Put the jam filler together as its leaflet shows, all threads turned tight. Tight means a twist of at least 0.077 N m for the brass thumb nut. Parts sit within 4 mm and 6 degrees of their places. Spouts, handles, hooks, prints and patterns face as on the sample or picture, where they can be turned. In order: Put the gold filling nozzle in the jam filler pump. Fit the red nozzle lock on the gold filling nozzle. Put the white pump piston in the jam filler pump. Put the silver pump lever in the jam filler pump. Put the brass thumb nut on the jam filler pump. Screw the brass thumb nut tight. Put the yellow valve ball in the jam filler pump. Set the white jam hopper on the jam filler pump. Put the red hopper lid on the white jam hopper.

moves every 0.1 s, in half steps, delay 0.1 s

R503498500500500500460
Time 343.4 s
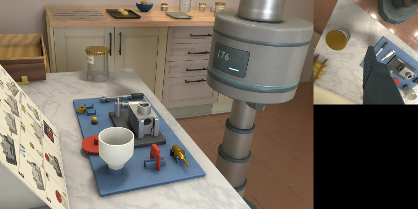C526 R480534541501600500565499424090e550407532

R508502488500496500460
R514510468500490500460
R524520442500482500460
R533530419500474500460
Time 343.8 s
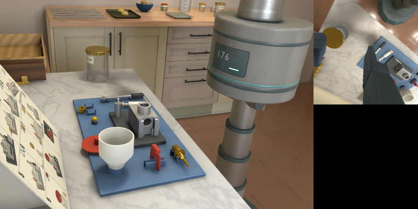C526 R482536537501600500569499427053e550407530

R537536405499470501475
R538540400499470501500
R537540400498470501500
R539540400499470498500
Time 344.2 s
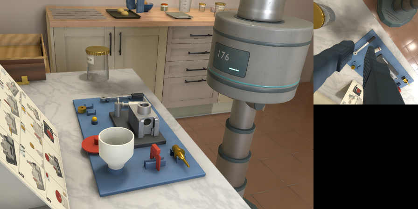C526 R489545517500600500583500444022e549407523

R541540400499470498500
R539540399498470501500
R540540400498470501500
R538540401497468499500
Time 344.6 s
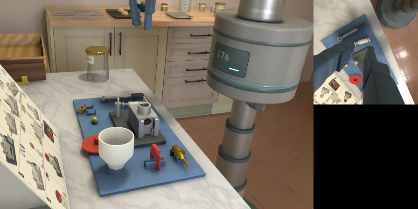C526 R497554496500600501593500463022e546409512

R538542399497468499500
R537542399498470499500
R538542401498470500500
R539542400498470500500
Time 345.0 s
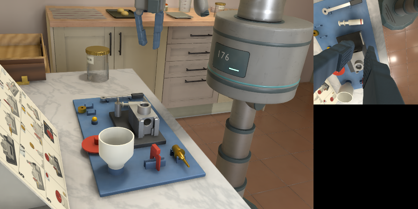C526 R504563475501600501599499485022e543414498

R538544401496470500500
R538544401496470498500
R535544402498470498500
R537546402498470500500
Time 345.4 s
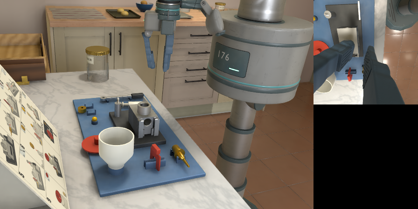C526 R512573454501600501600499508022e542421483

R536546407498468500500
R532544416498468500500
R525538436498474500500
R516532459498480499500
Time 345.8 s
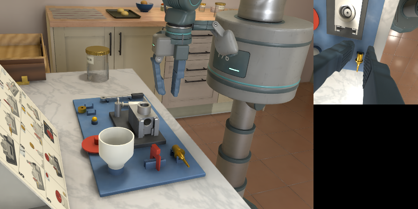C526 R519583435501600501595499530022e544431467

R507518479498488499500
R502506494
hold
hold
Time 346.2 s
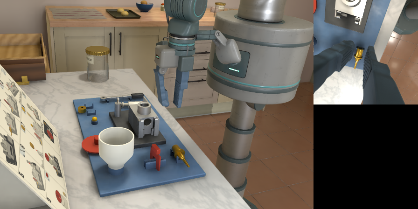C526 R521586430501600501593499537022e544435462

hold
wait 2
R500496504
hold
hold
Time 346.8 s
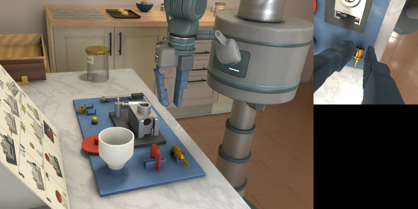C526 R521586431501600500593499537022e544435462

R500498500
R507504488
R513514473
R521526452500498500500
R527534435
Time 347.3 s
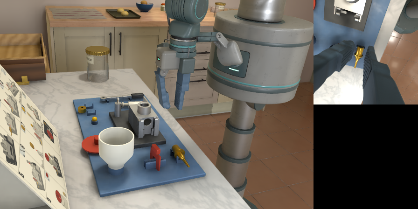C526 R522588428501600501593499537022e545437460

R533542427
R533546429497500501500
R527546438
R521542452
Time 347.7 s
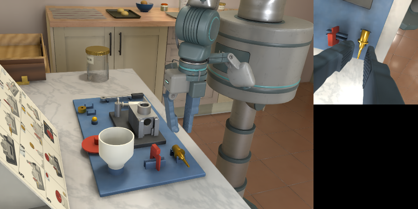C526 R528597413501600501593499537022e549447449

R514534471
R508524486
R503512497
hold
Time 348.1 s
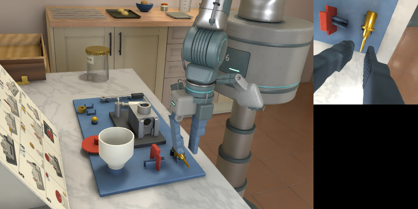C526 R531605405500600501593499537022e550455443

hold
hold
R500516500
R498536499
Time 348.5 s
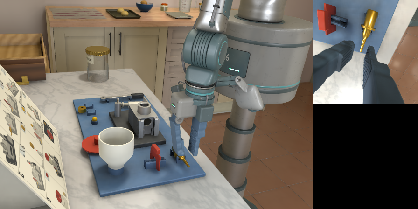C526 R531606405500600500593500537022e550456443

R497548501
R497544501
R499530502
R499514502
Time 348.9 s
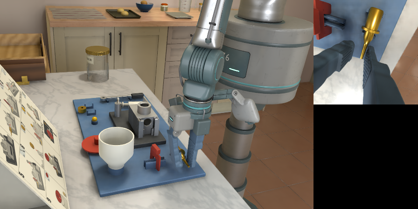C526 R531615405501600500593499537022e549464440

R499502502
hold
R501498503500500500478
hold
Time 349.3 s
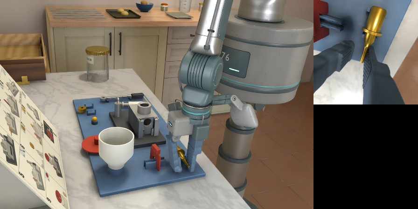C526 R530617404500600500593500537022e548466440

hold
hold
hold
hold
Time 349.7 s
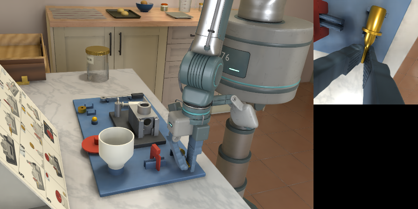C526 R531617404500600500593500537006e548466440

hold
hold
R500478504
R497456507
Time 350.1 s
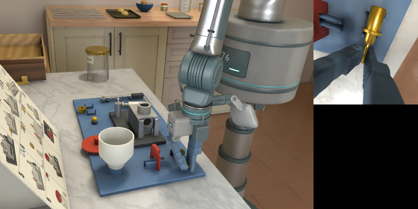C526 R531617404500600500593500537006e548466440

R479438520
R461432534
R441432545
R434442551
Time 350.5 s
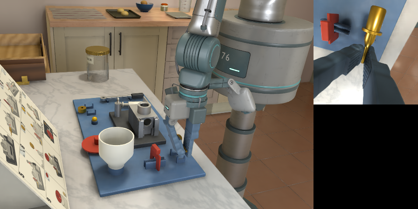C526 R526606408500600500593500538006e547456445

R439464549502502501500
R451490541
R467522528502502501500
R480546518
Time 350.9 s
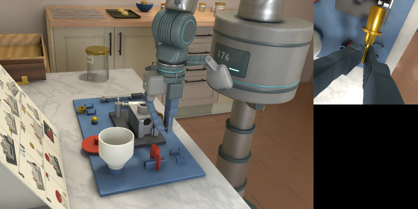C526 R514599417501600500593499537006e540450453

R492550510499502502500
R498536506499502502500
R501516503
hold
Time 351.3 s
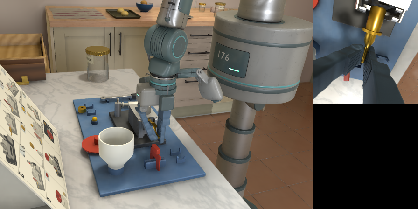C526 R511608420500600500593500536006e536457452

hold
hold
hold
R500496506
R498496510
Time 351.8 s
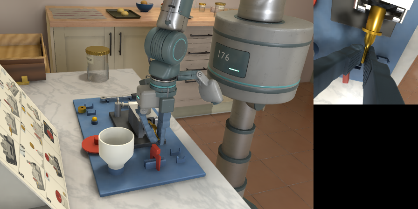C526 R511609420500600500593500536006e535458452

R494496515
R491496524
R490496532
R489498534
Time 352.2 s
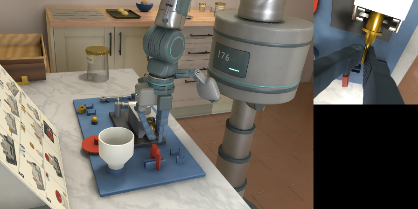C526 R510609423500600500594500535006e534457453

R490498533
R494498521
hold
hold
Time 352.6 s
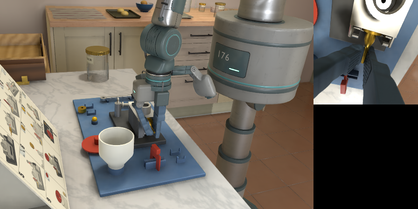C526 R508609427500600500594500535006e532456456

hold
R501496503
R501496503500500500514
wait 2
R499496502
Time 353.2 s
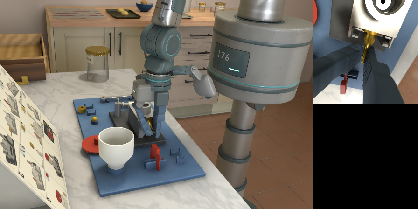C526 R508609427500600500594500535015e532456456

hold
hold
R502488501
R504476501
R504464501
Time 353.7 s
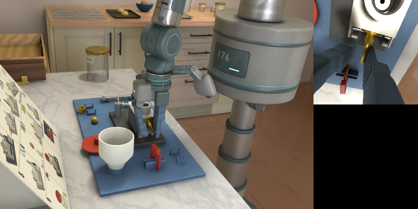C526 R508608427500600500594500535020e532456456

R503458497500504500520
R506460485500520500500
R507464470500540500500
R507472450500564500500
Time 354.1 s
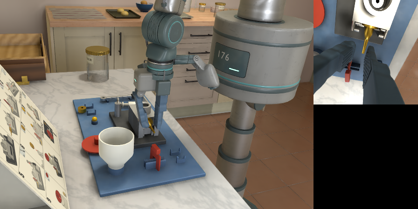C526 R509600426500600500596500529020e535450457

R508480434500584500500
R511490429500594500500
R512498433500596500500
R509506443498596501500
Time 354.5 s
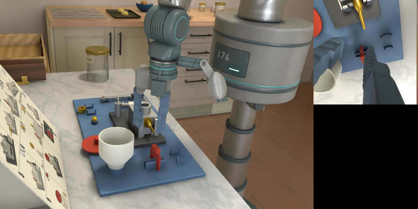C526 R510596413500600501596500473040e540451453

R506512457498592501500
R504512475498574501500
R503512489497554500500
R500506497497530500500
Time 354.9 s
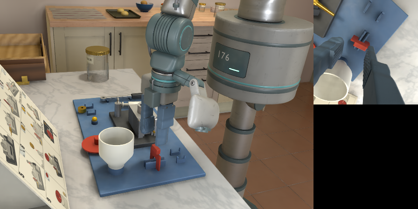C526 R512599403500600502560501420040e542456448

hold
hold
hold
hold
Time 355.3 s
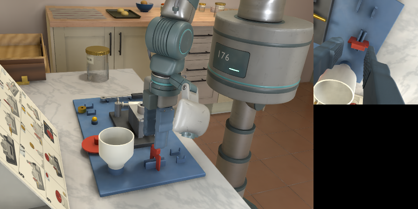C526 R512600402500600501549501413040e542457448

R502506504
R504518505
R502524505
R500524504
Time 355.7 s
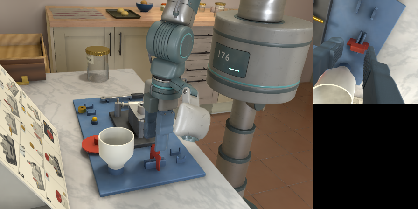C526 R512603402500600501549501413040e541459447

R500518504
R501510503
hold
hold
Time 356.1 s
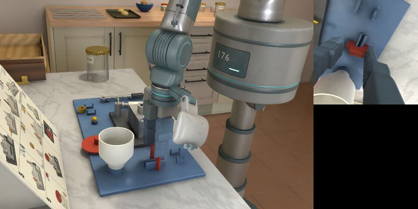C526 R512607403500600501549501413040e541462446

R501498503500500500460
hold
hold
hold
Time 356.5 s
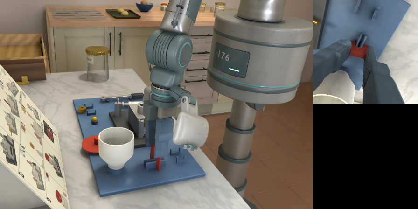C526 R512607403500600501549501413027e541462446

hold
hold
R501486503
R500472504500502500500
R499456506500516500500
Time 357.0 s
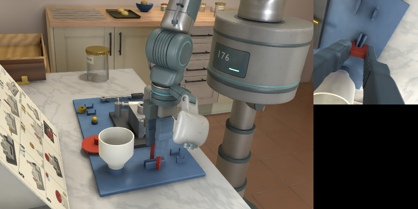C526 R512605403500600501549501413027e541462446

R498446512500532500500
R492440525498552499500
R487442540498568499500
R482450553498576499500
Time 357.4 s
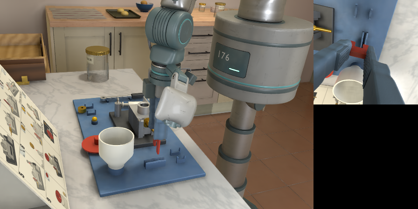C526 R511594406500600500522500402027e542453450

R481458562500576500500
R478466566500576500500
R478474568500574500500
R477484570500574500500
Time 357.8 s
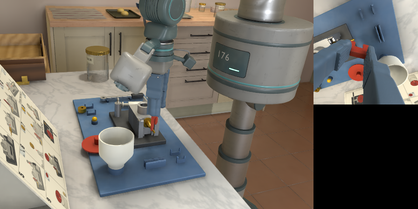C526 R506586419500600499465499406027e540443459

R478492567498576501500
R483498558499576503500
R487504546501572502500
R491508529502560501500
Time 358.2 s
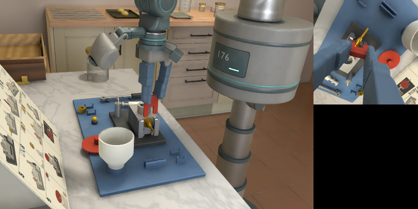C526 R502585432499600498421498439027e536438466

R496510517500544500500
R499506506500522500500
R501500503
hold
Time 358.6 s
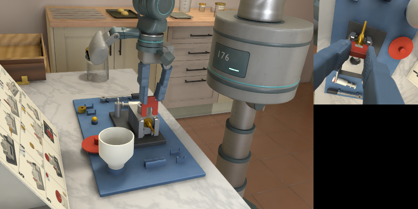C526 R501587434498600499407498462027e534439467

hold
hold
hold
R499500502501502503500
R500502500500502504500
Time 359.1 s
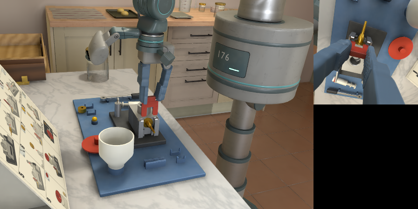C526 R501587434498600499407498462027e534439467

R500506500
R501512503
R501522503
R501530503
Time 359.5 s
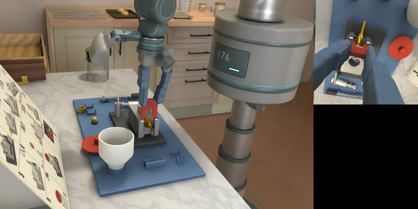C526 R501590434496600499407496463027e534440466

R502536501
R502538501
R502534501
R501528503
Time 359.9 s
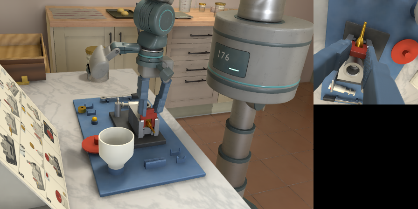C526 R501597434497600500407497463027e531446464

R501516503
hold
hold
R501508503
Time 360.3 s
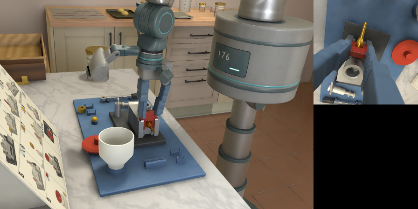C526 R501598434497600499407497463027e531448463

R501500503502500501511
R501498503
hold
R501498503
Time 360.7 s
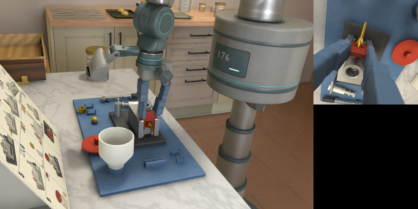C526 R500598434497600500407497463027e531447463

hold
hold
hold
hold
hold
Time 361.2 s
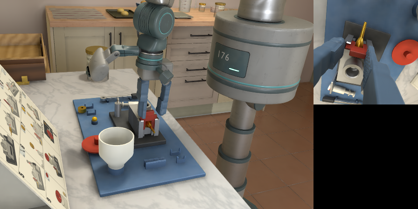C526 R500598434496600500407497463038e531447463

hold
hold
hold
R504498501
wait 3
R499482502
R497466503498498499494
R488456519498484499500
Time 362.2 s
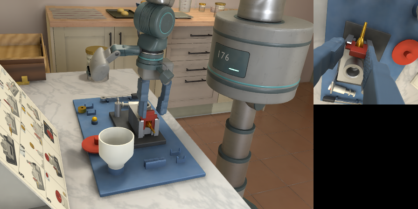C526 R501597434496600500407497463038e531446463

R483460545500468500500
R470476574500448500500
R460494594501434498500
R456510605503428499500
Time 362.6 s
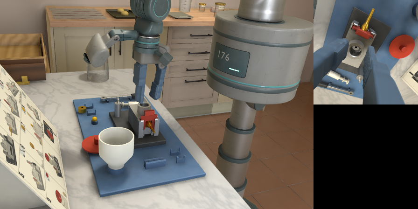C526 R496590443497600498418496443032e530439471

R457520603503426500500
R459530602503424500500
R460538597502424499500
R465546587502426499500
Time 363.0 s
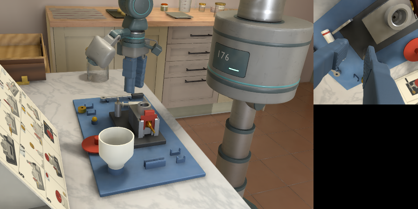C526 R487594464498600498460498409032e520442484

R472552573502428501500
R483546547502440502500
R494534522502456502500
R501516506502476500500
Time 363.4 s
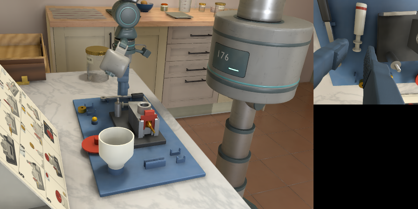C526 R480605480500600498509498400032e510450493

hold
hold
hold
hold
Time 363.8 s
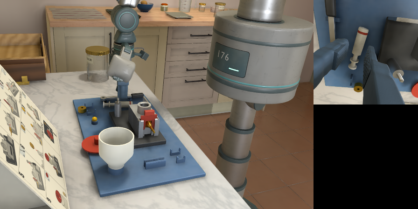C526 R480607481500600499520499402032e509452493

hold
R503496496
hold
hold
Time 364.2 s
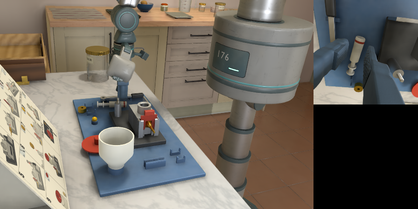C526 R480607480500600499520499402032e509452493

hold
R500498502499480504496
R496496501497456506500
R494494500492442506500
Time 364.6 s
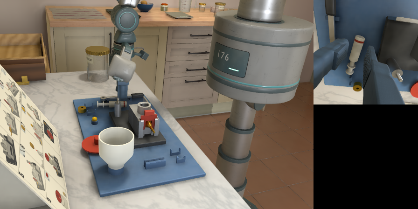C526 R480607480499600499525499403032e509452493

R491494501492436506500
R491496500493434505500
R490496501491432504500
R490496502489428504500
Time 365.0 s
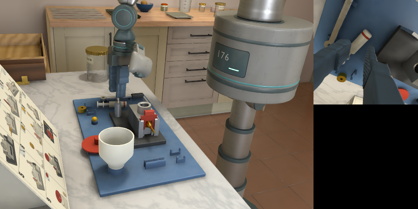C526 R477606480497600492565496424028e508452496

R489494503489424503500
R482492503487414499500
R479492503485404497500
R479492505485398495500
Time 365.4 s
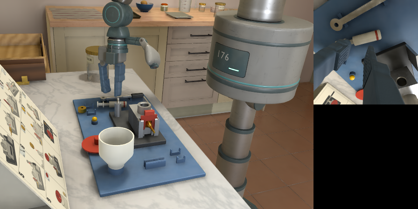C526 R474605481503598483596492472028e505453501

R481494507487396494500
R482494508490396492500
R486496509492398488500
R488498508495398487500
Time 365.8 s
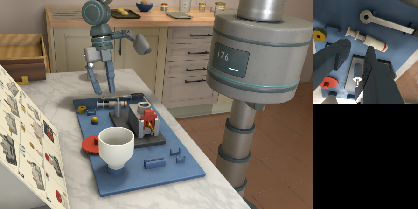C526 R469604482523596482587488547028e501460505

R490498508495398485500
R493500510500398486500
R495502511502402486500
R499502507504418489500
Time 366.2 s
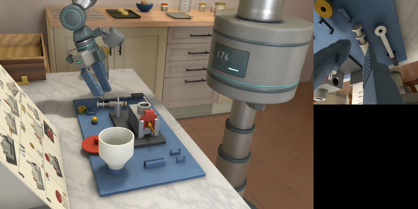C526 R466604484540592504528484594028e499472499

R499502504504442493500
R501500504504470497500
R502498502502490500500
hold
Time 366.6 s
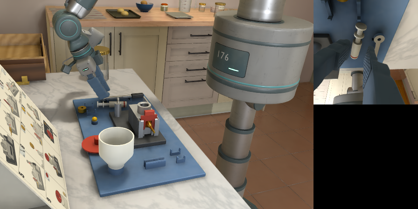C526 R465605485539589524483481597028e500477492

hold
R502514498
R502532498
R504542498
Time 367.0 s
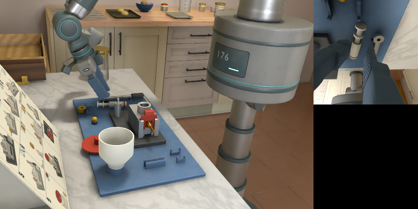C526 R465606485539589525482481597028e499478492

R504540498
R504528498
R504514498
hold
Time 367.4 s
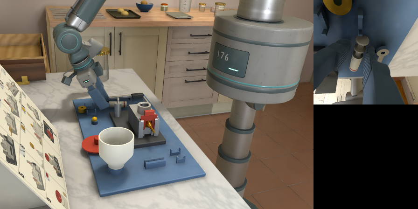C526 R465615485539589525483481597028e498485491

R502498500
R502496500500500502472
hold
R502496500500500500500
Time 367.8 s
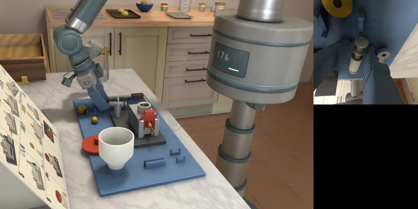C526 R465616485539589525483481597028e498486491

hold
hold
R504498500
hold
hold
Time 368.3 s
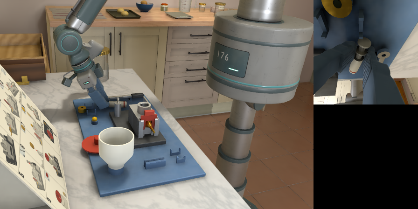C526 R465616485539589525483481597018e498486491

R502488500
R504478500500502500500
R510472500498514500500
R520474497496530500500
R536474495492550501500
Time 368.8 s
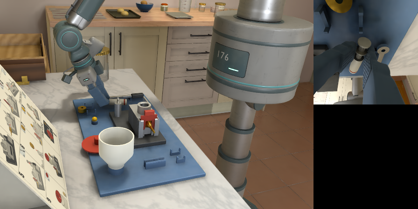C526 R466613485540589523486481597018e499483492

R552474493490564501500
R563476490490572502500
R567480486490572501500
R566486484490572502500
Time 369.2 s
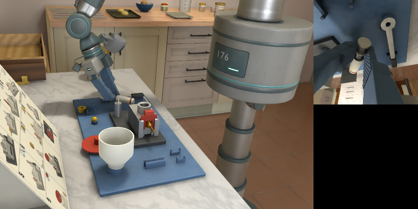C526 R475608483543590499529487595018e499470499

R559488482490572504500
R548490480492572506500
R535492479494568506500
R522494482495556503500
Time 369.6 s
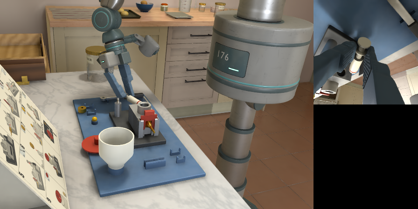C526 R487606479531591472574495567018e502459505

R512496484495540504500
R506498492498520504500
hold
R503496499500500500500
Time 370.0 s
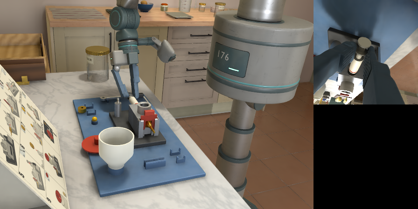C526 R490606476518591463591499541018e503455507

hold
hold
R507498494
R510498487
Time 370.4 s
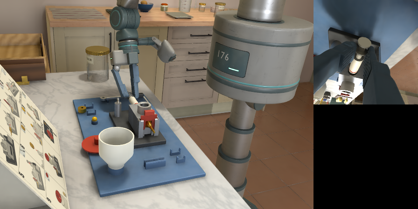C526 R490605476518591463591499541018e503455507

R512498477
R514498467
R520498458
R522498453
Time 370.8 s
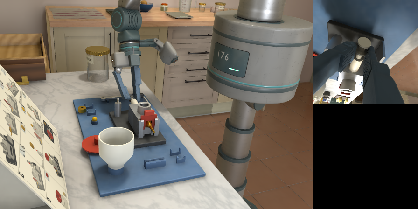C526 R492605471518591463591499541018e504455503

R521498457
R517498466498500499500
R510498481
hold
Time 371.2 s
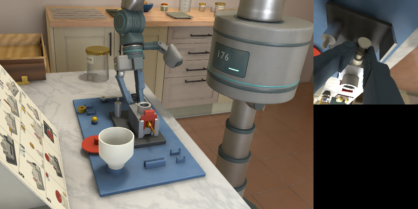C526 R495605464518591463591498540018e506455496

hold
R506498490
R509496484
hold
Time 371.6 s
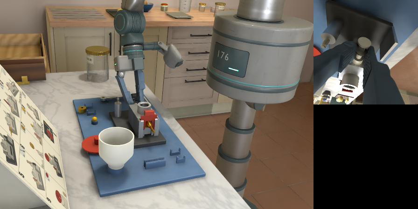C526 R495606464518591463591498540018e506455496

R508498486
hold
hold
R506498496
R504498500498500499510
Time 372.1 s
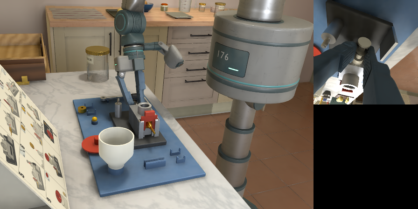C526 R495605463518591463592498540018e507455495

R504498500498500499509
hold
hold
hold
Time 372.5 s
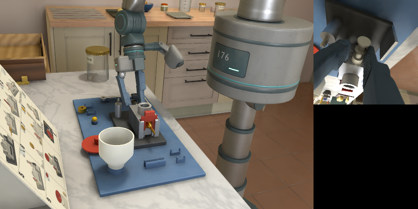C526 R496605462518591462592498540027e506455495

hold
hold
hold
R504478502
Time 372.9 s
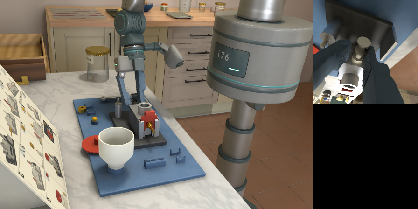C526 R496606463518591462592498540027e506455496

R504458502502502501500
R502438510509516504500
R501430520519534508500
R498446529523544506500
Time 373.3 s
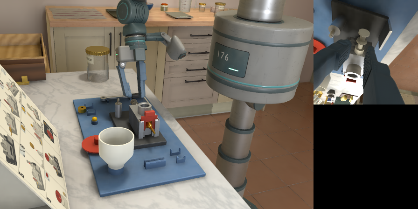C526 R495596464514593465595498532027e510447496

R498470537524546505500
R496484540526546503500
R498488542524542500500
R499498542522538498500
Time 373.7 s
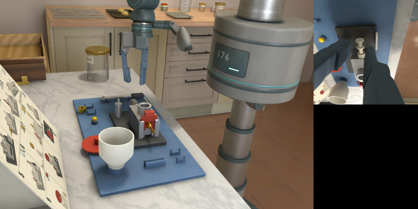C526 R494590472501598480600498499027e518436496

R501506542520536497500
R501510540518534498500
R502510542518534497500
R503512545519538495500
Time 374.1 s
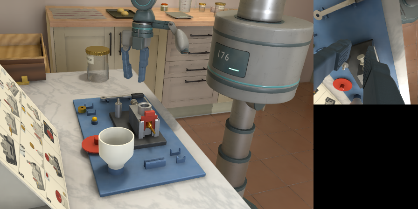C526 R494591481500600494596498473027e519435496

R501520554524546490500
R502528562527554487500
R502534564529560483500
R505542562529572476500
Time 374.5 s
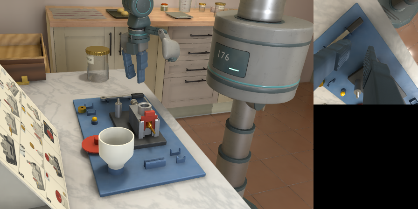C526 R493596493509599510581499441027e515440496

R507546555530576470500
R509538535522564472500
R507526514513544480500
R507510504505522491500
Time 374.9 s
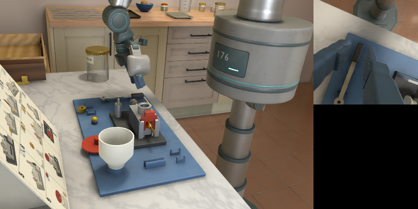C526 R494605502536592517542500409027e504456500

hold
hold
R503498499500498500500
hold
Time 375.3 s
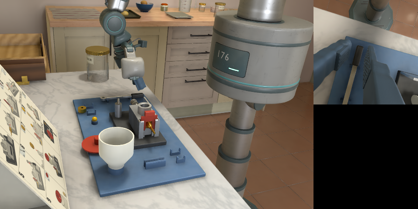C526 R495606502539591515537500407027e503459502

hold
R501514503
R501528503
R503538503
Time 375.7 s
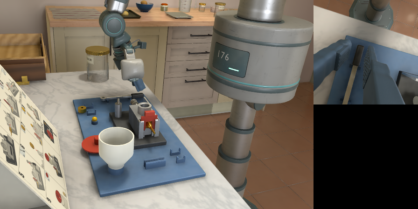C526 R494609503539591516537500407027e502460502

R501536503
R503526503
R502512501
hold
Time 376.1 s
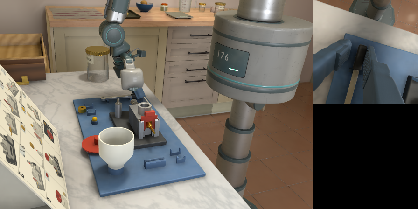C526 R494615503540590516537500407027e499467501

R503500499
R503498499500500500473
hold
hold
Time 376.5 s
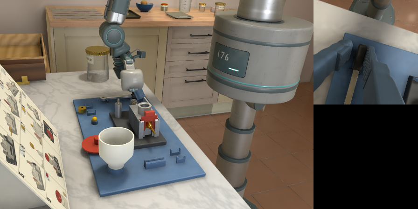C526 R494616503540590516537500407018e499468501

R502498501
hold
hold
R506478496
R510458485
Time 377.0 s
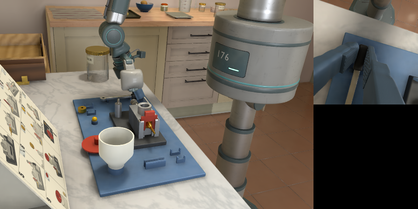C526 R494616503540590516537500407014e499468501

R525442460
R539438434498500499500
R549442416496502499500
R551452411494502498500
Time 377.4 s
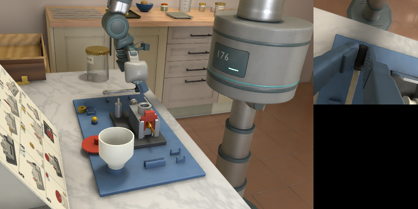C526 R499606495539591515538500407014e505458496

R550464412494502498500
R547476420494500498500
R536490441494500498500
R523502464
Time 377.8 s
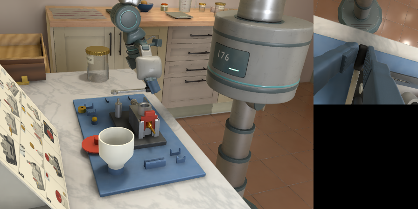C526 R509598477540591513537497407014e513451485

R510506485496502499500
hold
hold
hold
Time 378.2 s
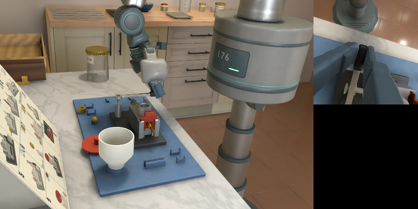C526 R511599472541591510536494407014e514451482

hold
hold
R503498499494500498500
R503498499491500496500
R503504499493502497500
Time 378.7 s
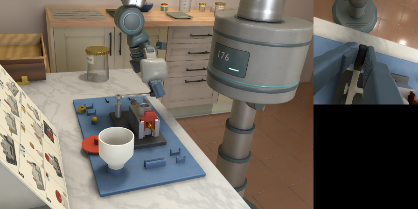C526 R511599472542591509536493407014e514451483

R504512500
R504522500
R502524501
R502514501
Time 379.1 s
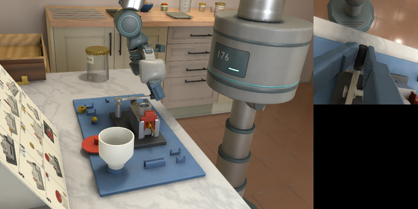C526 R512602472543590506535489407014e512454483

R502502501
hold
hold
R504502500500498500512
hold
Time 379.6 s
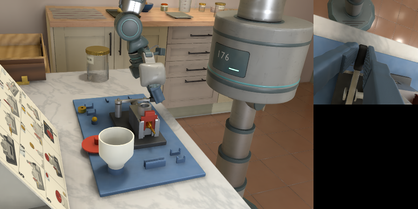C526 R511604472542590506536489407014e511455483

hold
R504500500499500497500
R502496501
hold
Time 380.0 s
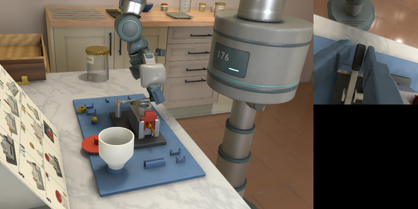C526 R512604472543590506536489407027e511456483

hold
hold
R503482497
R501466496499498502512
R490452498500488504500
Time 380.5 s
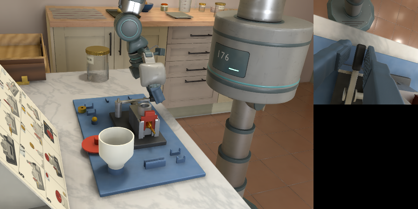C526 R512603472543590505536488407027e512455483

R476450501499472508500
R444462500496456514500
R414478501494444517500
R397496501492438516500
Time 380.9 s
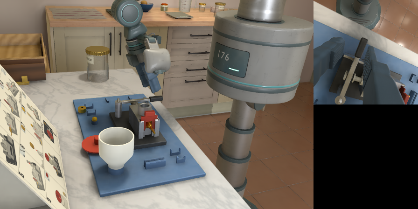C526 R505594471536593511554490416039e516447483

R393510502489436517500
R394520501489436517500
R396526499487436515500
R398530497485438514500
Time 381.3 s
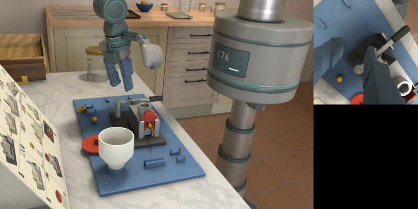C526 R483595471518597516586493450039e514450484

R401534498481438513500
R410538499480436510500
R422538498481438508500
R448532497484450505500
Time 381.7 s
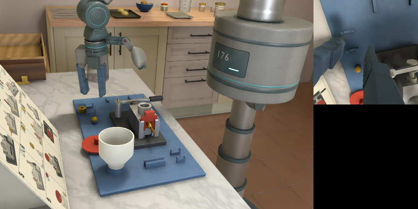C526 R461603471504600508600496496039e507459487

R472524498488464503500
R490512499493482503500
R498502500
R502498499500500502500
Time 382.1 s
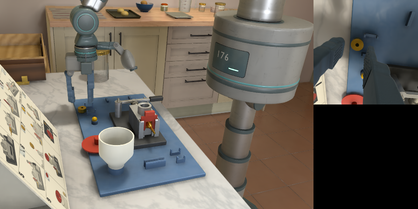C526 R453608470501600500597499524039e503466490

hold
R504500501
R501512502
R499526504
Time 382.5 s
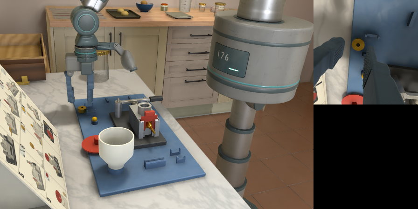C526 R453609470500600500597500524039e503466490

R500534502
R500534500
R502524500
R502512500
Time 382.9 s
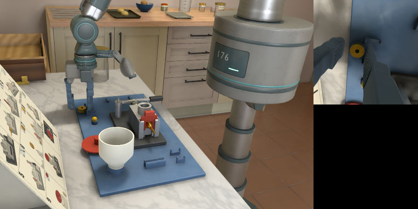C526 R452616470501600500597499524039e502472490

hold
hold
R502498499500500500461
hold
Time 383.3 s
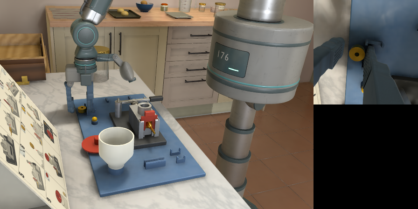C526 R452618471501600500597499524039e501473490

hold
hold
hold
hold
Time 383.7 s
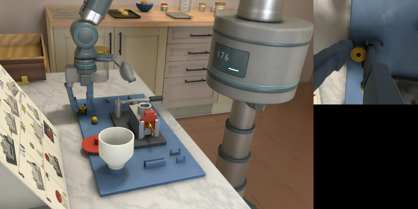C526 R452618470501600500597499524025e501474490

R502480500
R504462501500498500500
R513444499500486500500
R526436496500470500500
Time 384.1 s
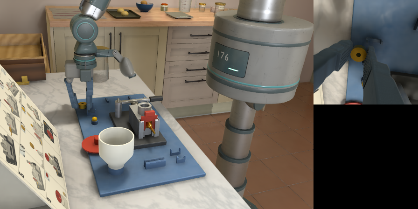C526 R453613471501600500597499526025e502471490

R545434490500452500500
R565440486500438500500
R580452481500430500500
R584462481500430500500
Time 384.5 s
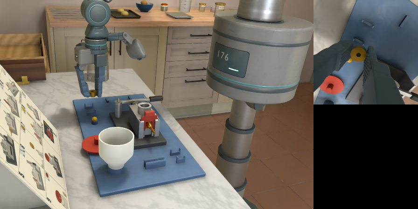C526 R463600468500600499580501560025e508456489

R578478483501430498500
R567490486502432499500
R548502489500444500500
R529508495500460500500
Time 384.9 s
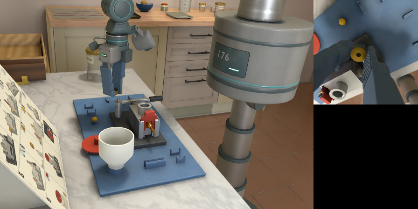C526 R478597465500600500540500592025e515447485

R514506499499480498500
hold
hold
hold
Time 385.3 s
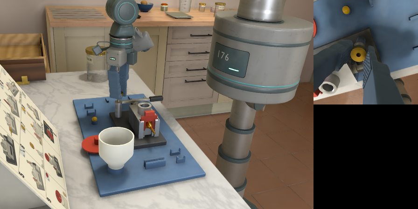C526 R480598464501600499528500596025e515447484

R502498499
R500500500
R500504500
R502506499
R504508501
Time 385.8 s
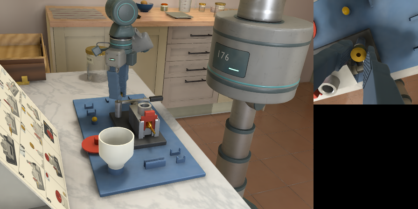C526 R480599464501600499528500596025e515448484

R504510501
hold
hold
R506500498500534500500
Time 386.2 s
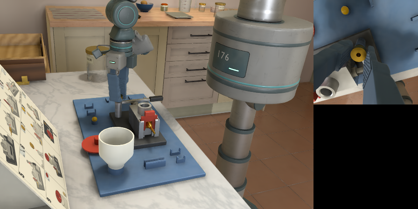C526 R480601464501600499528500596025e514449484

R509500495500572500500
R510500494500598500500
R511500491500610500500
R508500488499616499500
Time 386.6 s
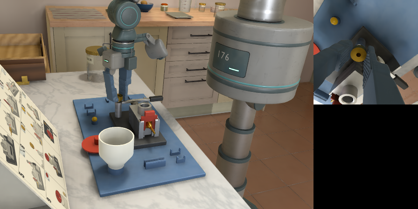C526 R482601463500600500574500567025e515449483

R507500488498616499500
R503500488498616499500
R500500488498618500500
R498500488498618500500
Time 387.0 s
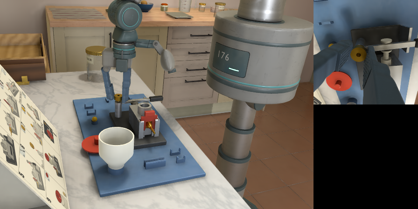C526 R482601461500600501599500488025e516449481

R495500489498616500500
R491500491498616501500
R491500495498616501500
R490500497499618502500
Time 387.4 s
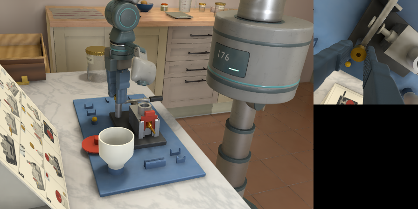C526 R481601459501600501555500417025e516450480

R489500499499618502500
R489500503499618502500
R490500506500616502500
R491500508500616502500
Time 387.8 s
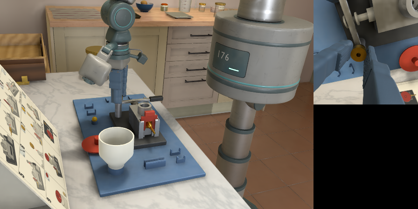C526 R478601458501600500472501404025e515451480

R491500510501618502500
R493500512501618502500
R496500513501616501500
R499500513502616501500
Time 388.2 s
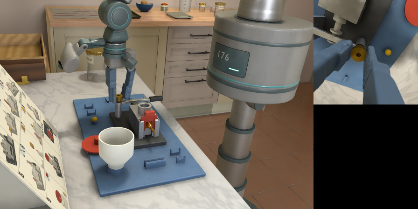C526 R476601460501600500409501459025e514452482

R502500513502618501500
R504500515502618500500
R508500513502614500500
R508500510502598499500
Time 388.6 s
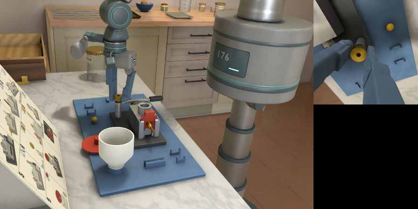C526 R476601463501600500409501542025e513451483

R509500507502576499500
R507500505500542500500
hold
R502500501501502498500
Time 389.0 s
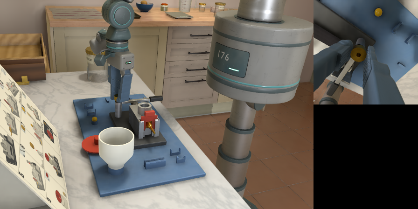C526 R477601464500600499437501578025e514451484

hold
hold
R502500501500500500514
hold
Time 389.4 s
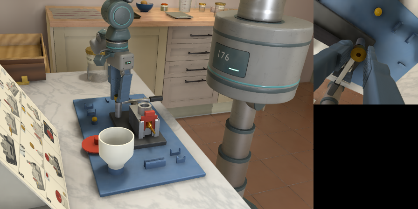C526 R477601464501600500437501578025e513451484

hold
hold
R503496500500494500500
R498496499500464500500
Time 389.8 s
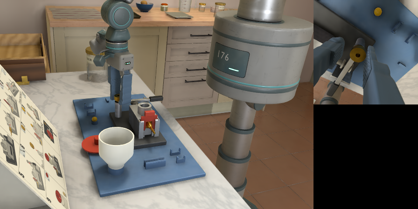C526 R477601464501600500437501578039e513451484

R493494496500428500500
R493496493500402500500
R495498489500388500500
R498498486500384500500
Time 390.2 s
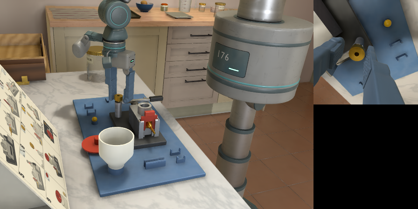C526 R476601463501600500405501532039e513451484

R502496483498382500500
R506496486498382502500
R509496488500382502500
R512498488500382500500
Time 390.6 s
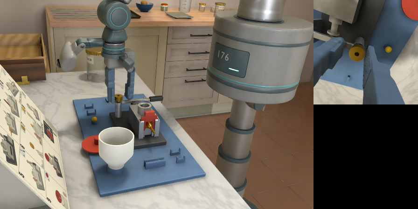C526 R476601460500600501415501448039e514452482

R514498488500382500500
R515498493499382498500
R516496496499382498500
R516498500500384500500
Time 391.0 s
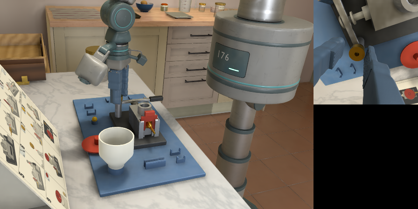C526 R478601458500600501486501401039e515452480

R518498504500384500500
R517498507500382500500
R516496509500382500500
R513498512500382500500
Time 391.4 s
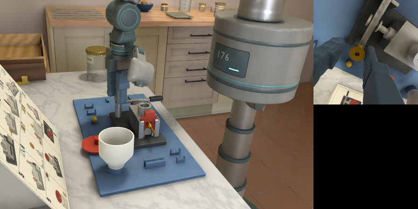C526 R481601458499600500567501426039e516450479

R509498513502382499500
R506498515502382499500
R503496518500382500500
R501496518500382500500
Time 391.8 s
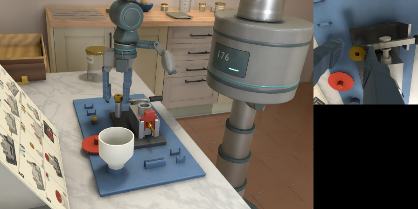C526 R483601461500600500600500504039e516449481

R498498516500382500500
R493500512503382499500
R490498510503382499500
R488496508500382500500
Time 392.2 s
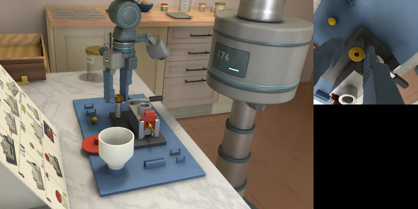C526 R482601464501600500560500580039e515449483

R490496506500386500500
R492498501501402502500
R494498497500424502500
R496498496500456502500
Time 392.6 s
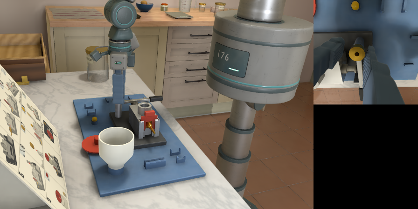C526 R479601465501600500487500599039e514450484

hold
hold
hold
R502496499500500500500
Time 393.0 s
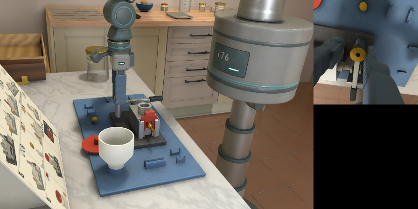C526 R478601465501600500475500597039e514450484

R502494499500500500461
hold
hold
hold
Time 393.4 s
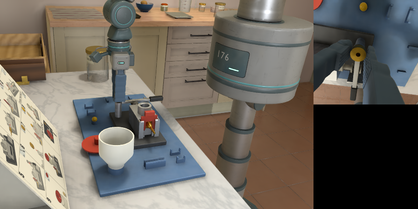C526 R478601465501600500475500597025e514450484

R502496501500506500500
R506496500498536499500
R510498500498572500500
R512498498498598500500
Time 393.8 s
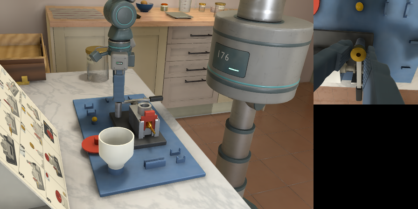C526 R479601465500600500493500600025e514450484

R514498496498612500500
R513498493498616500500
R512498492498618501500
R510498490497618500500
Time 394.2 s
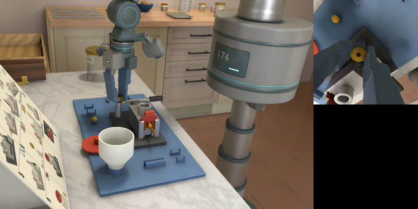C526 R481601464500600501568500573025e515449483

R508498488497618500500
R505498487497618501500
R504498486498618501500
R501498488498618502500
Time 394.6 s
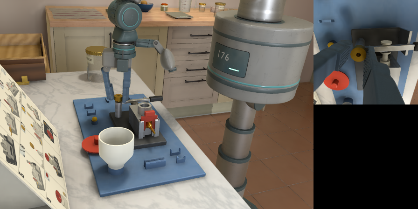C526 R482601461500600501600500494025e516449481

R498498488498618502500
R494498492499618503500
R493498493500618503500
R491498495500618503500
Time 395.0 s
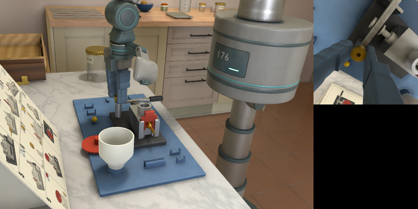C526 R481601459501600501559500419025e516450480

R490498497501618503500
R489498501501618502500
R490498503502616502500
R491498505502616502500
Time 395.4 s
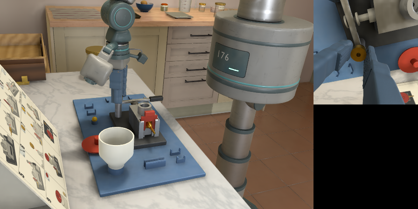C526 R478601458501600500475500403025e515451480

R492498507503618501500
R495498510503618501500
R497498511503618500500
R500498512503618499500
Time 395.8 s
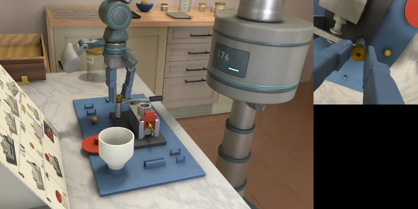C526 R476601460501600499410501457025e514452482

R502498513503618499500
R505498513502618498500
R507498511502614498500
R508498510502598499500
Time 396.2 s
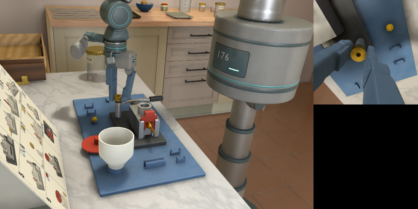C526 R476601463500600499409501542025e513451483

R509498507502576499500
R505498503500544497500
hold
hold
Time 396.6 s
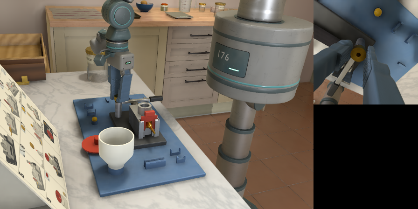C526 R477601464500600500438500578025e514451484

R503498500500500500513
hold
hold
hold
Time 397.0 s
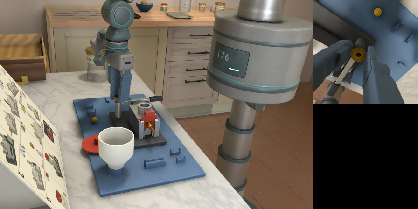C526 R477601464500600500438500578033e514451484

R503496500500494500500
R498496499500464500500
R493498496500428500500
R493498493500402500500
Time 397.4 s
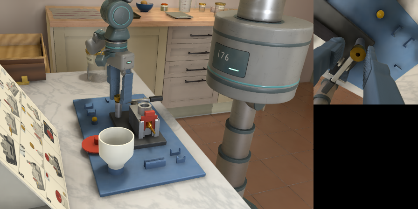C526 R477601464501600500425501566038e513451484

R496498488500388500500
R499496485500382500500
R502496483500382500500
R508498484498382500500
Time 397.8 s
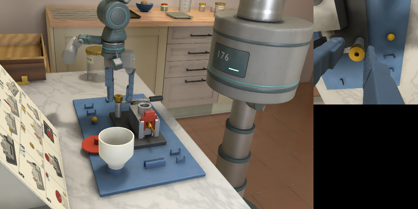C526 R475601461501600501401501489038e513452482

R511498486498382500500
R511498490500382500500
R515496491499382502500
R518496493498382501500
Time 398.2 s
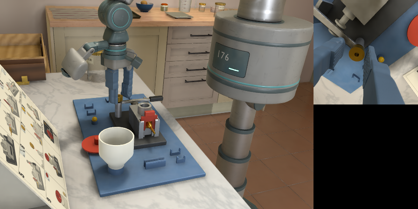C526 R477601458501600501445501416038e515452480

R519496497500382500500
R517498502500382498500
R516500504500382498500
R515498507500382500500
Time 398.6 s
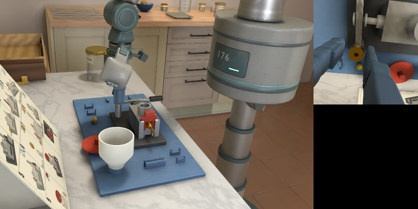C526 R480601458500600501529500404038e516451479

R515496511500382500500
R512496514500382500500
R509498516500382500500
R507498517502382499500
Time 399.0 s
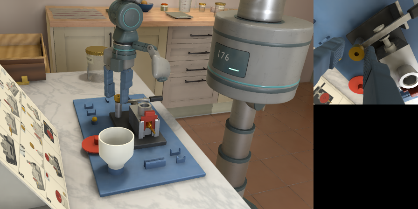C526 R483601460499600500592501462038e516449480

R503498516502382499500
R499498514500382500500
R496498515500382500500
R492498514500382500500
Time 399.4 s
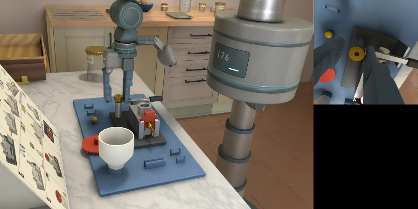C526 R483601463500600499589500547038e516449482

R490498510502380501500
R488498508501380501500
R489496504500386500500
R489496499500402500500
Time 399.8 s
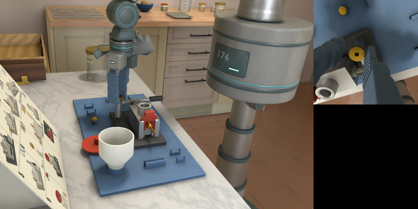C526 R480601465501600499520501598038e514449484

R494498497500424502500
R496498496502456502500
hold
hold
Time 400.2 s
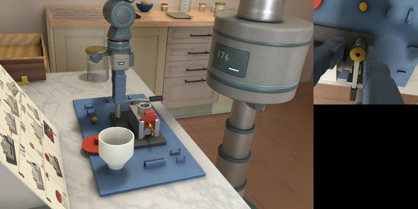C526 R478601465501600500474500596038e514450484

hold
R504498501500502500462
hold
hold
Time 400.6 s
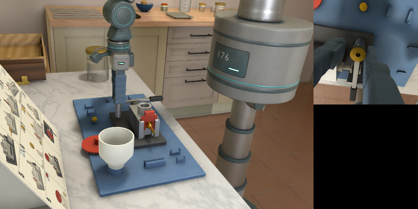C526 R478601465501600500474500597028e514450484

hold
R504496501498518499500
R508496502498552499500
R512496500498582500500
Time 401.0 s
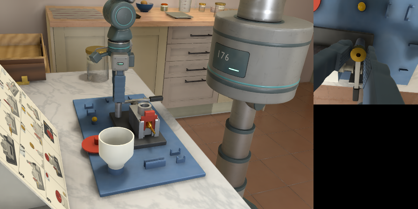C526 R479601465501600501484500599025e514450484

R514496499498602500500
R514496497498610500500
R513496494498612501500
R511496492498612501500
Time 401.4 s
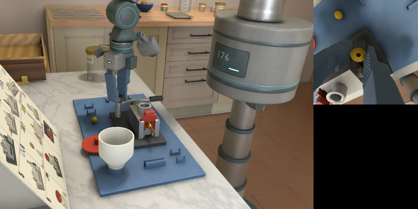C526 R481601464500600500556499583025e515450483

R511496491498612501500
R507496490497614500500
R505496489497614501500
R503496488498612501500
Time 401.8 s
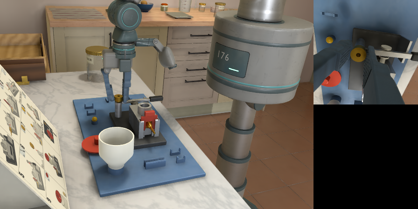C526 R482601462500600501599499513025e516449481

R500496488498612502500
R496496491498614502500
R494496492499614503500
R493496493500614503500
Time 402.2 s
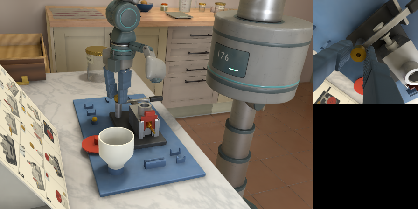C526 R482601459501600501576500435025e516450480

R491496495500614503500
R489498498501612503500
R489498501501612503500
R490498503502612502500
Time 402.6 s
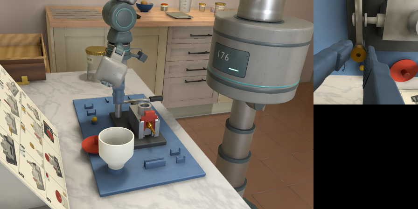C526 R479601458501600500502500400025e515451480

R490498505502612502500
R492498509503612501500
R494498510503614501500
R495498512503614500500
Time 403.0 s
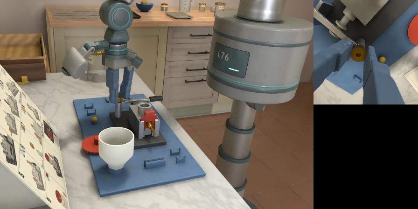C526 R477601459501600499427500432025e514452481

R498498513503612500500
R501498513503612499500
R503498513502612498500
R506498512502602498500
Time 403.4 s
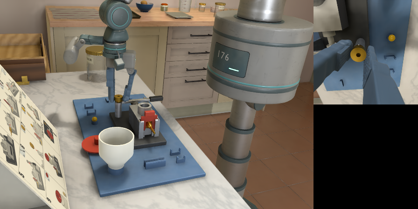C526 R476601462500600499400500510025e514452483

R506498509502586498500
R505498507501558497500
R505496504501526497500
hold
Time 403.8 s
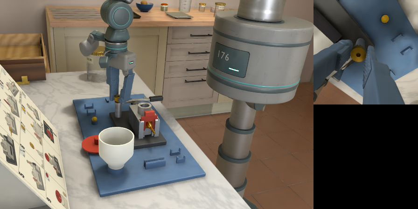C526 R477601463500600500420500560025e513451483

hold
R503496500500500500513
hold
hold
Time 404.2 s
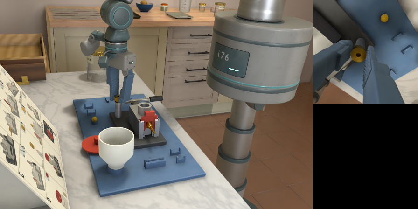C526 R477601463500600500420500560025e513451483

hold
R503498500
hold
R502498499500494500500
R498498497500464500500
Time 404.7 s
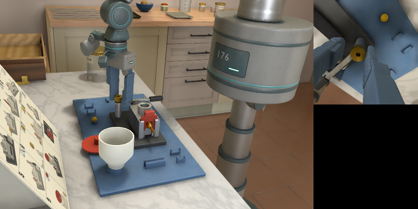C526 R477601463501600500420500560038e513451483

R494498495500430500500
R497498490500404500500
R499498487500392500500
R503496485500386500500
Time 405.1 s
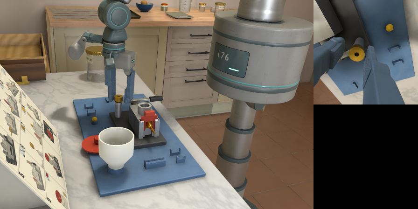C526 R475601462501600500402501519038e513452483

R506496486498386500500
R509496486498386500500
R512498488500386500500
R514498491500384500500
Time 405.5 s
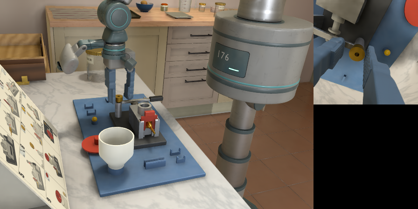C526 R476601459501600501421501439038e514452481

R516498494500384500500
R517496498497386499500
R516496500498386499500
R516498503500386500500
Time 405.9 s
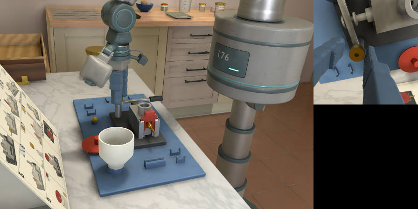C526 R479601458500600501494501400038e515451479

R517500507500386500500
R515498510500386500500
R513496513500386500500
R510496513500384500500
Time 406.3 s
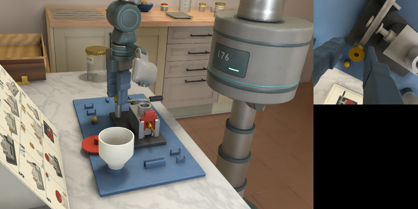C526 R482601459500600500571500430038e516450480

R507498515502384499500
R504498516502386499500
R500498516500386500500
R497498516500386500500
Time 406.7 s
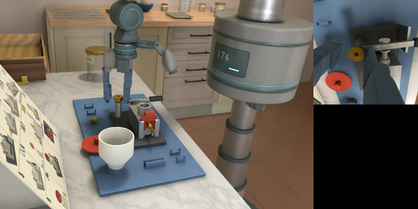C526 R483601462500600500600500508038e516449481

R494498515500384500500
R492498511500384500500
R491496508502388501500
R491496504501404502500
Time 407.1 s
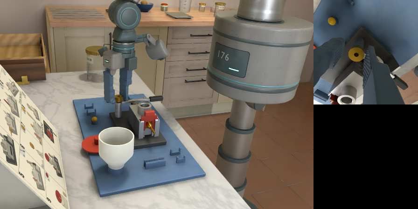C526 R482601465501600499560500580038e514449483

R493498499500426500500
R498498499500460500500
R500498500500486502500
R502496500
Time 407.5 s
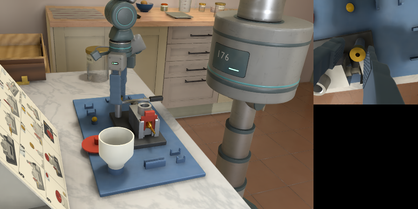C526 R480601465501600499509501600038e514450484

hold
hold
hold
R502496500500500500462
hold
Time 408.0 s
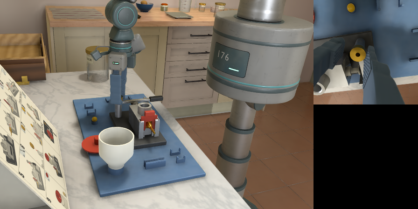C526 R479601465500600499508501600038e514450484

hold
R502498500
R504498500500506500500
R506498500500536500500
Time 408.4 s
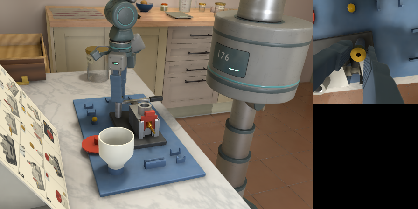C526 R479601465500600500508500600025e514450484

R510498497500570500500
R511498496498596500500
R512498493498608501500
R511498491498612501500
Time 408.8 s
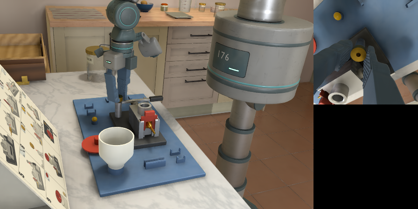C526 R481601464500600500560500580025e515450483

R509498489497614500500
R506498487497614500500
R504498486497614501500
R501498486498616502500
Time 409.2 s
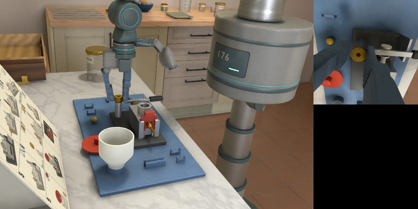C526 R482601462500600501600500509025e516450481

R498498488498616502500
R495498489498616500500
R493498490499616503500
R491498494500618503500
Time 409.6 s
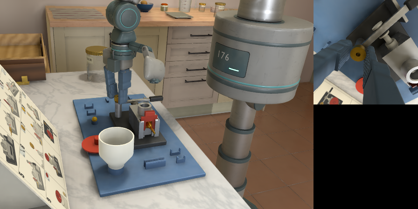C526 R481601459501600500573500431025e516450480

R493498496500618500500
R489498499499618502500
R489498501501616502500
R490498503502618502500
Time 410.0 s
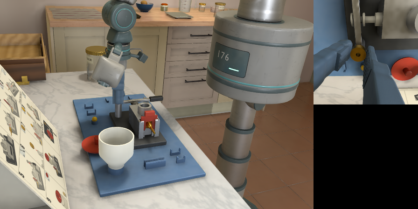C526 R479601458501600500497500400026e515451480

R491498507502618500500
R493498509501616502500
R495498510501618502500
R497498511503616500500
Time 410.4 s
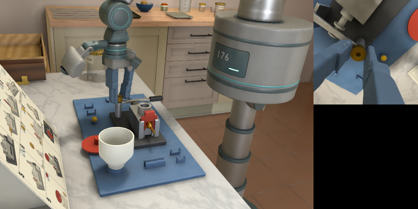C526 R477601459500600500422500437025e514452481

R499498513501618498500
R501498513500618500500
R504498513502614498500
R507498512502598498500
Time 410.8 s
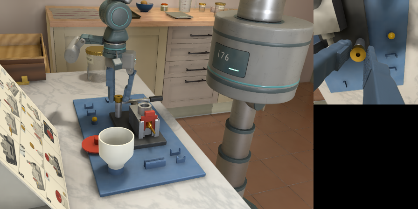C526 R476601462500600499401500517026e513452483

R507496509502576499500
R504496505502546499500
hold
hold
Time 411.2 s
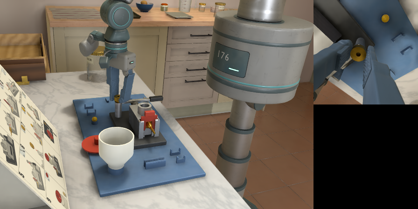C526 R477601463501600501419500558025e513451483

hold
R502496499499502498511
hold
hold
R503498500
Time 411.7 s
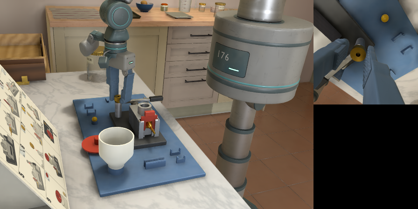C526 R477601463501600500419501559036e513451483

hold
hold
hold
R500490503
R498482504
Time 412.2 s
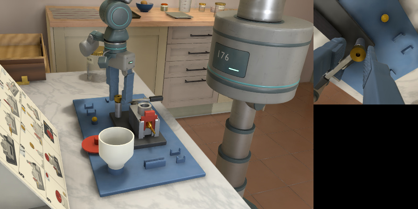C526 R477601463501600500420501559036e513452483

R500472503
R501466502501496502491
R498464497500480503500
R491468491501460504500
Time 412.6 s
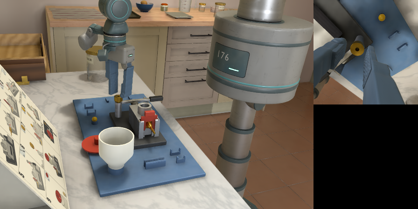C526 R476596464501600500418500557029e515448485

R482474483503436505500
R476482476505416509500
R469496469502408510500
R465508466500406510500
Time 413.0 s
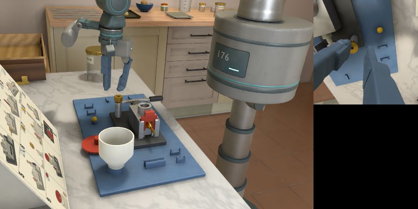C526 R471591460495600501401495509027e517445484

R465524467498406510500
R470532470497408510500
R478540476493410508500
R485540481492414507500
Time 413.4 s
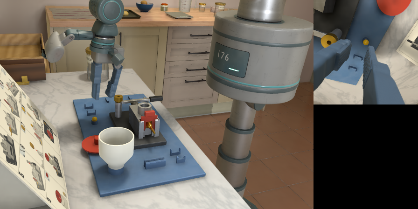C526 R464597453490599495418489444027e515451481

R491536489492418507500
R497530494493420504500
R500522497492426503500
R503516498492438502500
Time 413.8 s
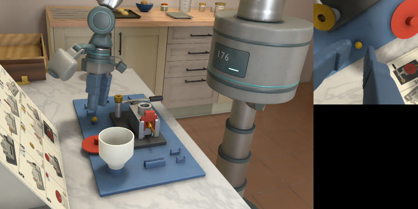C526 R462605450493599484465483408027e510459483

R504510499494458502500
R504504499498480501500
R504498499
R504498499500500500500
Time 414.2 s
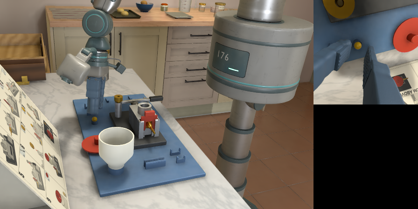C526 R462607450497598480490480403027e507462484

hold
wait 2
R504510501
R504526501498500500500
R503536504
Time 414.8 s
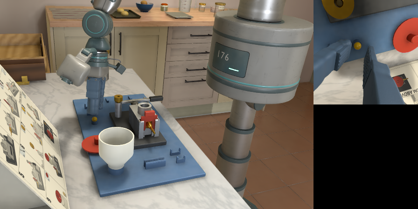C526 R462608450497598480489480403027e507463484

R501534504
R502522502
R504510501
R504502501
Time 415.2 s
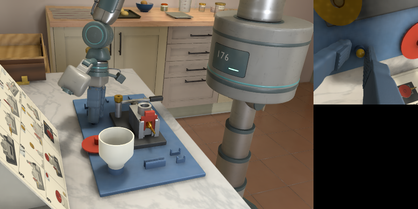C526 R462615450497598479489479403027e505469484

hold
R502498500
R502498500500500500473
hold
hold
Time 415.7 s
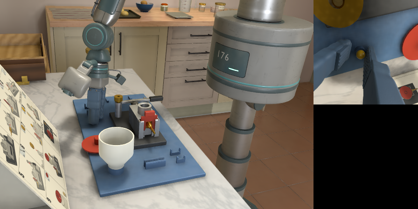C526 R462616450497598479489479403027e505469484

hold
hold
hold
hold
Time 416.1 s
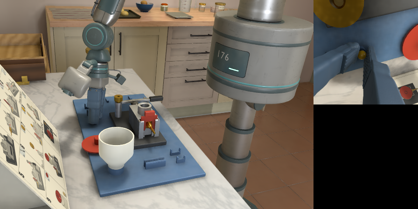C526 R462616450497598479489479403013e505469484

hold
R504478499
R508454498
R523428495
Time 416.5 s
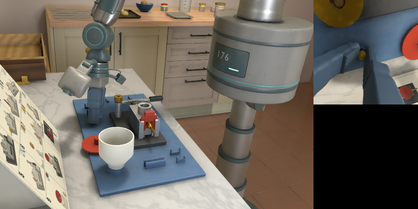C526 R462615450497598479489479403013e505468484

R543414491
R567416486
R586432482500500498500
R598450479
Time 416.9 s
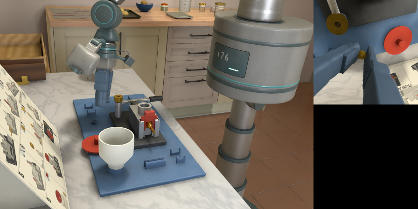C526 R470599449497598479489479403013e513452484

R601464477
R599480477
R590494481
R565508488
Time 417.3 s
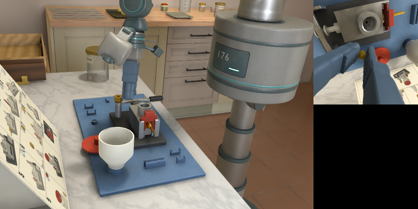C526 R490591444497598479489479403013e524440479

R540514494
R518510498
hold
hold
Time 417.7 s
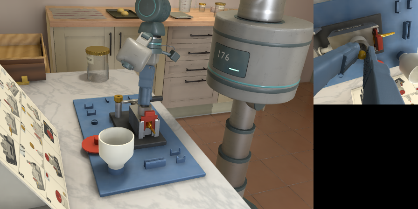C526 R500593442497598479489479403013e527440475

hold
hold
R503500504
R503500505
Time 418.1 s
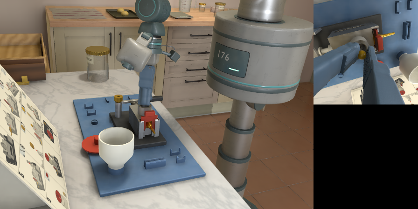C526 R500593442498598479489479403013e527440475

hold
hold
hold
R504502501
R504506499500500500510
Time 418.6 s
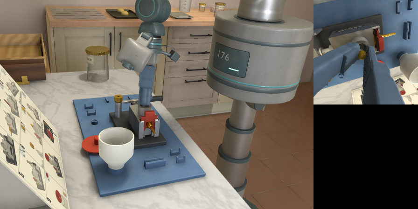C526 R500593442498598479489479403013e526440475

R504504499500500500508
hold
R503498504
hold
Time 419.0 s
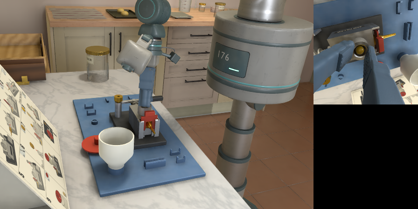C526 R500594442498598479489479403021e526441475

hold
hold
hold
hold
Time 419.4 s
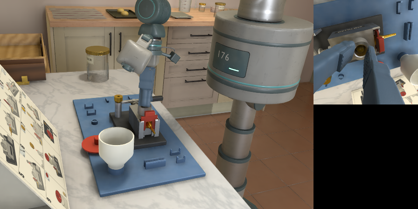C526 R500594442498598479489479403021e526441475

hold
hold
hold
R502490498
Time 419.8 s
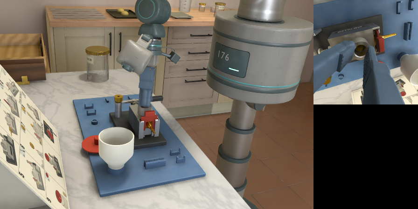C526 R500594442498598479489479403021e526441475

R500482490500500500540
R495476464502498500540
R490478441504496499540
R483480418506492501540
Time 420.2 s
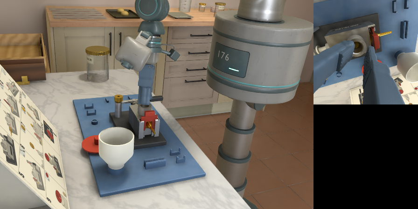C526 R499591439498598479490479403029e528440474

R480482406510492500537
R478486400512492500500
R476488398510490501500
R477494398508490501500
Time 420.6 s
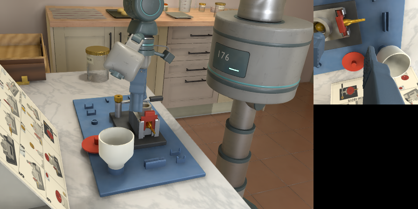C526 R495588419499599487495487401079e532444465

R478496399510490499500
R479500407510490499500
R480504416508492502500
R486510440506494502500
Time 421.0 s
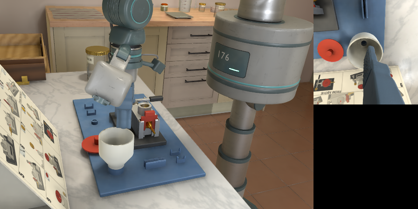C526 R490587397501600496503496400090e533457454

R493512466504494502500
R497506488
R498500498
R500496502498500500500
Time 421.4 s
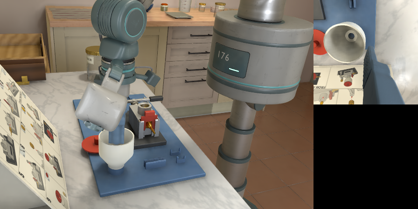C526 R488590388500600500507500400090e534467449

hold
R500500502
R500514504
R498530504
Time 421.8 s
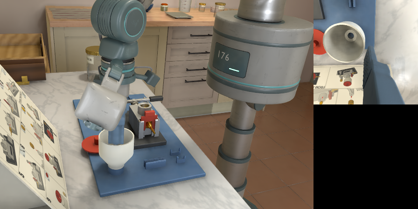C526 R488590388500600499507499400090e534467449

R498542504
R498544504
R500532504
R502514504
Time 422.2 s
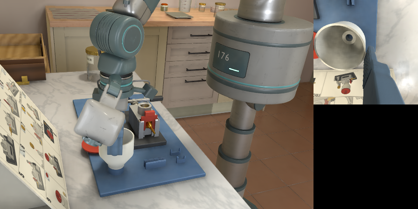C526 R487599388500600500507500400090e532474447

R502502504
hold
hold
R500498502500500500460
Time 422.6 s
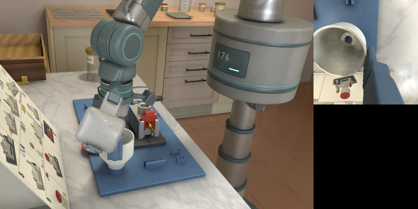C526 R487601388500600499507499400090e532475447

R500498502500500500460
R502498502500500500460
R502496502500500500460
R502496502500500500490
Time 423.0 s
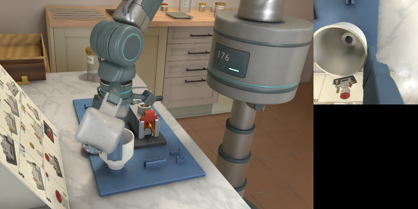C526 R487601388500600500507500400085e532475447

R500496502500500500490
R500496502500500500490
hold
hold
hold
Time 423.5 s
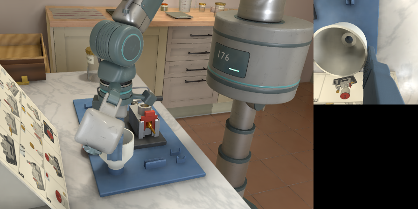C526 R487601388500600500507500400084e532476447

hold
hold
hold
R500494504
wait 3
R502478502
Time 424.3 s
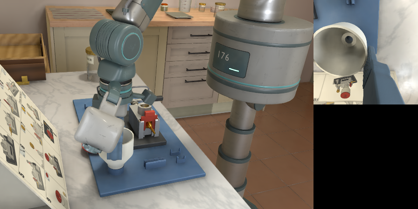C526 R487601388500600500507500400084e532475447

R502456506
R507434520
R511426541
R518426563
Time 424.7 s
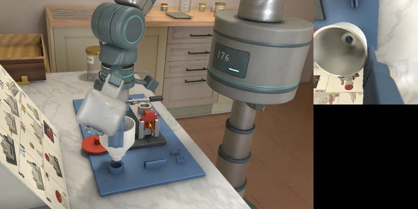C526 R488591391500600499507499400084e533468449

R525438582
R528450592500500500500
R528460596
R528468600
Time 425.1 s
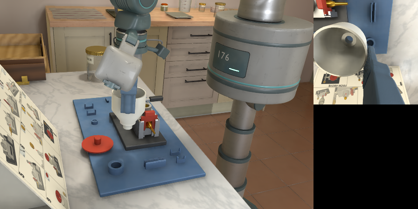C526 R493579408499600498507498400084e536448458

R530476600502500498500
R529484594
R525492582
R519502559
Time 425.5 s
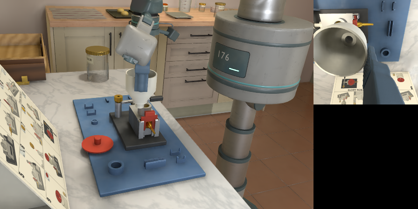C526 R498575428499600498507498400084e538435468

R512508535
R505508516
hold
hold
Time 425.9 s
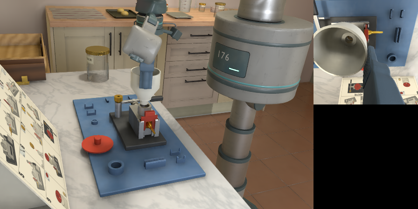C526 R500577434500600499507499400084e538432471

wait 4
R502498500
hold
hold
hold
R504498504
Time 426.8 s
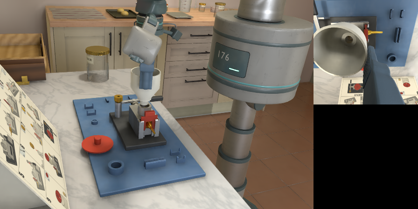C526 R500577434500600499507499400084e538433471

R506500504
R506504504
R504510502
R502516502
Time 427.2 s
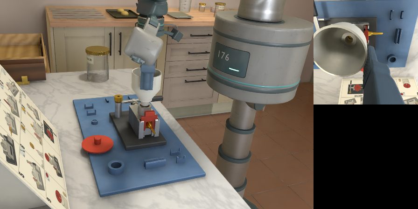C526 R501578434500600499507499400084e538433471

R500518502
R502520502498500500500
R502522504
R502522504496500500500
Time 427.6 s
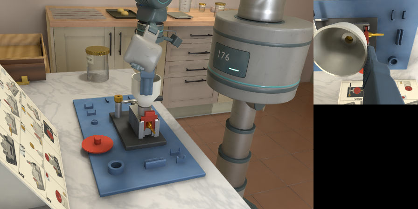C526 R501582434500600499507499400084e536435470

R502522504494500500500
hold
R502524504
hold
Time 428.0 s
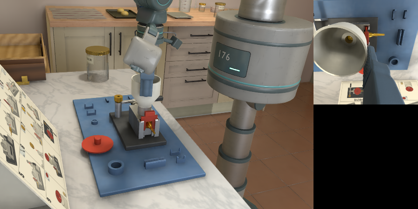C526 R501582434499600499506499400085e535436469

hold
R502510504496498500500
R502500502498498500510
R502498502
R502498502498500500500
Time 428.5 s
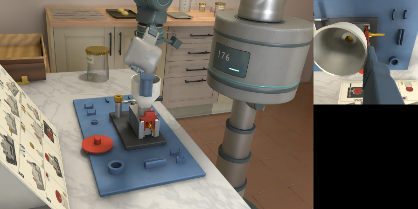C526 R501582434500600500507500400084e536436469

hold
hold
hold
hold
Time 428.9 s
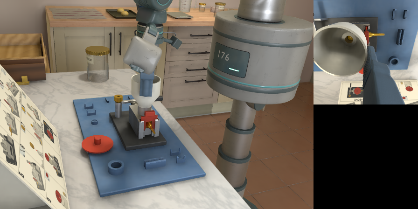C526 R501582434499600499507499400085e536436469

hold
hold
hold
R502480502
R502462500
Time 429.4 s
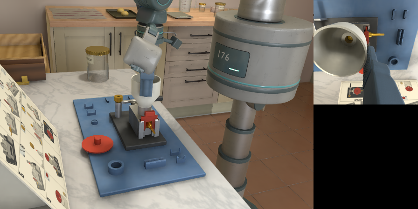C526 R501582434500600499507499400090e536436469

R500452498
R496458498500498500460
R481476491500498500460
R461496483500496500460
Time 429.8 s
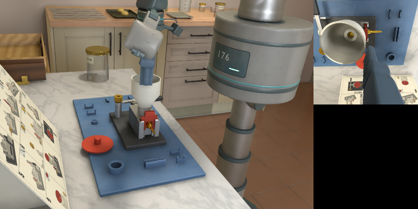C526 R500573434499600499508499400090e539431472

R440522474500494498460
R428540466500492500466
R427554467500490500500
R431570466500490500500
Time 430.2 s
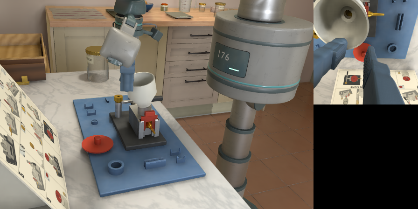C526 R487578428500600500512500401034e532439470

R436586465498490502500
R447584474496490501500
R464578486496490501500
R477572492498490502500
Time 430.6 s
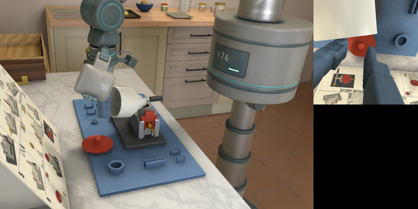C526 R474595421501600500520500402032e523458464

R491556496500492502500
R500536500
R504516501498498501500
hold
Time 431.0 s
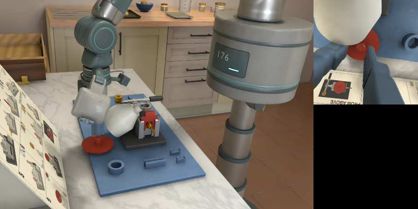C526 R471606420501600500524500403032e519470462

hold
hold
R498492500
R492484498
R488470497
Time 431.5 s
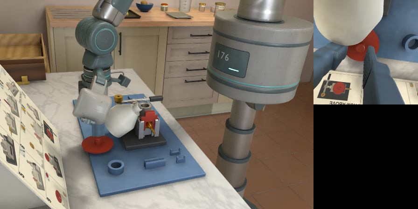C526 R471606420501600500525499403032e519470462

R488460497500498500500
R492450498500482500500
R498442501500462500540
R502438507502440501540
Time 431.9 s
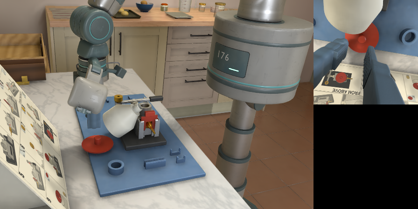C526 R469599419501600499530499405032e519466463

R504440510502422501540
R508442514500414500540
R513444518500414500526
R519450524500414500500
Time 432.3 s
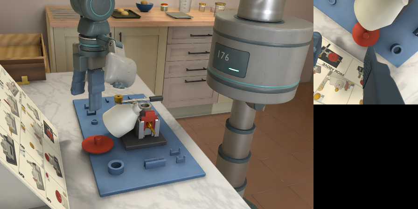C526 R469587421500600500574500433073e522456466

R520458527502412499500
R520470526502412499500
R518480522502416500500
R513488517500432500500
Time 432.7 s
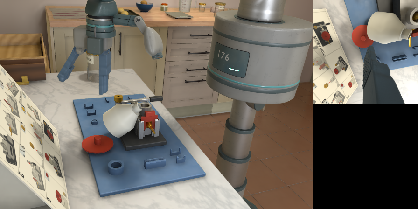C526 R473578426500600499600500492090e526446470

R511492513500450500500
R507496507500474500500
R503496503
R501498503502500501500
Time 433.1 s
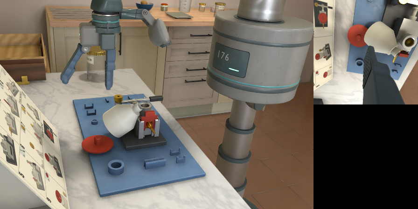C526 R475576428500600499595500530090e527443471

hold
hold
R496500505491486495500
R490504512484470491500
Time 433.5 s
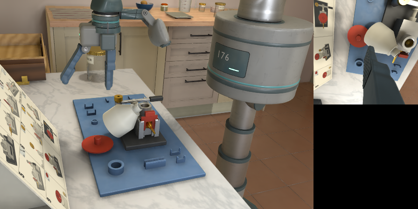C526 R475577428500600500595500530090e527444471

R481510523476456485500
R479516528471446481500
R479526534470438475500
R485534540471434471500
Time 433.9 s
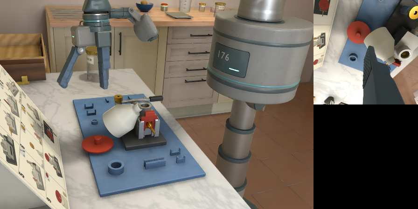C526 R472579432513598486582498557090e519447478

R494542540475432465500
R507546540479432462500
R522548534485432462500
R533544527489434460500
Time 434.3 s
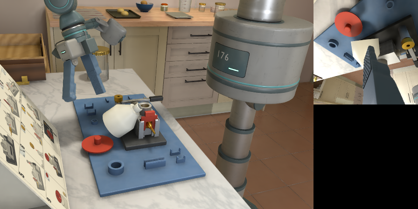C526 R469588440545587482543496590090e505469483

R537536517495444465500
R535530513499458475500
R528520507499476486500
R521512503
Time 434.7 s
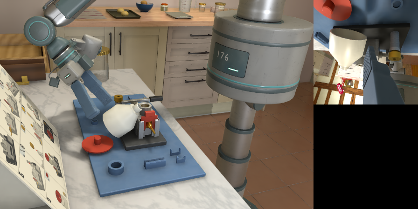C526 R475596445569572502502495600090e502497480

R512504503
hold
hold
hold
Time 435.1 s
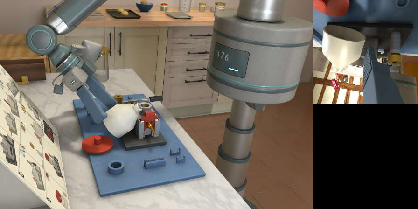C526 R478598445571571504498496600090e502500479

R504498500
hold
hold
R506498499
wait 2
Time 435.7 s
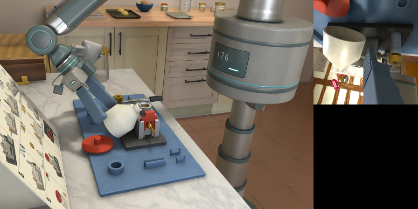C526 R478598445571571504498496600090e503500479

R504496500
hold
R506498499
R510504501
R516510500
R522516500
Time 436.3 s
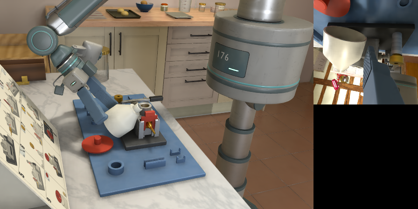C526 R478599445571571504498496600090e503499479

R524518500
R524518500
R522516500
R518512498
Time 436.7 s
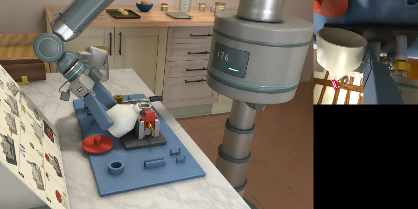C526 R483603445571571504499496600090e503499478

R514508499
hold
hold
R502496502500500500460
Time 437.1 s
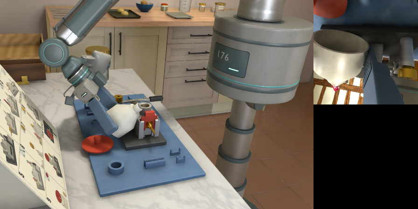C526 R485606444571571504498496600090e504499477

R502496502500500500460
R504498502500500500460
R504498500500500500460
R504498500500500500490
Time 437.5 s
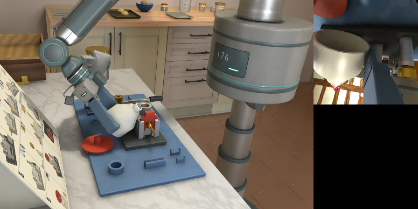C526 R485605444571571504499496600080e504499477

R504498500500500502490
R504498502500500502490
hold
hold
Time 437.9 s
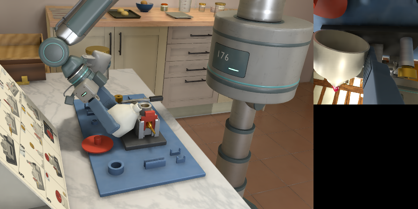C526 R485605444570571504499496600080e504498477

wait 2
R502490500
R500482498
R496468496
R494460499502500502500
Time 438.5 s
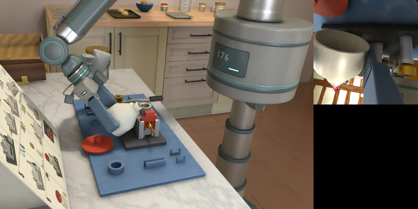C526 R485604444570571504499495600080e504497477

R494450499505502512500
R498446498511504527500
R502442500519508546500
R506442501525508558500
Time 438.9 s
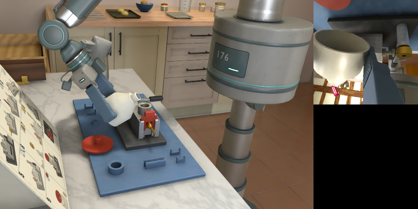C526 R483595444563577506501491600080e505483476

R509440502526508564500
R509442504527510565500
R512444505529510564500
R517444505528510562500
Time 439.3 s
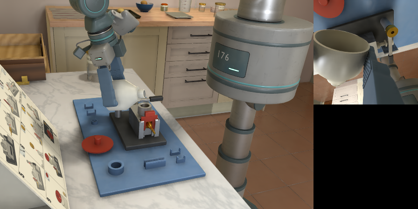C526 R484583445525595519517476596080e520452471

R522448507529510564500
R525450509528510564500
R529454511528510564500
R533458514529512564500
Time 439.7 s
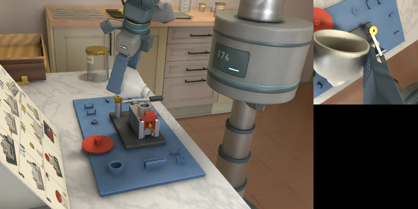C526 R488573446482591538537470588080e538438464

R537468517530512566500
R540476520529512566500
R540486519529510566500
R539498519528510565500
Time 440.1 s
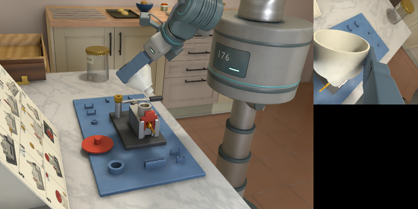C526 R496566449449564557558476578080e552441452

R535512518528512565500
R530520516528512563500
R522526513523510551500
R515526511517506536500
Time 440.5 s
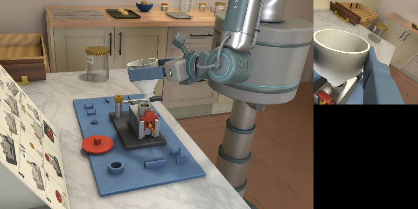C526 R503568452433522571571493570080e558464436

R508520509508504520500
R503512506
R500504503500500500500
hold
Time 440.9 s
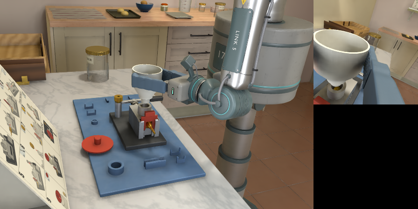C526 R505572453433504574574500567080e558479431

hold
R500498503
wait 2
R499498504
R497498506
R497498506
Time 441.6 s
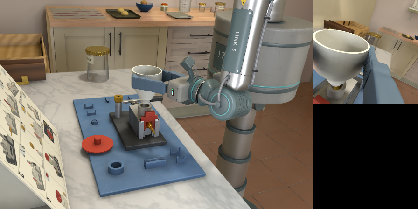C526 R505573453433504574574500567080e558479431

hold
hold
R502498507
R502500510
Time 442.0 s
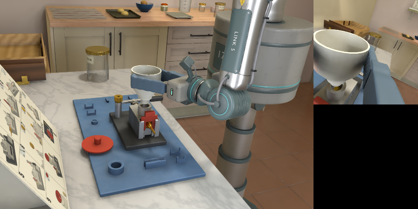C526 R505573453433504574574500567080e558479432

R500504508
R500510503
R500512503
R500512503
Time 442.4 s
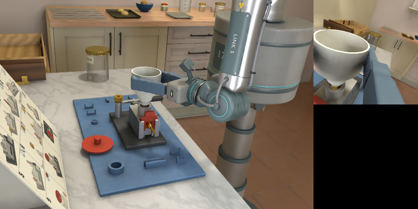C526 R505575454433504574574500567080e558481431

R500514503
R502520504
R499520504501500499500
R497518503504500496500
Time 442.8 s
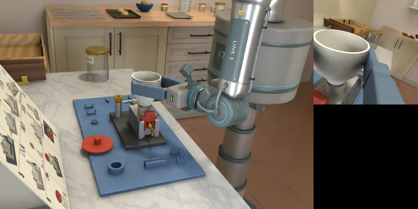C526 R505578454433504574574500567080e558484431

R497512503
hold
hold
R499502504499500499500
R502498504497500500510
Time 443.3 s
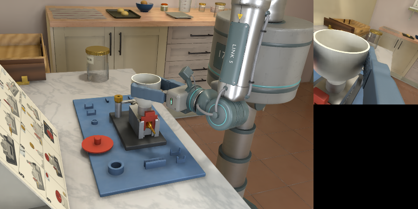C526 R505579454433504574574499567080e557486431

hold
hold
hold
hold
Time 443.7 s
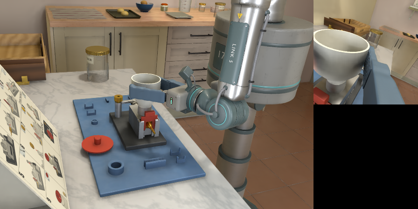C526 R505579454433505574574500567090e558485431

R500496503
hold
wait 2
R513498495
R525496485
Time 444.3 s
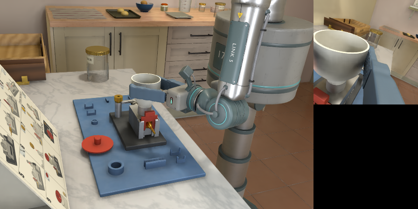C526 R505579454433505574574500567090e558485431

R538496467
R546494453
R543494450
R530494452497502500500
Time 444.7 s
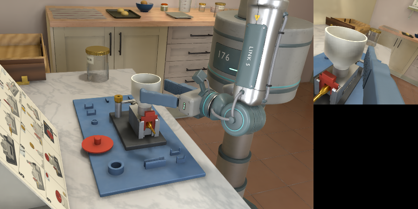C526 R514578445433505574574500567090e564486428

R506496446485514502500
R483498437469526505500
R460504436447542508500
R446508441431554510500
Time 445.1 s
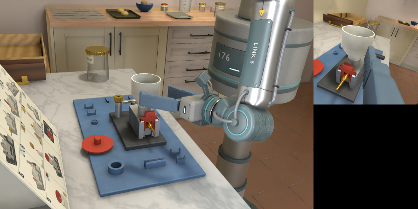C526 R514579432443515581582511556090e566488428

R431512449425558511500
R423518460424558511500
R418524469422560511500
R415528477421560510460
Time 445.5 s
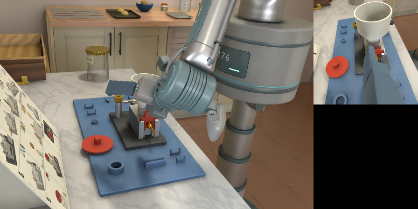C526 R500582421476557579594535503090e550484434

R413534488421560511460
R417540496422560511460
R424550506422560511500
R433558512423558511461
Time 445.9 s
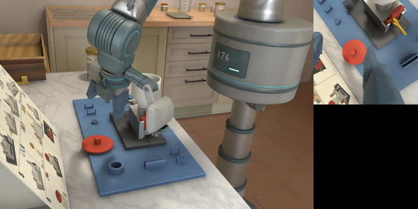C526 R482591418498591541579527445058e532474447

R449560516436548508500
R466554516455536508500
R485544511474520507500
R497530508
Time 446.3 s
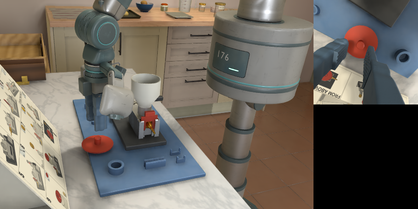C526 R472603421500600503555502417032e521468461

R502514504
R502504504
hold
hold
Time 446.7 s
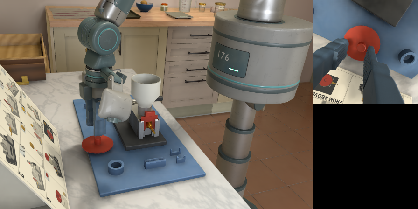C526 R472606421499600500555501416032e519469462

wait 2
R503498499
hold
R503496499
hold
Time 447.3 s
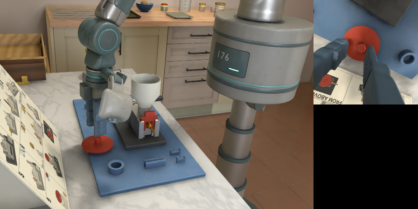C526 R472607421499600500555501416032e519469462

hold
hold
R502512501
R501526498
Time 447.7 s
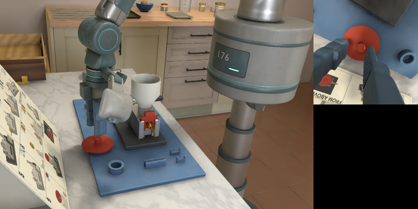C526 R472607421499600500555501416032e519469462

R500534500
R499530502
R501522503
R501510503
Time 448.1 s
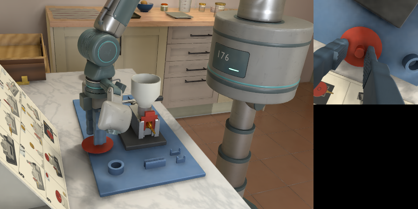C526 R472614421499600501555501416032e518475461

R502502501
hold
R502498501500500500468
hold
hold
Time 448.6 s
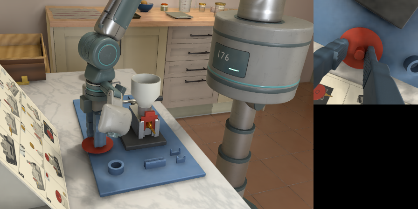C526 R472615421499600500555501416032e518476460

hold
hold
hold
hold
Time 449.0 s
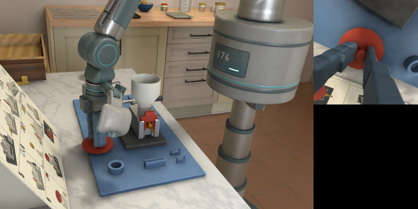C526 R472615421499600500555501416017e518476460

hold
R502476501
R502452501
R503420502
R507400504
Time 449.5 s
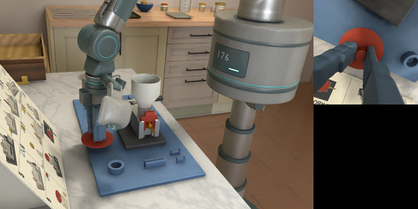C526 R472609421499600500555501416017e519472461

R508388505
R514388512499500497500
R521390516
R531394522
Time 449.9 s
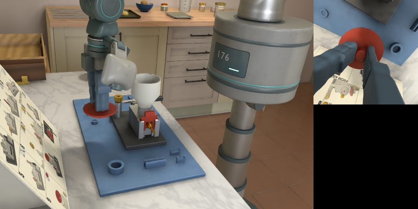C526 R474586422499600499555500416017e524455465

R546404532
R558416543
R572440554
R581464560
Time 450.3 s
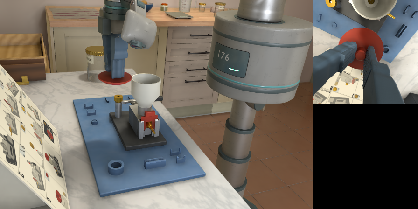C526 R484567429499600499555500416017e533435473

R579494558499500497500
R571516553
R548528536
R524526518
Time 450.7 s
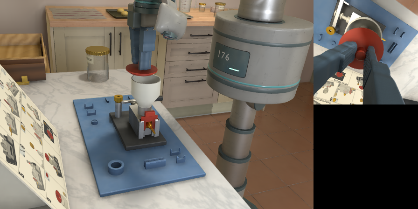C526 R500567441500600499555499416017e540425479

R508516505
hold
hold
R502496504
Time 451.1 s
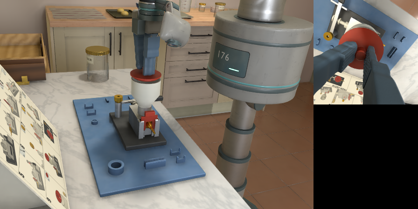C526 R501570442501600499555499416017e540426478

hold
hold
R503498502
R504502505
R504506505
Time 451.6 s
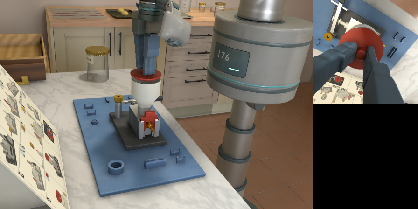C526 R501570442501600499555499416017e540426478

R502508504
R500510500
R500510500
R502506501
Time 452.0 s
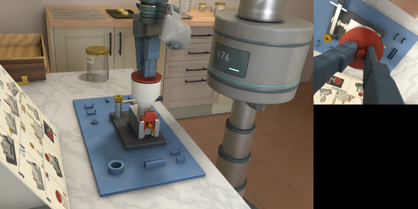C526 R501572443501600499555499416017e539427477

hold
hold
R502500501500500500513
hold
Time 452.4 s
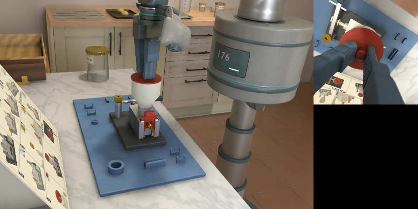C526 R501573443500600499555499416017e538428477

hold
hold
hold
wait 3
R504480500
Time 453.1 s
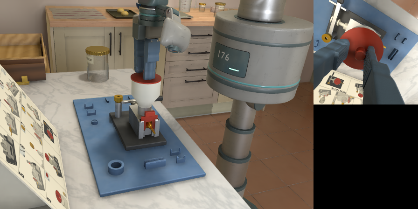C526 R501573443501600499555499416030e538428477

R506460499500500500540
R508434503500500500540
R512420510500500500540
R525428521500500500540
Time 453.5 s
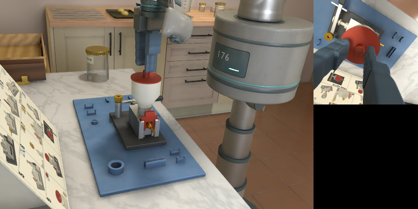C526 R502566443501600499555499416032e542423480

R536450533500500500538
R536474533
R529488526
R516496512
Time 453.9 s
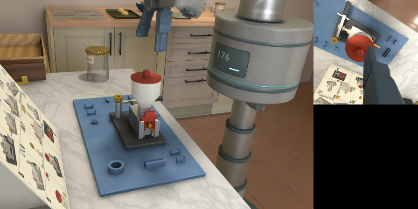C526 R508555448500600498555499416090e551414487

R507498504
hold
hold
hold
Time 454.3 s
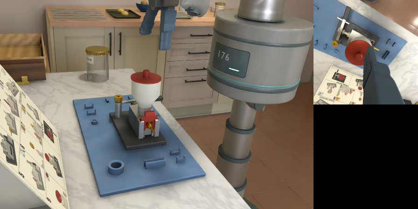C526 R510555450500600499555499416090e552413488

hold
hold
hold
hold
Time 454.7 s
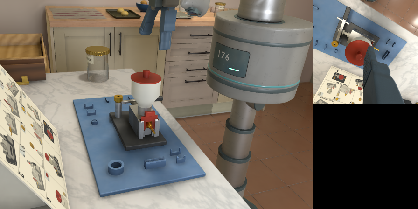C526 R510555450500600499555499416090e552413488

hold
hold
hold
hold
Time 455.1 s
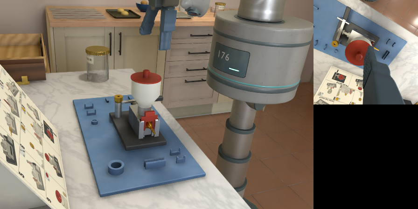C526 R510555450500600499555499416090e552413488

done
